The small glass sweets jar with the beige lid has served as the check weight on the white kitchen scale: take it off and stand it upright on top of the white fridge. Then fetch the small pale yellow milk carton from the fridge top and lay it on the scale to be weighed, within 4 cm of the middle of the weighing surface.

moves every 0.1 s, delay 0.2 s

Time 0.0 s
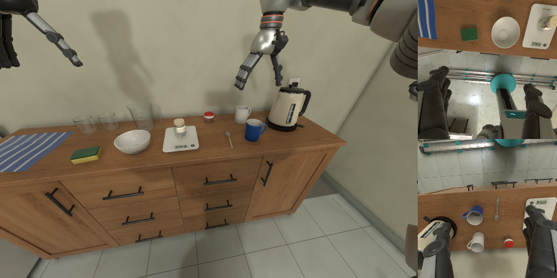C535 R544529379500600500402500481126t500425645i523574647m500574647r477574647e587496312 L397508345500600500598500519126t500576645i523426647m500426647r477426647e395490272

hold
R492502501501500500500t500506500i500494500m500494500r500494500
R481506502504499501500t500511500i500489500m500489500r500489500
R468511503506499501500t500511500i500489500m500489500r500489500e494505506
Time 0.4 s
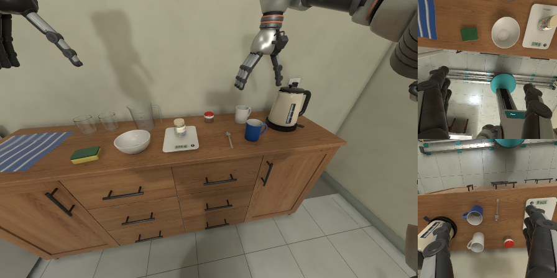C535 R543529379500600500402500481126t500425645i523573647m500573647r477573647e587496312 L397508345500600500598500519126t500576645i523426647m500426647r477426647e395490272

R458514504506499501500t500509499i500490499m500490499r500490499
R454515505506499502500t500507499i500491499m500491499r500491499
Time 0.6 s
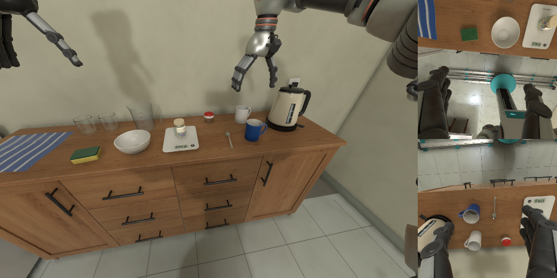C535 R535531379499600505402500480112t500434646i523563647m500563647r477563647e585497314 L397508345500600500598500519126t500576645i523426647m500426647r477426647e395490272

R453515505507499502500t500506500i500496500m500496500r500496500
R453516504507499502500t500505500
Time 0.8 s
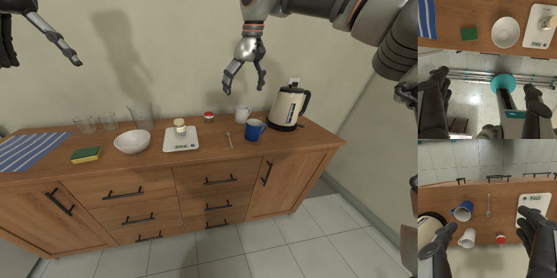C535 R528534380499600508402500480104t500437645i523559647m500559647r477559647e583497315 L397508345500600500598500519126t500576645i523426647m500426647r477426647e395490272

R453516504507499502500t500505502i500494501m500494501r500494501
R453515505507498502500t500498500i500497500m500497500r500497500
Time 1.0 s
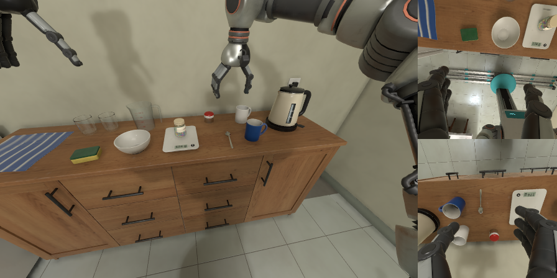C535 R515538382497599514402500479098t500441645i523557647m500557647r477557647e575498317 L397508345500600500598500519126t500576645i523426647m500426647r477426647e395490272

R453516505507498502500t500502500
R453516505507499503500t500512500i500495500m500495500r500495500
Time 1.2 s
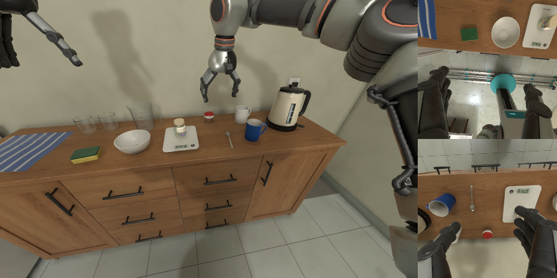C535 R507540382496598518402500478094t500442646i523554647m500554647r477554647e572498317 L397508345500600500598500519126t500576645i523426647m500426647r477426647e395490272

R453515505507499503500t500502499i500501500m500501500r500501500
R454516506507499502500t500505500i500498500m500498500r500498500
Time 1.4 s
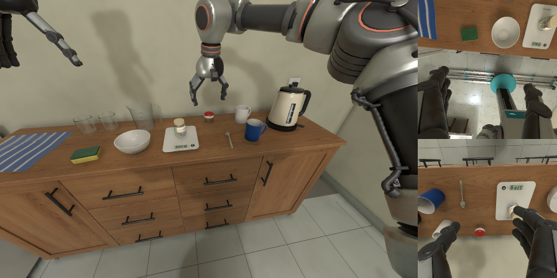C535 R496544383495597523403500477093t500442646i523553647m500553647r477553647e566499319 L397508345500600500598500519126t500576645i523426647m500426647r477426647e395490272

R455519507507499502500t500497499i500503500m500503500r500503500
R459524509508498502500
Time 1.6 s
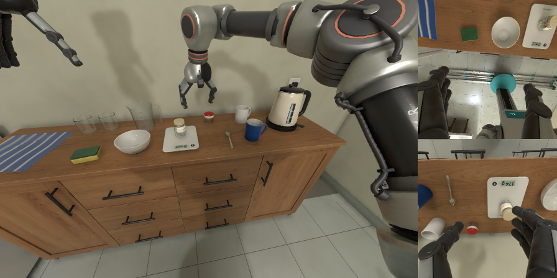C535 R483548385493595529403500476087t500447646i523552647m500552647r477552647e555502320 L397508345500600500598500519126t500576645i523426647m500426647r477426647e395490272

R465531513508498502500e475512504
R476532514507499502500
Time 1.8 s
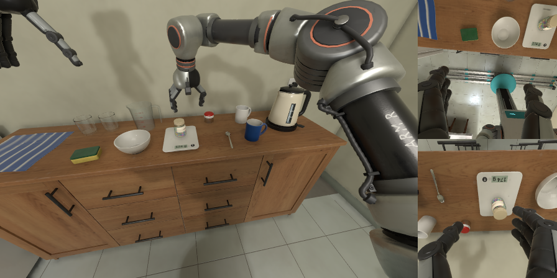C535 R476552386492594532403500476088t500446646i523552647m500552647r477552647e551503321 L397508345500600500598500519126t500576645i523426647m500426647r477426647e395490272

R487529513506499502500
R494519509505499502500
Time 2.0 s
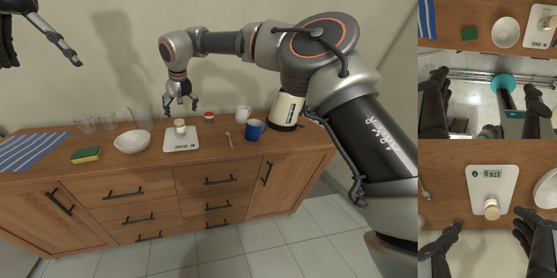C535 R469559389490592537403500474091t500445645i523554647m500554647r477554647e545506322 L397508345500600500598500519126t500576645i523426647m500426647r477426647e395491272

R499508504
hold
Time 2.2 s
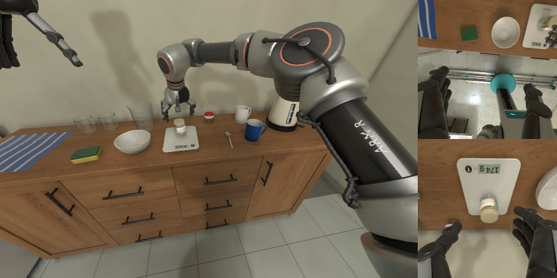C535 R467565392489591541403500474091t500445645i523554647m500554647r477554647e543509323 L397508345500600500598500519126t500576645i523426647m500426647r477426647e395490272

R501500500500500500500
R500500501t500502500
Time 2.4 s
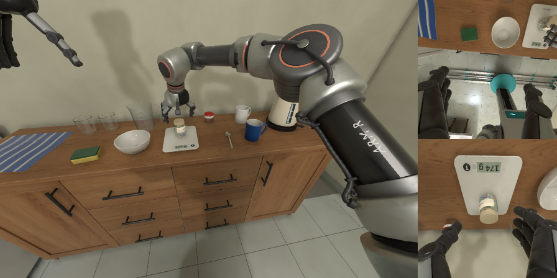C535 R466566392488590542404500474091t500445645i523554647m500554647r477554647e543510323 L397508345500600500598500519126t500576645i523426647m500426647r477426647e395490272

R498511507t500507500i500496500m500496500r500496500
R496527515t500506500e492523511
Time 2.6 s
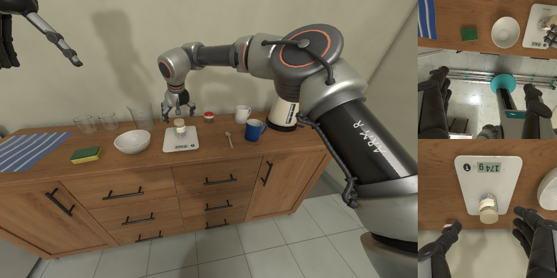C535 R466566392488590542404500474091t500445645i523554647m500554647r477554647e543510323 L397508345500600500598500519126t500576645i523426647m500426647r477426647e395490272

R494540521t500504500e489534515
R493545524i500496500m500496500r500496500
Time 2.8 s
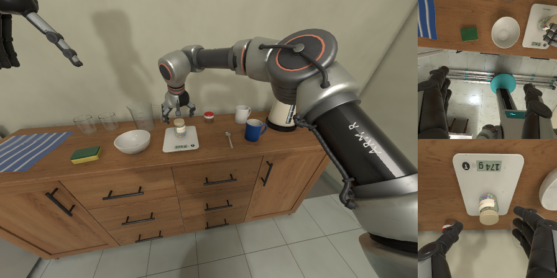C535 R465572396488590542404500474084t500449645i523551647m500551647r477551647e541515326 L397508345500600500598500519126t500576645i523426647m500426647r477426647e395490273

R494539520i500496500m500496500r500496500
R496527514t500501500i500496500m500496500r500496500
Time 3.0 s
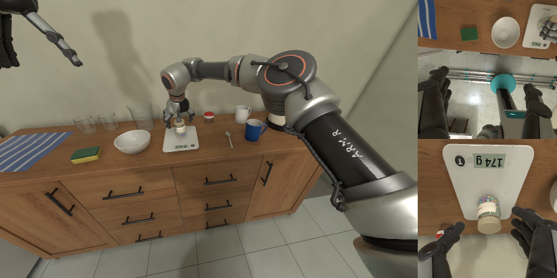C535 R464579399488590541404500474082t500450645i523550647m500550647r477550647e540519327 L397508345500600500598500519126t500576645i523426647m500426647r477426647e395490272

R498514507t500498500i500501500m500501500r500501500
R500505502t500507500i500496500m500496500r500496500
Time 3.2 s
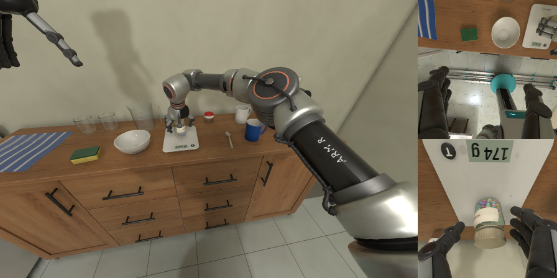C535 R463587403489590541404500474080t500450645i523548647m500548647r477548647e537526329 L397509345500600500598500519126t500576645i523426647m500426647r477426647e395490272

Rt500501500i500499500m500499500r500499500
R500500500t500505500i500497500m500497500r500497500
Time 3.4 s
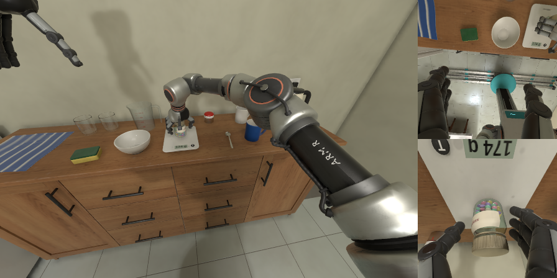C535 R463589405488590542404500474079t500450645i523547647m500547647r477547647e535529330 L397508345500600500598500519126t500576645i523426647m500426647r477426647e395490272

Rt500498500i500500499m500500499r500500499 Lt500499500i500501500m500501500r500501500
Rt500504500i500494500m500494500r500494500 L501506505502502500500t500494500i500506500m500506500r500506500
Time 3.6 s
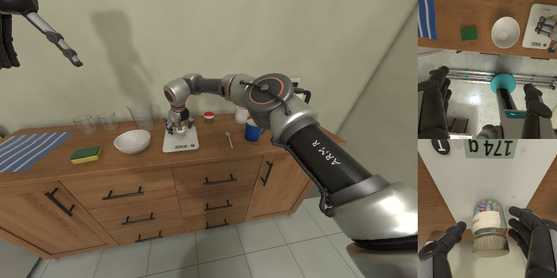C535 R463589405488590542404500474075t500453645i523546647m500546647r477546647e535529330 L397508345500600500598500519126t500576645i523426647m500426647r477426647e395490272

R500501500t500509500i500489500m500489500r500489500 L502515513505505500500t500488500i500512500m500512500r500512500e489507501
Rt500511500i500488500m500488500r500488500 L503524522507508500500t500489500i500512500m500512500r500512500e485512503
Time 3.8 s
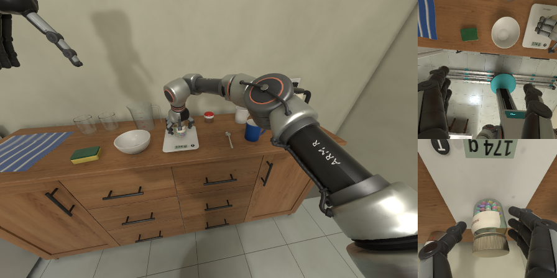C535 R463589405488590542404500474074t500453645i523544646m500544646r477544646e535529330 L398509346500600501598500518126t500574645i523428647m500428647r477428647e394491272

Rt500511500i500488500m500488500r500488500 L504532529509509499500t500490500i500511500m500511500r500511500e483517506
R500501501t500512500i500488500m500502500r500488500 L505535532510510499500t500493500i500511500m500511500r500511500
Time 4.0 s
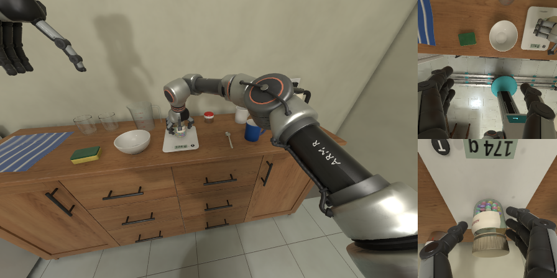C535 R463590405488590542404500474061t500459645i523537647m500537647r477537647e535529330 L398515351500600506599499512111t500566645i523437647m500437647r477437647e391493273

Rt500499500i500488500r500488500 L505535532510510500500t500494500i500511500m500511500r500511500
Rt500503499i500499499m500496499r500499499 L505535532510510500500t500494500i500511500m500511500r500511500
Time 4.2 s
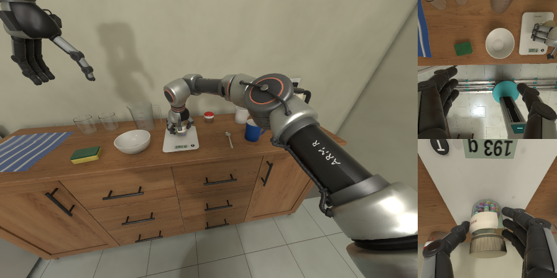C535 R463590405488590542404500474055t500462645i523532647m500535647r477532647e536529330 L399520356501599511600498506103t500562646i523441647m500441647r477441647e390495274

Rt500511497i500498498m500491498r500496498 L505536533510510499500t500493500i500504500m500504500r500504500
Rt500521495i500496498m500487498r500494498 L505537533510509499500t500492499i500504500m500504500r500504500e487524511
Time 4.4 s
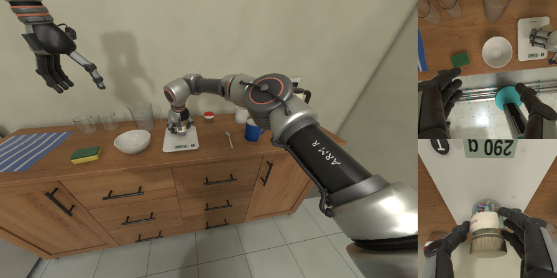C535 R463589405488590542404500474059t500461646i523527647m500538647r477529647e535529330 L400528364502598518600498498093t500559646i523448647m500448647r477448647e387499276

Rt500522495i500494499r500491498 L504537533510509500500t500491499
R500495500i500492499m500488499r500490498 L504532529510509500500t500499500
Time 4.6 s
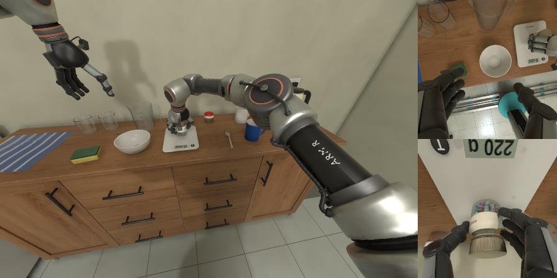C535 R463590405488590542404500474054t500463645i523528646m500535646r477530646e535530330 L401536371504597525600498490086t500556646i523452647m500452647r477452647e385503278

R500488500m500487498 L504526523509509499500t500493501i500507500m500507500r500507500
R500479499r500489498 L502516514507506499500t500497500i500501500m500501500r500501500
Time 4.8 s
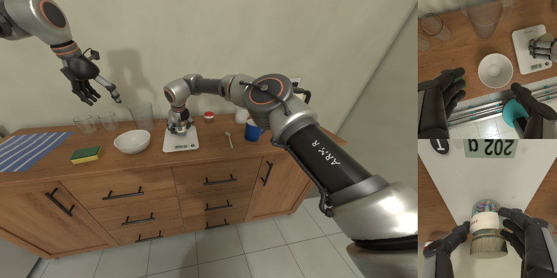C535 R463590405488590542404500474053t500464645i523528646m500535646r477530646e535530330 L403544378506595531599499483080t500551645i523453647m500453647r477453647e383509281

R500471498i500492498 L500506505t500494500i500502500m500502500r500502500
R500463496 Lt500499499i500497500m500497500r500497500
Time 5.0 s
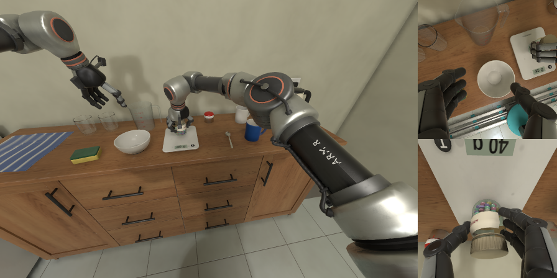C535 R463587405488590542404500474053t500465645i523528646m500535647r477530647e535529330 L403549383509593536597500477076t500550646i523456647m500456647r477456647e381513282

R501459492 L500499500i500498500m500498500r500498500
R501460485
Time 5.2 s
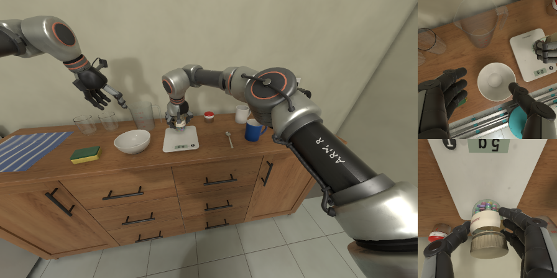C535 R463577404488590542404500474052t500465645i523528646m500535647r477529646e535525328 L403550383509592538597500476073t500547645i523456647m500456647r477456647e380514282

R501465476 L500500500
R501473468
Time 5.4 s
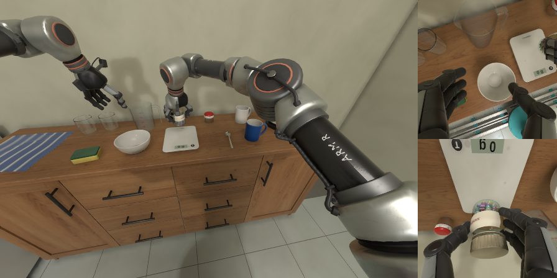C535 R463570402488590542404500474052t500465645i523528646m500535647r477529646e535522327 L403550384509592538597500476075t500547645i523455647m500455647r477455647e380514282

R502481462
R502489463
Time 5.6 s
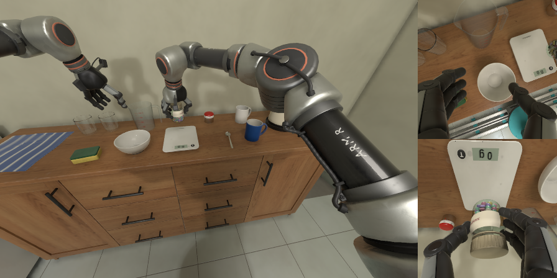C535 R463563396488590542404500474052t500465645i523528646m500535647r477529646e538516325 L403550384509592538597500477075t500547645i523454647m500454647r477454647e380514282

R502495469
R502499480
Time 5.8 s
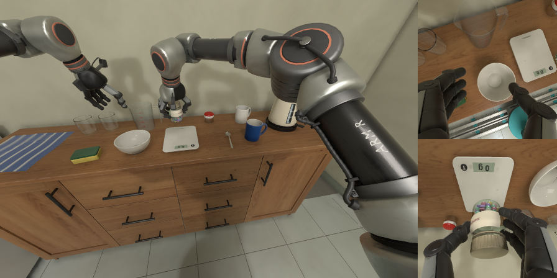C535 R464559386488590543404500473052t500465645i523528646m500535647r477529646e544507322 L403550384509592538597500477075t500547645i523454647m500454647r477454647e380514282

hold
R500500499
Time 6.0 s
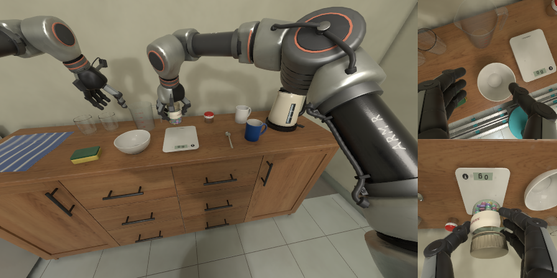C535 R464559382488590543404500474052t500465645i523528646m500535647r477529646e545505321 L403550384509592538597500477075t500548645i523454647m500454647r477454647e380514282

hold
hold
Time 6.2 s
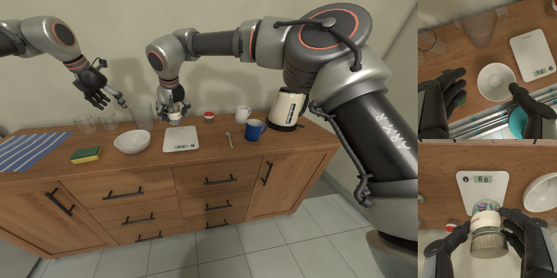C535 R464559381488590542404500474052t500465645i523528646m500535647r477529646e546504320 L403550384509592538597500477075t500548645i523454647m500454647r477454647e380514282

B500501500
B500505501
B500510502
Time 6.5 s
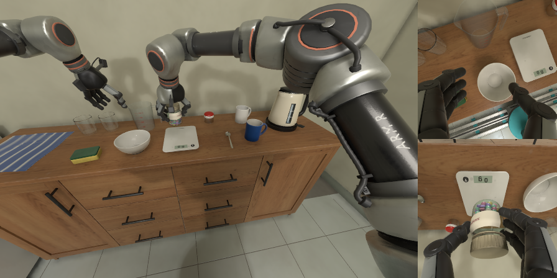C535 R464559381488590542404500474052t500465645i523528646m500535647r477529646e546504320 L403550384509592538597500477075t500548645i523454647m500454647r477454647e380514282

B500515504
B500520505
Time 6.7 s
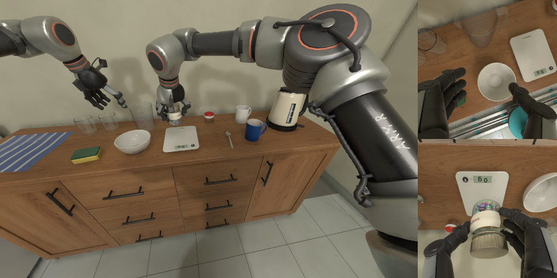C535 R464559381488590542404500474052t500465645i523528646m500535647r477529646e546504320 L403550384509592538597500477075t500548645i523454647m500454647r477454647e380514282

B501525505
B501530506
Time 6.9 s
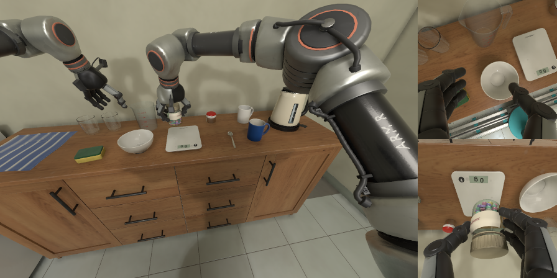C535 R464559381488590542404500474052t500465645i523528646m500535647r477529646e546504320 L403550384509592538597500477075t500548645i523454647m500454647r477454647e380514282

B501534507
B501539508
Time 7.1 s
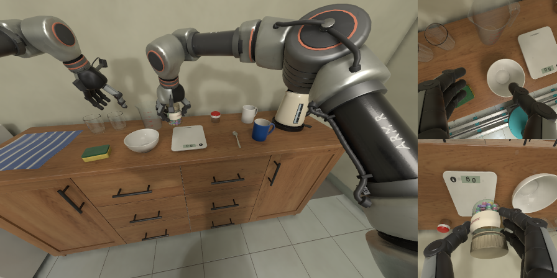C535 R464559381488590542404500474052t500465645i523528646m500535647r477529646e544504320 L403550384509592538597500477075t500548645i523454647m500454647r477454647e378514281

B501543510
B502546511
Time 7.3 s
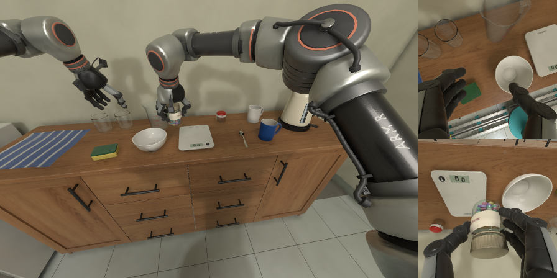C535 R464559381488590542404500474052t500465645i523528646m500535647r477529646e546504320 L403550384509592538597500477075t500548645i523454647m500454647r477454647e380514282

B503550511
B504554511
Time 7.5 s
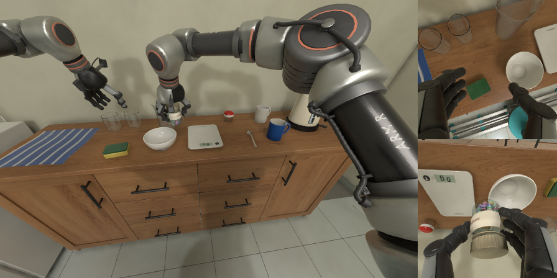C535 R464559381488590542404500474052t500465645i523528646m500535647r477529646e546504320 L403550384509592538597500477075t500548645i523454647m500454647r477454647e380514282

R499500500 B504557512
B504560513
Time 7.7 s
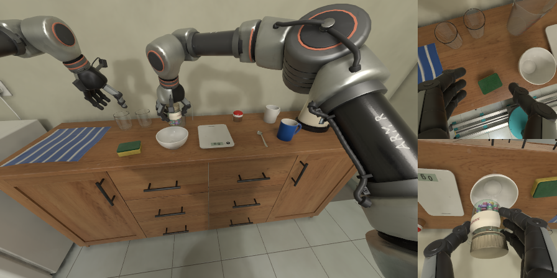C535 R464559381488590542404500474052t500465645i523528646m500535647r477529646e542504320 L403550384509592538597500477075t500548645i523454647m500454647r477454647e376514281

B505563514
B507565514
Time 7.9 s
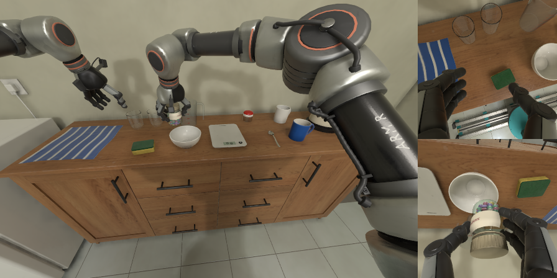C535 R464559381488590542404500474052t500465645i523528646m500535647r477529646e546504320 L403550384509592538597500477075t500548645i523454647m500454647r477454647e380514282

B508567515
B508569515
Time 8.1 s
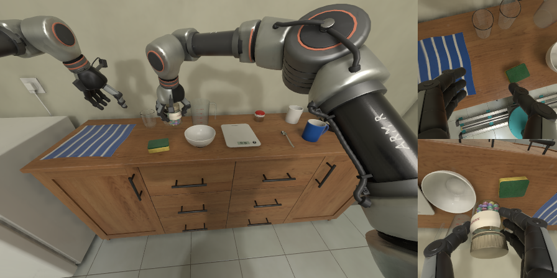C535 R464559381488590542404500474052t500465645i523528646m500535647r477529646e546504321 L403550384509592538597500477075t500548645i523454647m500454647r477454647e380514282

B509570515
B510571515
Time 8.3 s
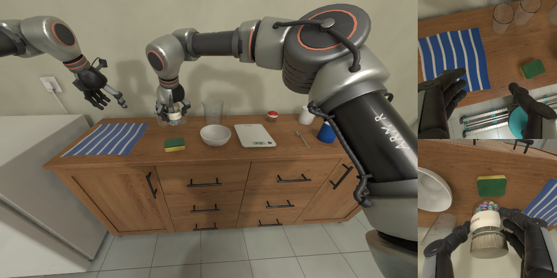C535 R464559381488590542404500474052t500465645i523528646m500535647r477529646e541504320 L403550384509592538597500477075t500548645i523454647m500454647r477454647e376514281

B511572516
B512572516
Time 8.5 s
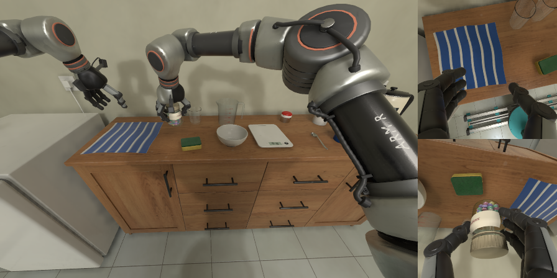C535 R464559381488590542404500474052t500465645i523528646m500535647r477529646e546504320 L403550384509592538597500477075t500548645i523454647m500454647r477454647e380514282

B513572516
B514571516
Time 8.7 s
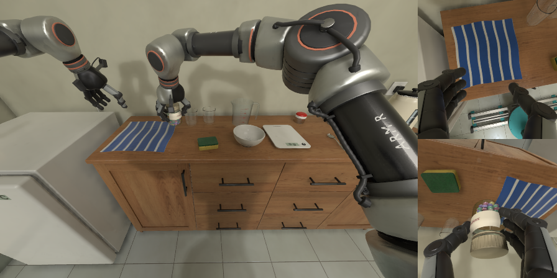C535 R464559381488590542404500474052t500465645i523528646m500535647r477529646e546504320 L403550384509592538597500477075t500548645i523454647m500454647r477454647e380514282

B515570515
B515569515
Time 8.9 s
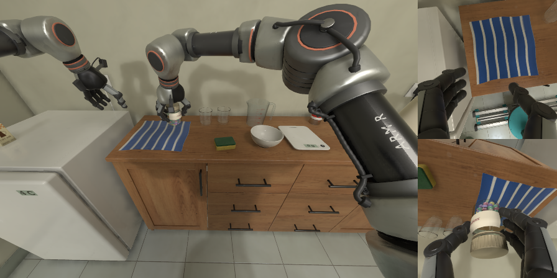C535 R464559381488590542404500474052t500465645i523528646m500535647r477529646e546504320 L403550384509592538597500477075t500548645i523454647m500454647r477454647e380514282

B515568515
B516565515
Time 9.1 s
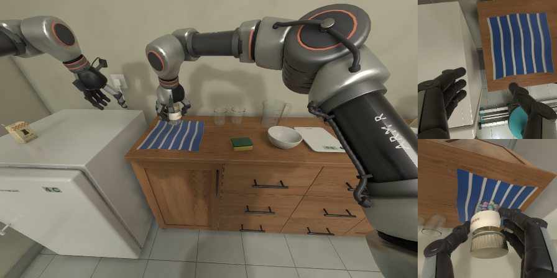C535 R464559381488590542404500474052t500465645i523528646m500535647r477529646e541504321 L403550384509592538597500477075t500548645i523454647m500454647r477454647e376514281

B517563514
B517561514
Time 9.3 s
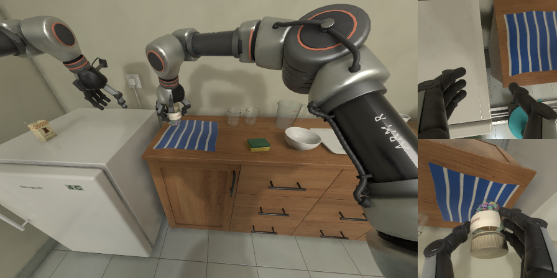C535 R464559381488590542404500474052t500465645i523528646m500535647r477529646e546504320 L403550384509592538597500477075t500548645i523454647m500454647r477454647e380514282

B516558513
B516555512
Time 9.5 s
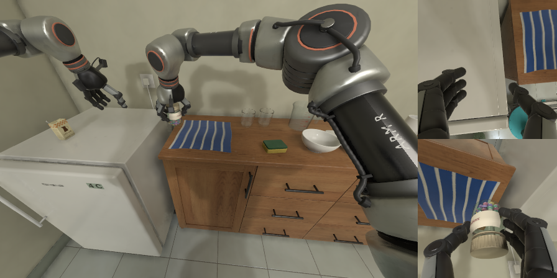C535 R464559381489590542404500474052t500465645i523528646m500535647r477529646e546504320 L403550384509592538597500477075t500548645i523454647m500454647r477454647e380514282

B516552512
B515548511
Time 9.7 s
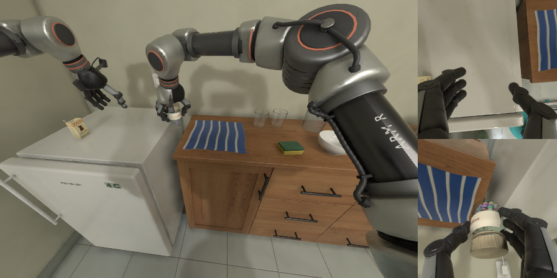C535 R464559381489590542404500474052t500465645i523528646m500535647r477529646e546504320 L403550384509592538597500477075t500548645i523454647m500454647r477454647e380514282

B514544510
B513540509
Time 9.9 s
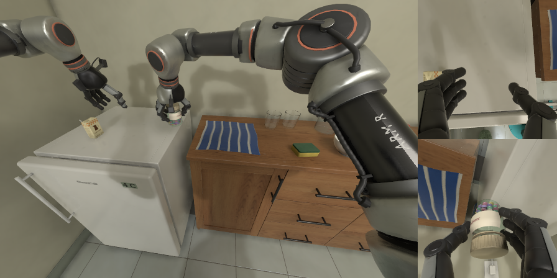C535 R464559381488590542404500474052t500465645i523528646m500535647r477529646e546504320 L403550384509592538597500477075t500548645i523454647m500454647r477454647e380514282

B513536508
B512532508
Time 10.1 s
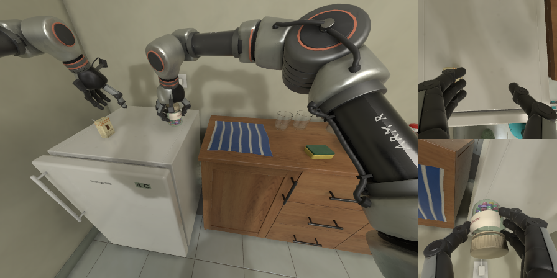C535 R464559381489590542404500474052t500465645i523528646m500535647r477529646e546504320 L403550384509592538597500477075t500548645i523454647m500454647r477454647e380514282

B509528507
B508524505
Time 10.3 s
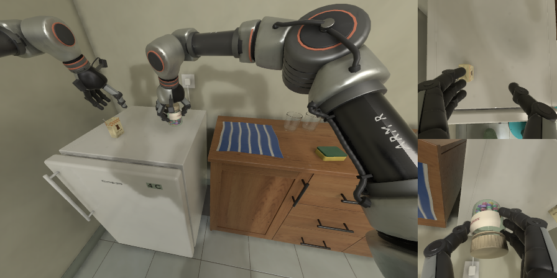C535 R464559381489590542404500474052t500465645i523528646m500535647r477529646e546504321 L403550384509592538597500477075t500548645i523454647m500454647r477454647e380514283

B507519504
B506514503
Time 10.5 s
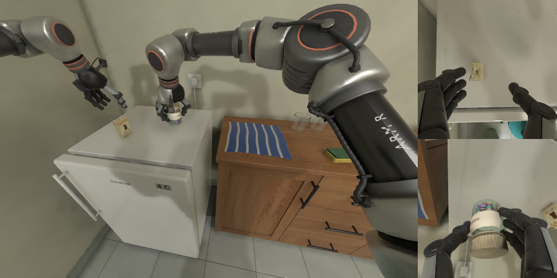C535 R464560381489590542404500474052t500465645i523528646m500535647r477529646e546504320 L403550384509592538597500477075t500548645i523454647m500454647r477454647e380514282

B504509503
B501505501
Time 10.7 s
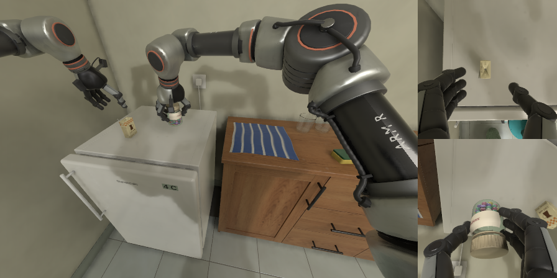C535 R464559381489590542404500474052t500465645i523528646m500535647r477529646e546504320 L403550384510592538597500477075t500548645i523454647m500454647r477454647e380514282

hold
hold
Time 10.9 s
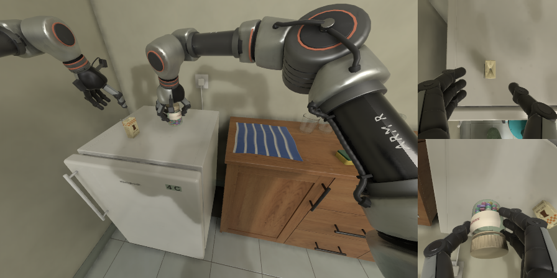C535 R464560381489590542404500474052t500465645i523528646m500535647r477529646e546504320 L403550384509592538597500477075t500548645i523454647m500454647r477454647e380514282

hold
hold
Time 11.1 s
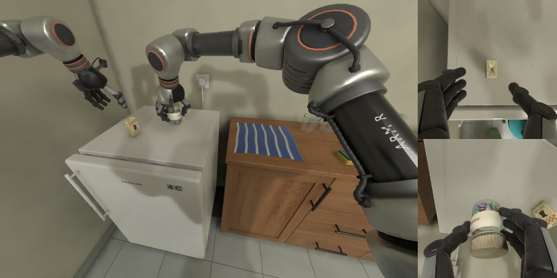C535 R464559381489590542404500474052t500465645i523528646m500535647r477529646e546504321 L403550384509592538597500477075t500548645i523454647m500454647r477454647e380514282

hold
hold
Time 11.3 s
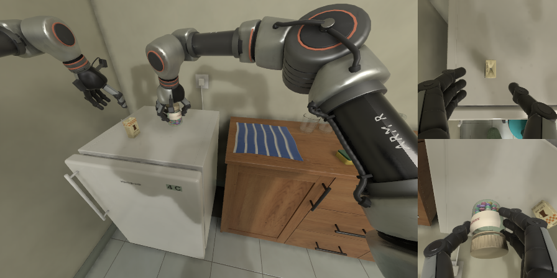C535 R464559381488590542404500474052t500465645i523528646m500535647r477529646e546504320 L403550384509592538597500477075t500548645i523454647m500454647r477454647e380514282

hold
Rt500519496m500486497
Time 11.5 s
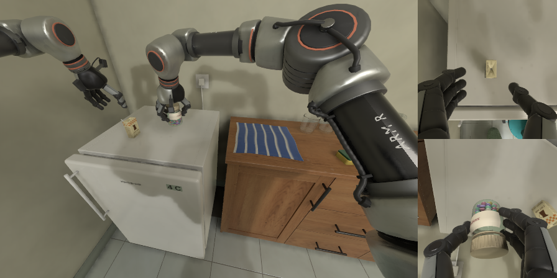C535 R464559381488590542404500474052t500465645i523528646m500535647r477529646e546504320 L403550384509592538597500477075t500548645i523454647m500454647r477454647e380514282

hold
hold
R506509488 L501503502500501500500t500495500i500504500m500504500r500504500
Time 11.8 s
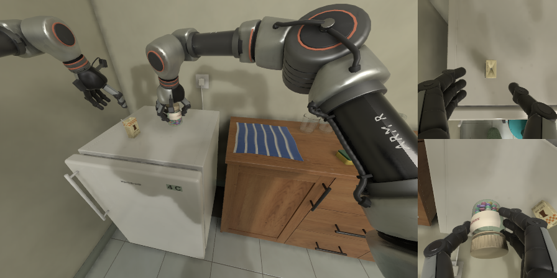C535 R464559381488590542404500474052t500465645i523528646m500535647r477529646e546504320 L403550384509592538597500477075t500548645i523454647m500454647r477454647e380514282

R511519477 L501507504i500502500m500502500r500502500
R511528477 L502510506500502500500t500498500
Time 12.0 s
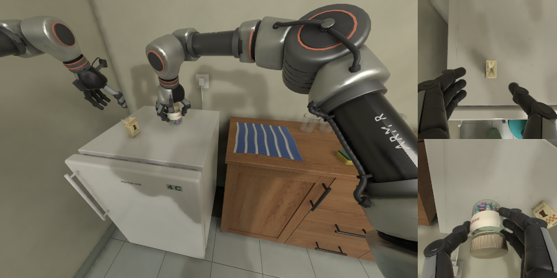C535 R464560380488590542404500474052t500465645i523528646m500535646r477529646e546504320 L403550384509592538597500476075t500547645i523454647m500454647r477454647e380514282

R508535483 L502512507500503500500t500497500i500501500m500501500r500501500
R504531491 L502514507t500490499i500506499m500506499r500506499
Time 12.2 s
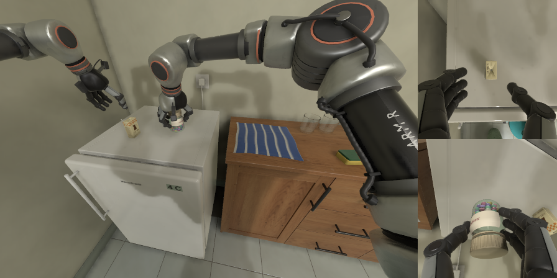C535 R467565374488590542404500474052t500465645i523528646m500535646r477529646e550502320 L404552385510592538597500475070t500544645i523456647m500456647r477456647e380515283

R502521496 L502512506500502500500t500498500i500501500m500501500r500501500
R501510498 L502509505t500491500i500505500m500505500r500505500
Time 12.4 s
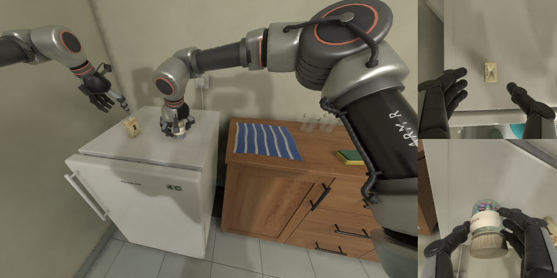C535 R468573371488590542404500474052t500465645i523528646m500535646r477529646e552503320 L404555387511592537596500473069t500543645i523457647m500457647r477457647e381516285

L501506504501501500500t500503500i500499500m500499500r500499500
hold
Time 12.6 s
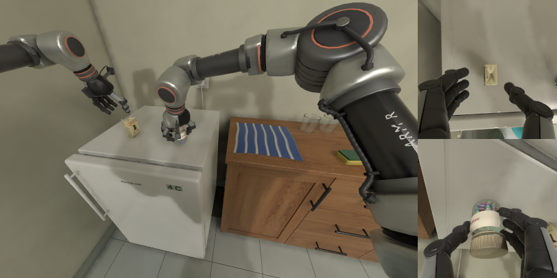C535 R469577371488590542404500474052t500465645i523528646m500535646r477529646e552504321 L405557388511592537596500472063t500539645i523459647m500459647r477459647e381518286

L500501500500501500500t500505500i500499500
hold
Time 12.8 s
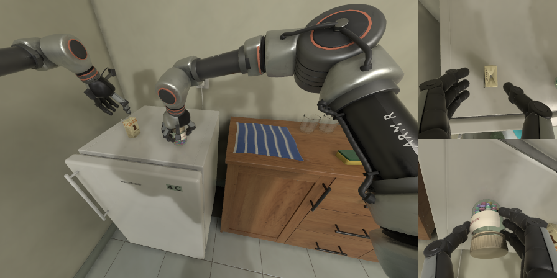C535 R469577371488590542404500474052t500465645i523528646m500535646r477529646e552504321 L405558389511592538596500471062t500539645i523460647m500460647r477460647e381519286

hold
R500500500
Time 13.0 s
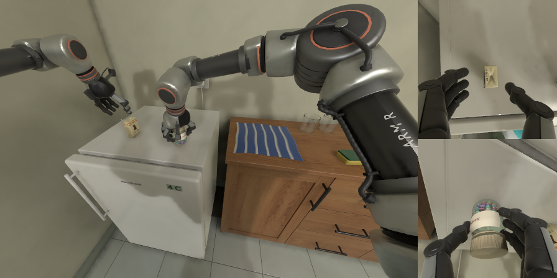C535 R469577371488590542404500474052t500465645i523528646m500535646r477529646e552504321 L405558389512592537596500471065t500542645i523459647m500459646r477459646e381519287

R500502500
R500504500
R500504500
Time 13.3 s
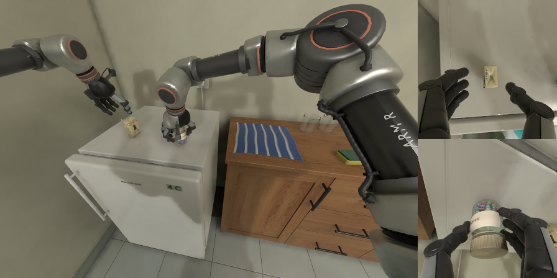C535 R469577371488590542404500474052t500465645i523528646m500535646r477529646e552504322 L405558389512592537596500471066t500542645i523459647m500459646r477459646e381519287

R500504500
R500505499
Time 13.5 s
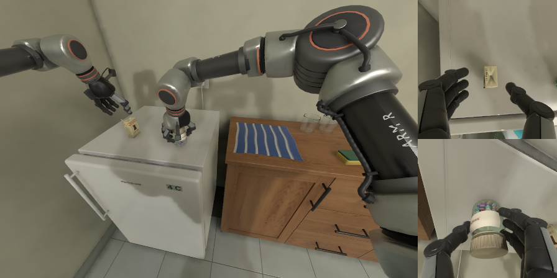C535 R469578371488590542404500474052t500465645i523528646m500535646r477529646e552505322 L405558389512592537596500471066t500542645i523459647m500459646r477459646e381519287

R500505499
R500504500
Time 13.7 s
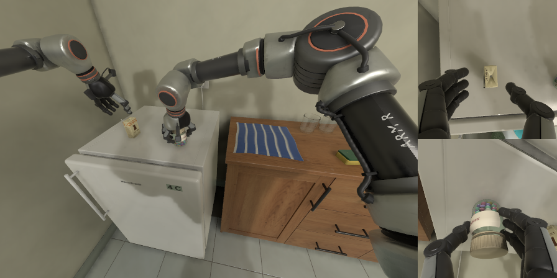C535 R469580371488590542404500474052t500465645i523528646m500535646r477529646e552505322 L405558389512592537596500471066t500542645i523459647m500459646r477459646e381519287

R500504500
R500505500
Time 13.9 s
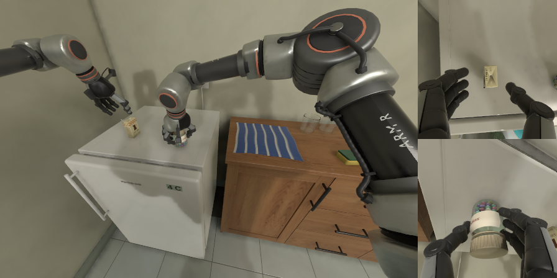C535 R469580371488590542404500474052t500465645i523528646m500535646r477529646e552505322 L405558389512592537596500471066t500542645i523459647m500459646r477459646e381519287

R500505499
R500499500
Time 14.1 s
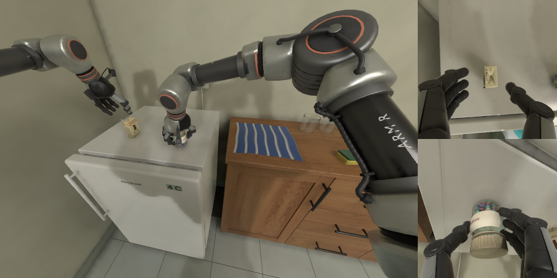C535 R469581371488590542404500474052t500465645i523527646m500535646r477529646e552506322 L405558389512592537596500471066t500542645i523459647m500459646r477459646e381519287

R500499500
hold
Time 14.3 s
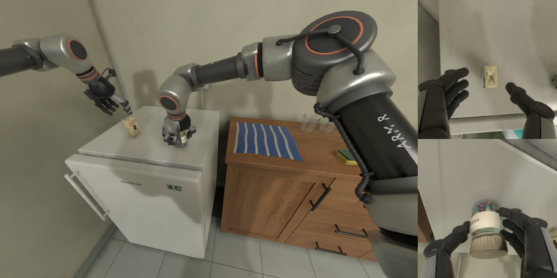C535 R469582371488590542404500474052t500465645i523527646m500535646r477529646e552506323 L405558389512592538596500471066t500542645i523459647m500459646r477459646e381519287

hold
hold
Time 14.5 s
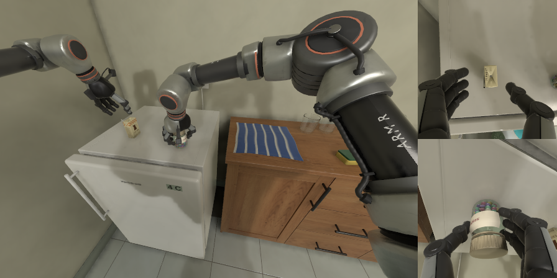C535 R469581371488590542404500474052t500465645i523527646m500535646r477529646e552506322 L405559389512592537596500471066t500542645i523459647m500459646r477459646e381519287

hold
R500501500t500514497i500495499m500490498r500493498 L506511494500496500500t500496500i500503500m500503500r500503500
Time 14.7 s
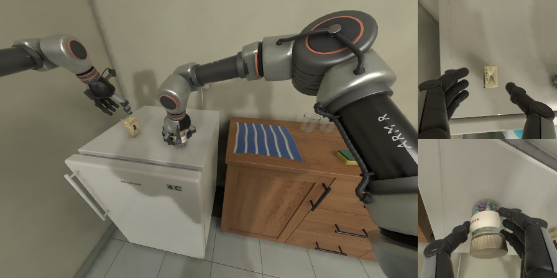C535 R469581371488590542404500474052t500465645i523527646m500535646r477529646e552506322 L405558389512592537596500471066t500542645i523459647m500459646r477459646e381519287

Rt500504500i500499500m500497500r500498500 L511524489500491500500t500495500i500505500m500505500r500505500
R500501499t500499500i500501500m500501500r500501500 L510533498500492500500t500495500i500505500m500505500r500505500
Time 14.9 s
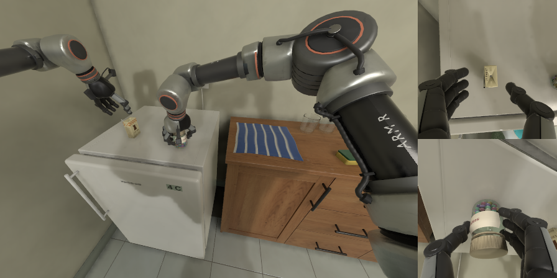C535 R469581371488590542404500474052t500465645i523527646m500535646r477529646e552506322 L405558389512592537596500471066t500542645i523459647m500459646r477459646e381519287

Rt500499500i500501500m500501500r500501500 L506537511500495500500t500499500i500501500m500501500r500501500
Rt500498500i500502500m500502500r500502500 L503532514t500494500i500503500m500503500r500503500
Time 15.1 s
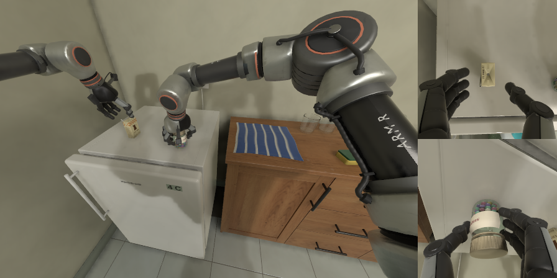C535 R469581371488590542404500474053t500464645i523528646m500535646r477529647e552506323 L407564386509592538597500477062t500540645i523461647m500461646r477461646e379519285

R500501501t500498500i500503500m500502500r500502500 L501521509500499500500t500498500i500502500m500502500r500502500
Rt500494500i500509500m500506500r500508500 L501509503t500494500i500503500m500503500r500503500
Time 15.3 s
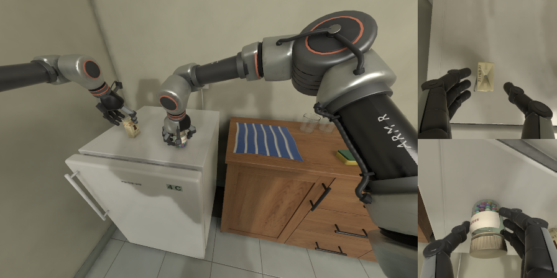C535 R469582371488590542404500474056t500462645i523529646m500536646r477530647e552506323 L408572389507592538598500481058t500538645i523463647m500463646r477463646e380522287

Rt500490500i500515500m500510500r500513500 Lt500501500i500501500m500501500r500501500
Rt500492500m500507500r500512500 Lt500501500
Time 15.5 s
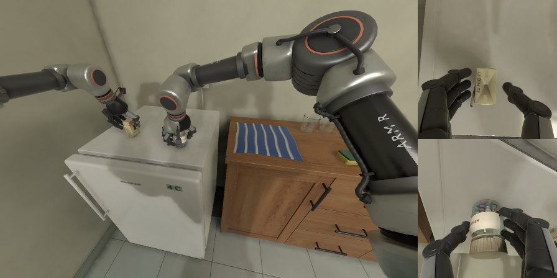C535 R469582371488590542404500474058t500462645i523530646m500537646r477531647e552506322 L409577390507592538598500482054t500536645i523465647m500464647r477464647e380524288

Rt500496500i500508500m500503500
R500499500 Lt500497500i500503500m500503500r500503500
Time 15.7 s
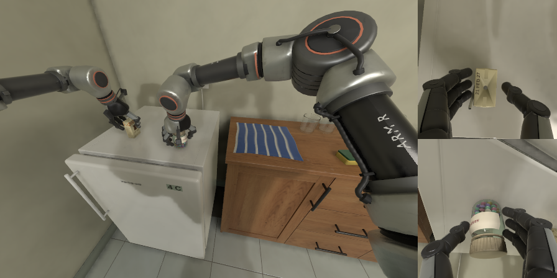C535 R469582371488590542404500474069t500456645i523539646m500543647r477539647e552506323 L409577391507592538598500482052t500535645i523465647m500465647r477465647e381525289

R501492496t500494500i500507500m500506500r500507500 L500501500t500491500i500508500m500508500r500508500
R502484492t500492500i500508500m500507500r500508500 Lt500488500i500512500m500512500r500512500
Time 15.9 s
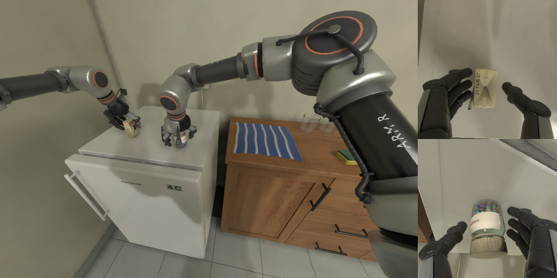C535 R469582371488590542404500474073t500454645i523544646m500545647r477544647e552506322 L409578391507592538598500482053t500536645i523466647m500465647r477465647e381525289

R503476489t500493500 Lt500488500i500512500m500512500r500512500
R504470487 Lt500488500i500512500m500499500r500512500
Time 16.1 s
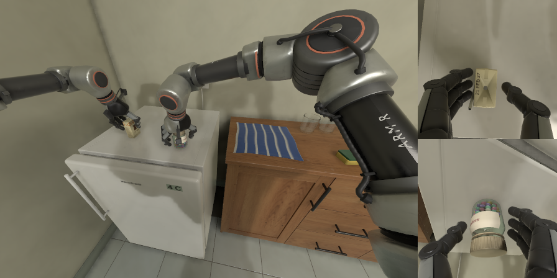C535 R469580370488590542404500474075t500453645i523545646m500546647r477545647e552505322 L409578391507592538598500482048t500533645i523468647m500467647r477467647e381525289

R505466484 Lt500499500i500500499m500499500r500499500
R507463483m500501500 Lt500495497i500500499m500505498r500500499
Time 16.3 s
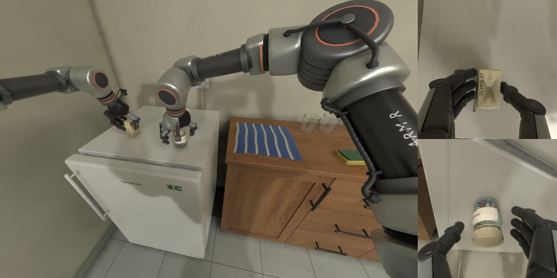C535 R470575368488590542404500474085t500448645i523551646m500550647r477550647e554502320 L409578391507592538598500482034t500526645i523476647m500474647r477475647e381525289

R515465486 Lt500488494i500504497m500509497r500505497
R524470489 Lt500484493i500507497m500510497r500507497
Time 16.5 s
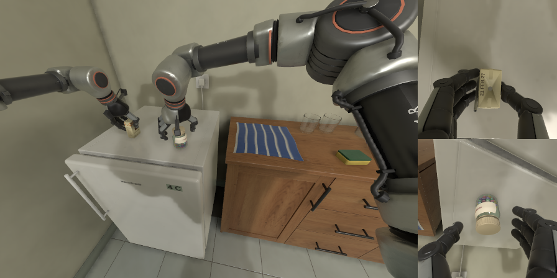C535 R471566363488590542404500474087t500447645i523552646m500551647r477551647e558496316 L409578391507592538598500482034t500524645i523478647m500473647r477477647e381525289

R531481495
R532490501 L500498500t500484494i500509498m500512497r500509498
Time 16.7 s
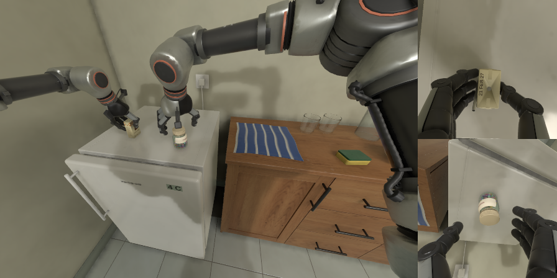C535 R474560361488590542404500473087t500447645i523552646m500552647r477552647e560495315 L409578391507592538598500482031t500523644i523478646m500474646r477477646e381525289

R529496503 L500491500
R522499503 L500482500t500485495
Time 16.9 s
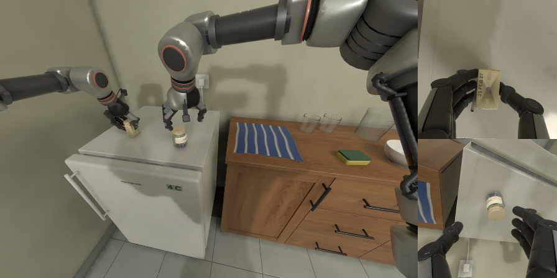C535 R480555360488590542404500473087t500447645i523552646m500552647r477552647e567493313 L409578391507592538598500482030t500522643i523478645m500474646r477478646e381525289

R512499502 L500472500
L501463500
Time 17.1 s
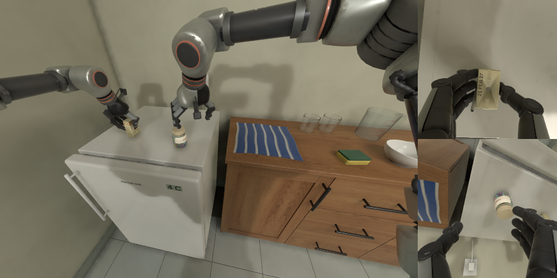C535 R487554360488590542404500473087t500446645i523552646m500552647r477552647e573493312 L409576391507592538598500482030t500522643i523479646m500474646r477478646e381524289

R500500500 L504456500e515480501
L508454501
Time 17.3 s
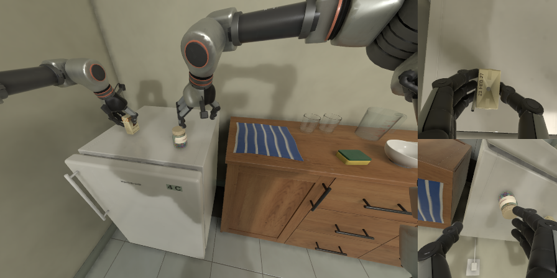C535 R490554361488590542404500473087t500446645i523552646m500552647r477552647e576493312 L409570391507592538598500482030t500522644i523479646m500475646r477478646e382522289

L514461502
L517474502
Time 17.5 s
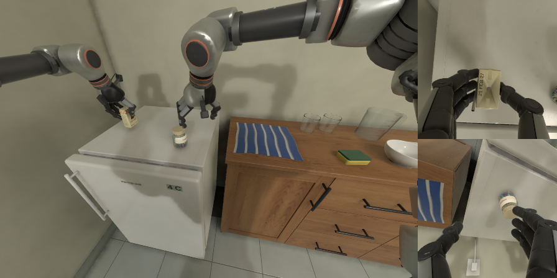C535 R490554361488590542404500474087t500446645i523552646m500552647r477552647e576493312 L410558391507592538598500482030t500522644i523479646m500475646r477478646e387516289

L511489502
L504497501
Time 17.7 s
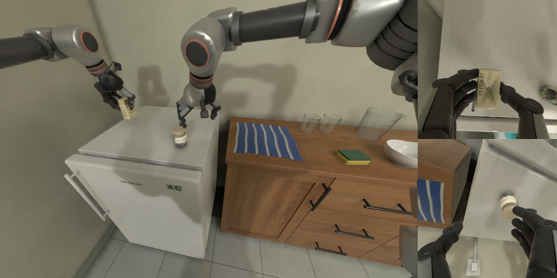C535 R490554361488590542404500474087t500446645i523552646m500552647r477552647e576493312 L413552391507592538598500482030t500522644i523479646m500475646r477478646e389515290

hold
hold
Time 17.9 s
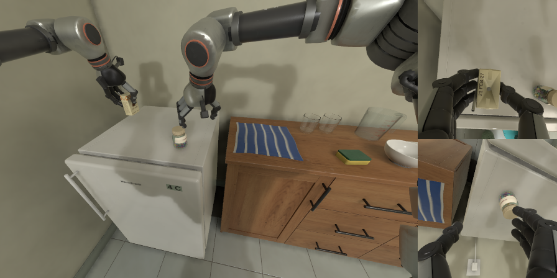C535 R490554361488590542404500474087t500446645i523552646m500552647r477552647e576493312 L415549392507592538598500482030t500522644i523479646m500475646r477478646e391514291

hold
B499497497
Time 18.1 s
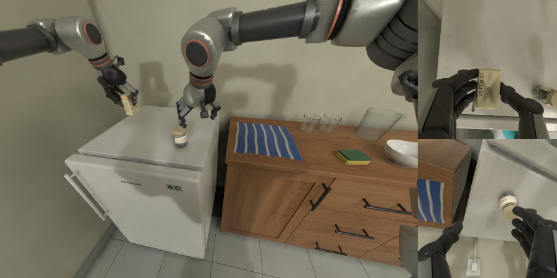C535 R490554361488590542404500474087t500446645i523552646m500552647r477552647e576493312 L416549392507592538598500482030t500522644i523479646m500475646r477478646e392514291

B497492493
B495486488
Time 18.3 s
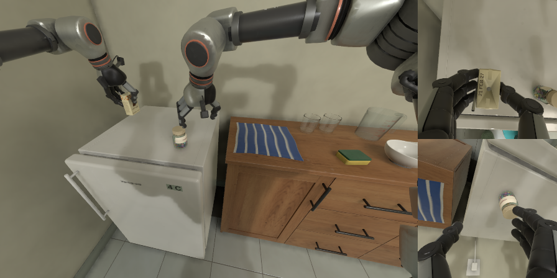C535 R490554361488590542404500474087t500446645i523552646m500552647r477552647e577493312 L416549392507592538598500482030t500522644i523479646m500475646r477478646e392514291

L502498499500500500500 B493481483
L502499500 B491475477
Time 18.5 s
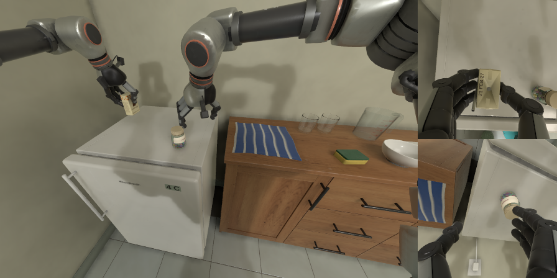C535 R490554361489590542404500474087t500446645i523552646m500552647r477552647e577493312 L416549392507592538598500482030t500522644i523479646m500475646r477478646e392514291

R501500499 B490470473
B488464469
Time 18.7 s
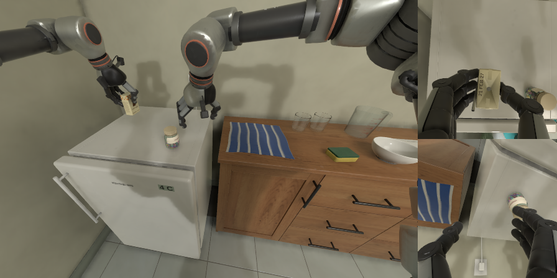C535 R490554361489590542404500474087t500446645i523552646m500552647r477552647e576493312 L416549392507592538598500482030t500522644i523479646m500475646r477478646e392514291

B488459465
B488454461
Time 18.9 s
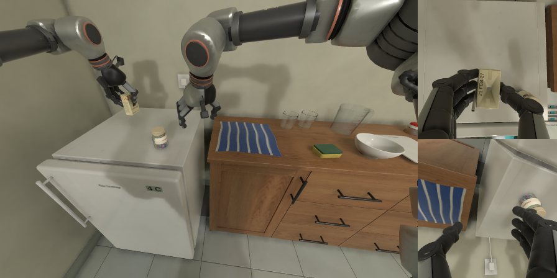C535 R490554361489590542404500474087t500446645i523552646m500552647r477552647e576493312 L416549392507592538598500482030t500522644i523479646m500475646r477478646e392514291

B488449457
B488444454
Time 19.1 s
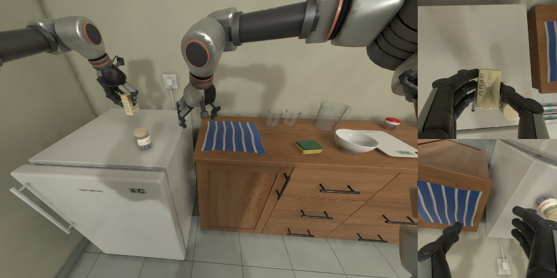C535 R490554361488590542404500474087t500446645i523552646m500552647r477552647e577493312 L416549392507592538598500482030t500522644i523479646m500475646r477478646e392514291

B489440452
B492436449
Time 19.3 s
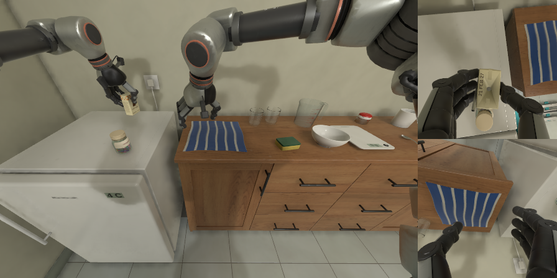C535 R490554361488590542404500474087t500446645i523552646m500552647r477552647e577493312 L416549392507592538598500482030t500522644i523479646m500475646r477478646e392514291

B494433447
B496431446
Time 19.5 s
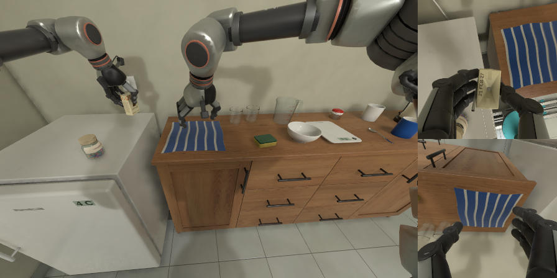C535 R490554361488590542404500474087t500446645i523552646m500552647r477552647e576493312 L416549392507592538598500482030t500522644i523479646m500475646r477478646e392514291

B500430445
B503430445
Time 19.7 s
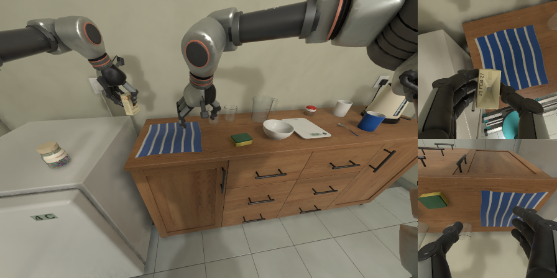C535 R490554361488590542404500474087t500446645i523552646m500552647r477552647e576493312 L416549392507592538598500482030t500522644i523479646m500475646r477478646e392514291

B505430445
B508430445
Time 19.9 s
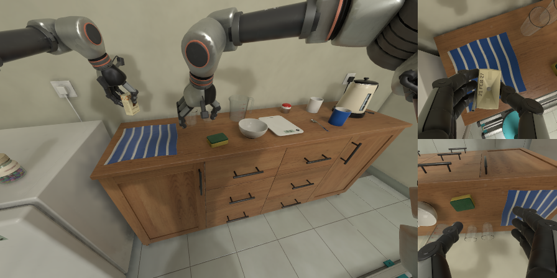C535 R490554361488590542404500474087t500446645i523552646m500552647r477552647e576493312 L415549392507592538598500482030t500522644i523479646m500475646r477478646e392514291

B511432446
B513435447
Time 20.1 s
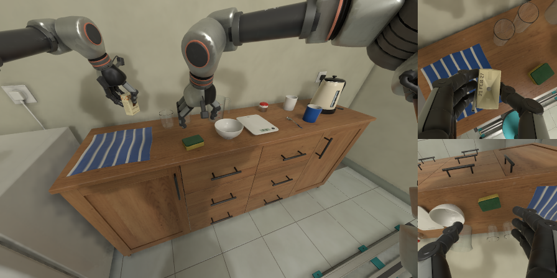C535 R490554361488590542404500474087t500446645i523552646m500552647r477552647e576493312 L415549392507592538598500482030t500522644i523479646m500475646r477478646e392514291

B515438449
B518442452
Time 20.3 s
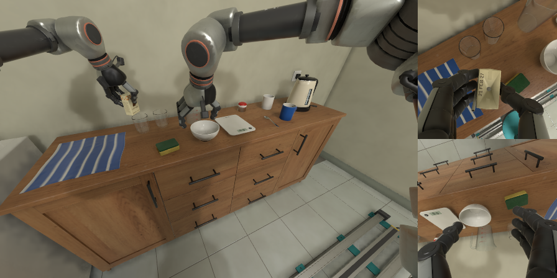C535 R490554361488590542404500474087t500446645i523552646m500552647r477552647e576493312 L415549392507592538598500482030t500522644i523479646m500475646r477478646e391514291

B518447455
B518452458
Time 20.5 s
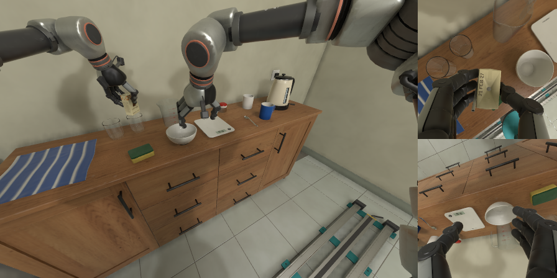C535 R490554361488590542404500474087t500446645i523552646m500552647r477552647e576493312 L415549392507592538598500482030t500522644i523479646m500475646r477478646e391514291

B518457461
B517462465
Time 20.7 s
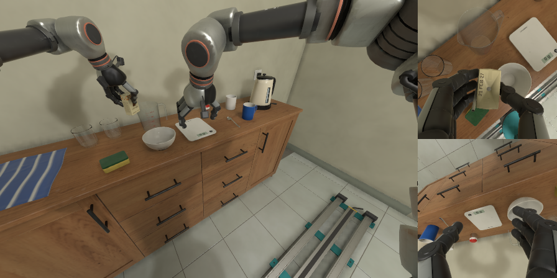C535 R490554361488590542404499474087t500446645i523552646m500552647r477552647e576493312 L415549392507592538598500482030t500522644i523479646m500475646r477478646e391514290

B517468469
B515473473
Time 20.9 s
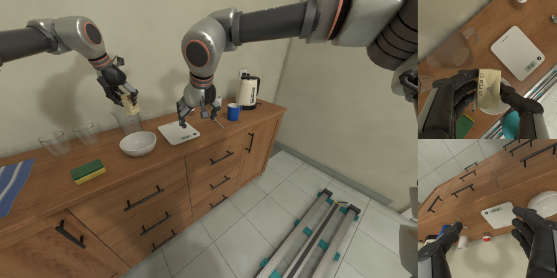C535 R490554361488590542404500474087t500446645i523552646m500552647r477552647e576493312 L415549392507592538598500482030t500522644i523479646m500475646r477478646e391514291

B512477478
B509483483
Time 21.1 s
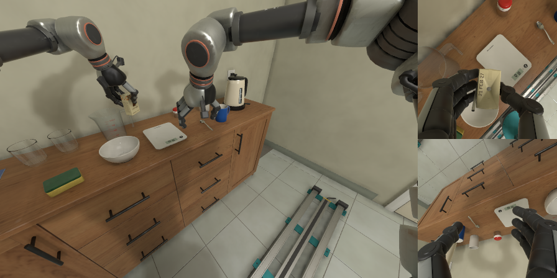C535 R490554361488590542404499474087t500446645i523552646m500552647r477552647e576493312 L415549392507592538598500482030t500522644i523479646m500475646r477479646e391514291

B507488488
B505493493
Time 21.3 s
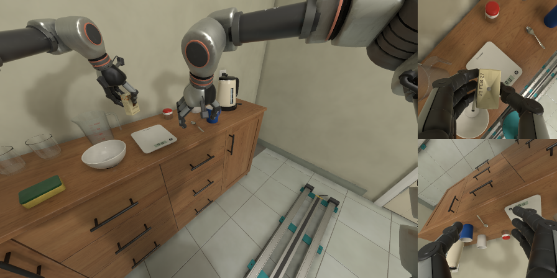C535 R490554361488590542404500474087t500446645i523552646m500552647r477552647e576493312 L415549392507592538598500482030t500522644i523479646m500475646r477478646e391514290

hold
hold
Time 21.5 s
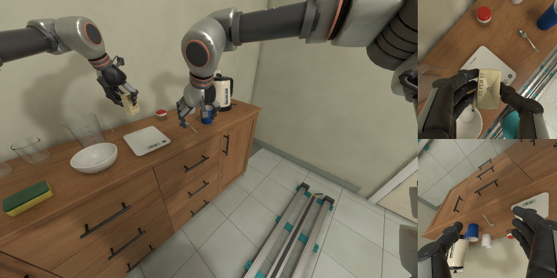C535 R490554361488590542404499474087t500446645i523552646m500552647r477552647e576493312 L415549392507592538598500482030t500522644i523479646m500475646r477479646e391514291

hold
hold
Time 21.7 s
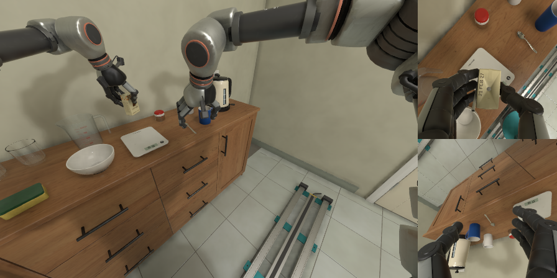C535 R490554361488590542404500474087t500446645i523552646m500552647r477552647e576493312 L415549392507592538598500482030t500522644i523479646m500475646r477479646e391514290

hold
hold
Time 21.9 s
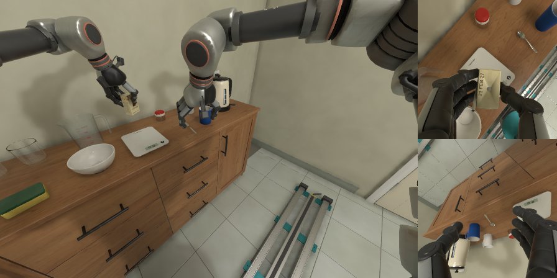C535 R490554361488590542404500474087t500446645i523552646m500552647r477552647e576493312 L415549392507592538598500482030t500522644i523479646m500475646r477479646e392514291

hold
hold
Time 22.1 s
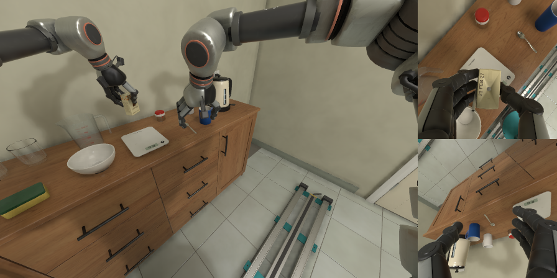C535 R490554361488590542404500474087t500446645i523552646m500552647r477552647e576493312 L415549392507592538598500482030t500522644i523479646m500475646r477479646e391514291

L500510505
L500522511
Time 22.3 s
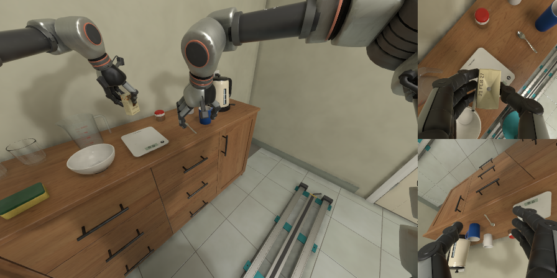C535 R490554361488590542404500474087t500446645i523552646m500552647r477552647e576493312 L415549392507592538598500482030t500522644i523479646m500475646r477479646e392514291

L499534513
L499541512
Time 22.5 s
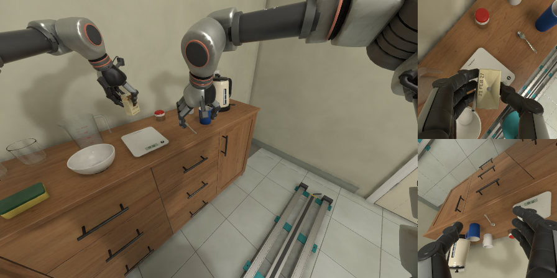C535 R490554361488590542404500474087t500446645i523552646m500552647r477552647e576493312 L415552393507592538598500482030t500522644i523479646m500475646r477479646e392516293

L499544508
L500543504
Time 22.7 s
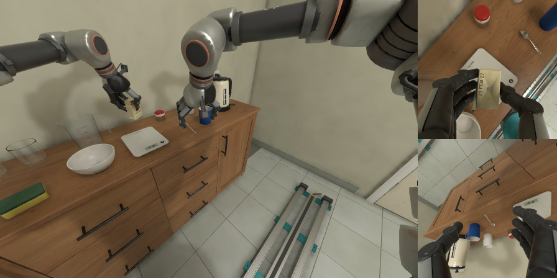C535 R490554361488590542404500474087t500446645i523552646m500552647r477552647e576493312 L415558395507592538598500482030t500522644i523479646m500475646r477479646e392518294

L500539501
L500533500
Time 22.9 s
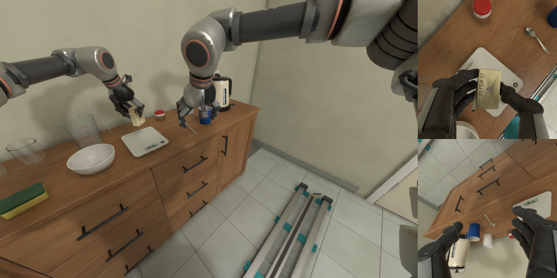C535 R490554361488590542404500474087t500446645i523552646m500552647r477552647e576493312 L415568398507592538598500482030t500522644i523479646m500475646r477479646e391523295

L500523500
L500516499
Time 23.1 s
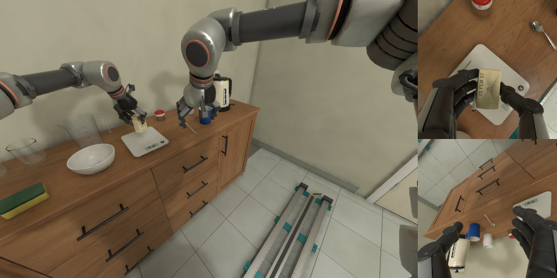C535 R490554361488590542404500474087t500446645i523552646m500552647r477552647e576493312 L415577398507592538598500482030t500522644i523479646m500475646r477479646e389527296

L500510499
L500506500
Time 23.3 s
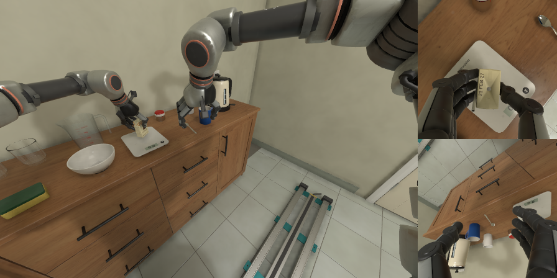C535 R490554361488590542404500474087t500446645i523552646m500552647r477552647e576493312 L415583398507592538598500482030t500522644i523479646m500475646r477479646e388529296

L500503500
hold
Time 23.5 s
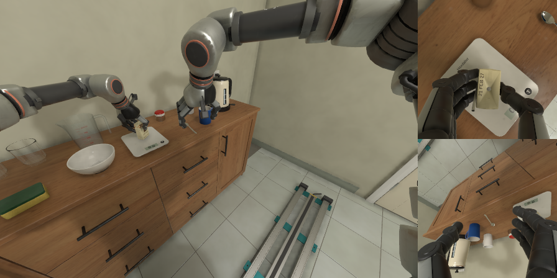C535 R490554361488590542404500474087t500446645i523552646m500552647r477552647e576493312 L415585398507592538598500482030t500522644i523479646m500475646r477479646e387530296

hold
L500500500
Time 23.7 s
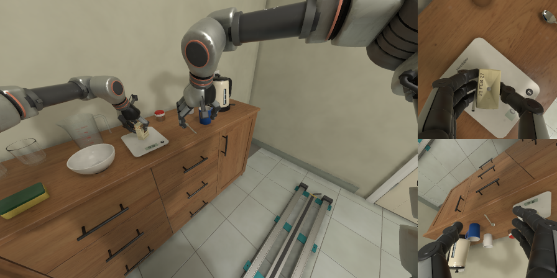C535 R490554361488590542404500474087t500446645i523552646m500552647r477552647e576493312 L415586398507592538598500482030t500522644i523479646m500475646r477479646e387530296

L500502500
L500504500
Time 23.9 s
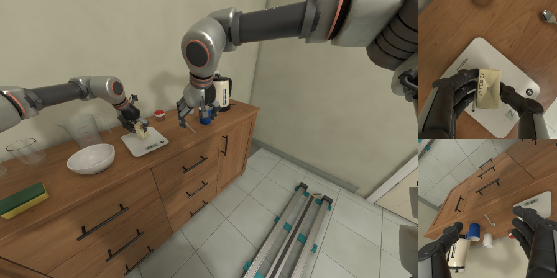C535 R490554361488590542404500474087t500446645i523552646m500552647r477552647e576493312 L415586398507592538598500482030t500522644i523479646m500475646r477478646e387531296

L500506500e501499500
L500500500
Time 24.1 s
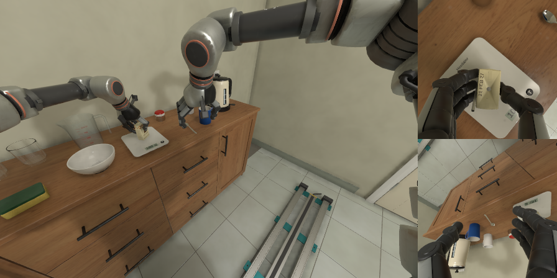C535 R490554361488590542404500474087t500446645i523552646m500552647r477552647e576493312 L415586398507592538598500482030t500522644i523479646m500475646r477478646e387531296

hold
hold
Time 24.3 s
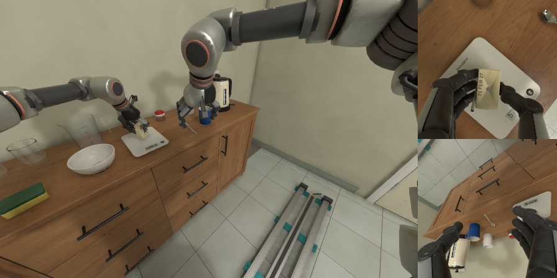C535 R490554361488590542404500474087t500446645i523552646m500552647r477552647e576493312 L415586398507592539598500482029t500522644i523479646m500475646r477478646e387530296

hold
hold
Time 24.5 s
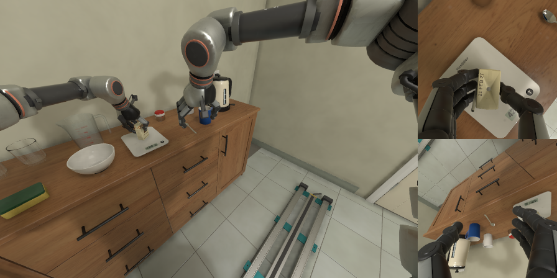C535 R490554361488590542404500474087t500446645i523552646m500552647r477552647e576493312 L415586398507592538598500482030t500522644i523479646m500475646r477478646e387530296

hold
L500501500t500488497i500507498m500509498r500506498
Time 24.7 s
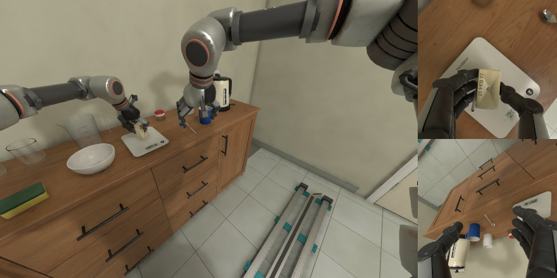C535 R490554361488590542404500474087t500446645i523552646m500552647r477552647e576493312 L415586398507592538598500482030t500522644i523479646m500475646r477478646e387530296

L500502500t500495499i500503499m500504499r500502499
Lt500501500i500499500m500499500r500499500
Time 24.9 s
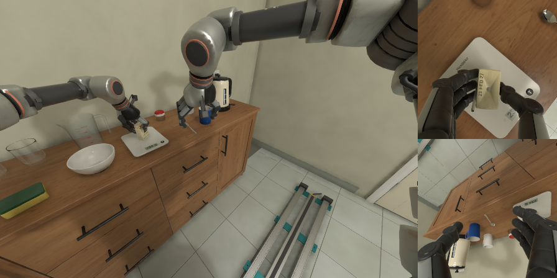C535 R490554361488590542404500474087t500446645i523552646m500552647r477552647e576493312 L415586398507592538598500482030t500522644i523479646m500475646r477478646e387530296

Lr500499500
L500501501t500502500i500498500m500498500r500498500
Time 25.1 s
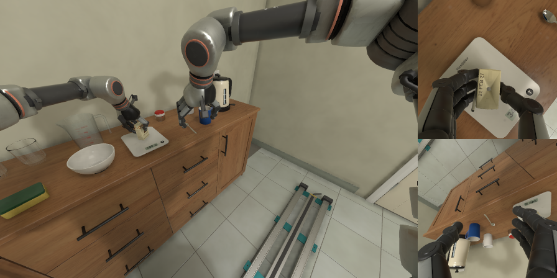C535 R490554361488590542404500474087t500446645i523552646m500552647r477552647e576493312 L415586398507592539598500482031t500523644i523479646m500474646r477478646e387530296

L500498500t500502500i500498500m500498500r500498500
L500489496t500506500i500494500m500495500r500494500
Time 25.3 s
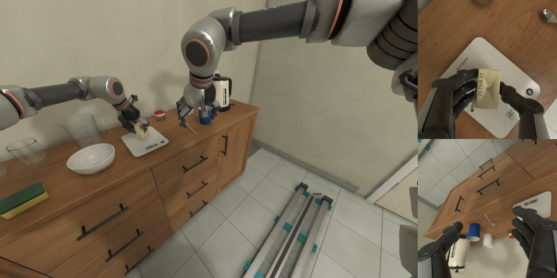C535 R490554361488590542404500474087t500446645i523552646m500552647r477552647e576493312 L415586398507592538598500482033t500524644i523478646m500473646r477477646e387530296

L499478491t500512500i500488500m500490500r500489500
L498468486t500517500i500484500m500485500r500484500
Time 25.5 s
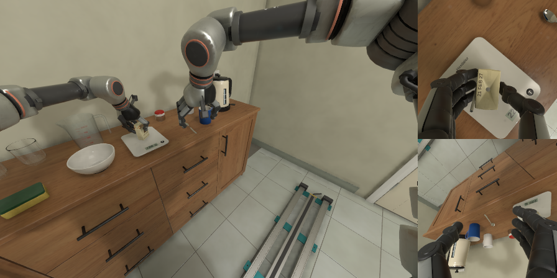C535 R490554361488590542404500474087t500446645i523552646m500552647r477552647e576493312 L415585398507592538598500482036t500525644i523476646m500472646r477475646e387529295

L497462484t500518500i500482500m500484500r500483500
L496459483m500490500
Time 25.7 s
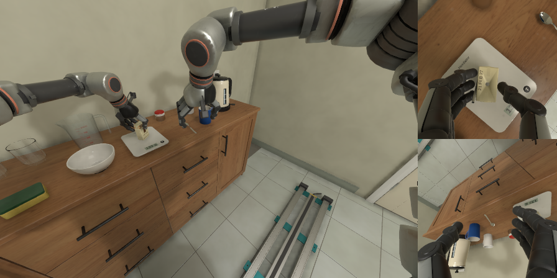C535 R490554361488590542404500474087t500446645i523552646m500552647r477552647e576493312 L415581396507592538598500482043t500529644i523472646m500468646r477471646e386527294

L497460484t500508500m500496500
L497467487i500497500m500499500
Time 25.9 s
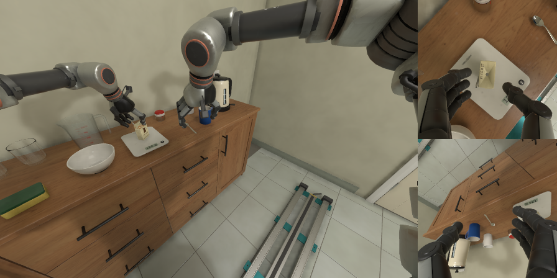C535 R490554361488590542404500474087t500446645i523552646m500552647r477552647e576493312 L414573392507592539598500482063t500539644i523462646m500459647r477461646e384523291

L498477490
L499488495
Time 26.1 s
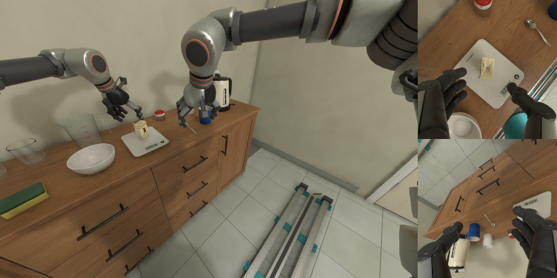C535 R490554361488590542404500474087t500446645i523552646m500552647r477552647e576493312 L413564389507592539598500482073t500545644i523455646m500454646r477455646e383518288

hold
hold
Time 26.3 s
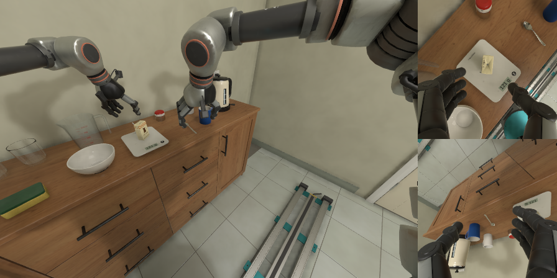C535 R490554361488590542404500474087t500446645i523552646m500552647r477552647e576493312 L413558386507592539598500482074t500546644i523454646m500454647r477455646e382516286

L500500500
hold
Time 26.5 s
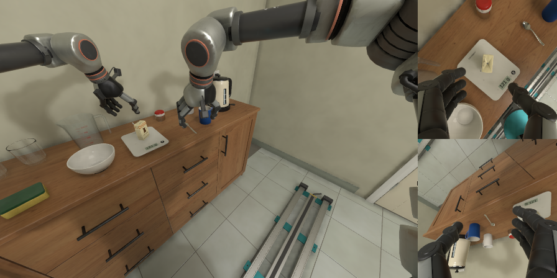C535 R490554361488590542404500474087t500446645i523552646m500552647r477552647e576493312 L413557386507592538598500482074t500547644i523454646m500454647r477455646e383516286

hold
hold
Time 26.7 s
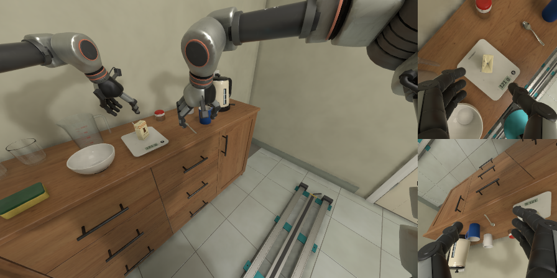C535 R490554361488590542404500474087t500446645i523552646m500552647r477552647e576493312 L413558386507592538598500482074t500547644i523454646m500454647r477455646e383516286

hold
hold
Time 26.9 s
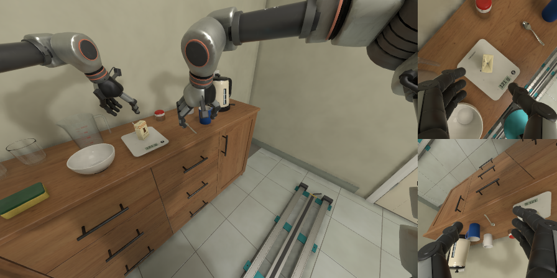C535 R490554361488590542404500474087t500446645i523552646m500552647r477552647e576493312 L413557386507592538598500482074t500547644i523454646m500454647r477455646e383516286

hold
hold
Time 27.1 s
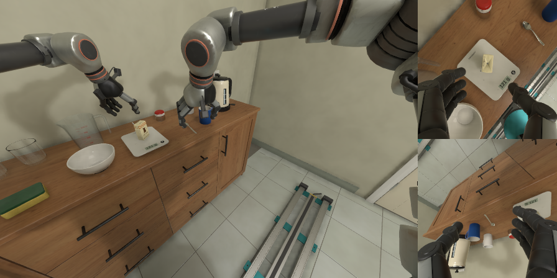C535 R490554361488590542404500474087t500446645i523552646m500552647r477552647e576493312 L413557386507592538598500482074t500547644i523454646m500454647r477455646e383516286

hold
hold
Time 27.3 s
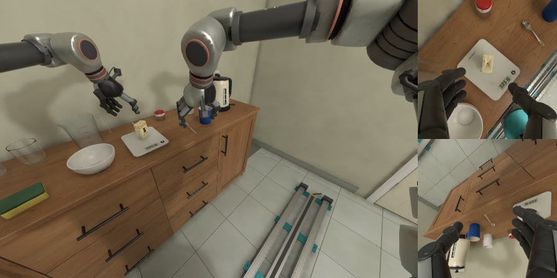C535 R490554361488590542404500474087t500446645i523552646m500552647r477552647e576493312 L413557386507592538598500482074t500547644i523454646m500454647r477455646e383516286

done
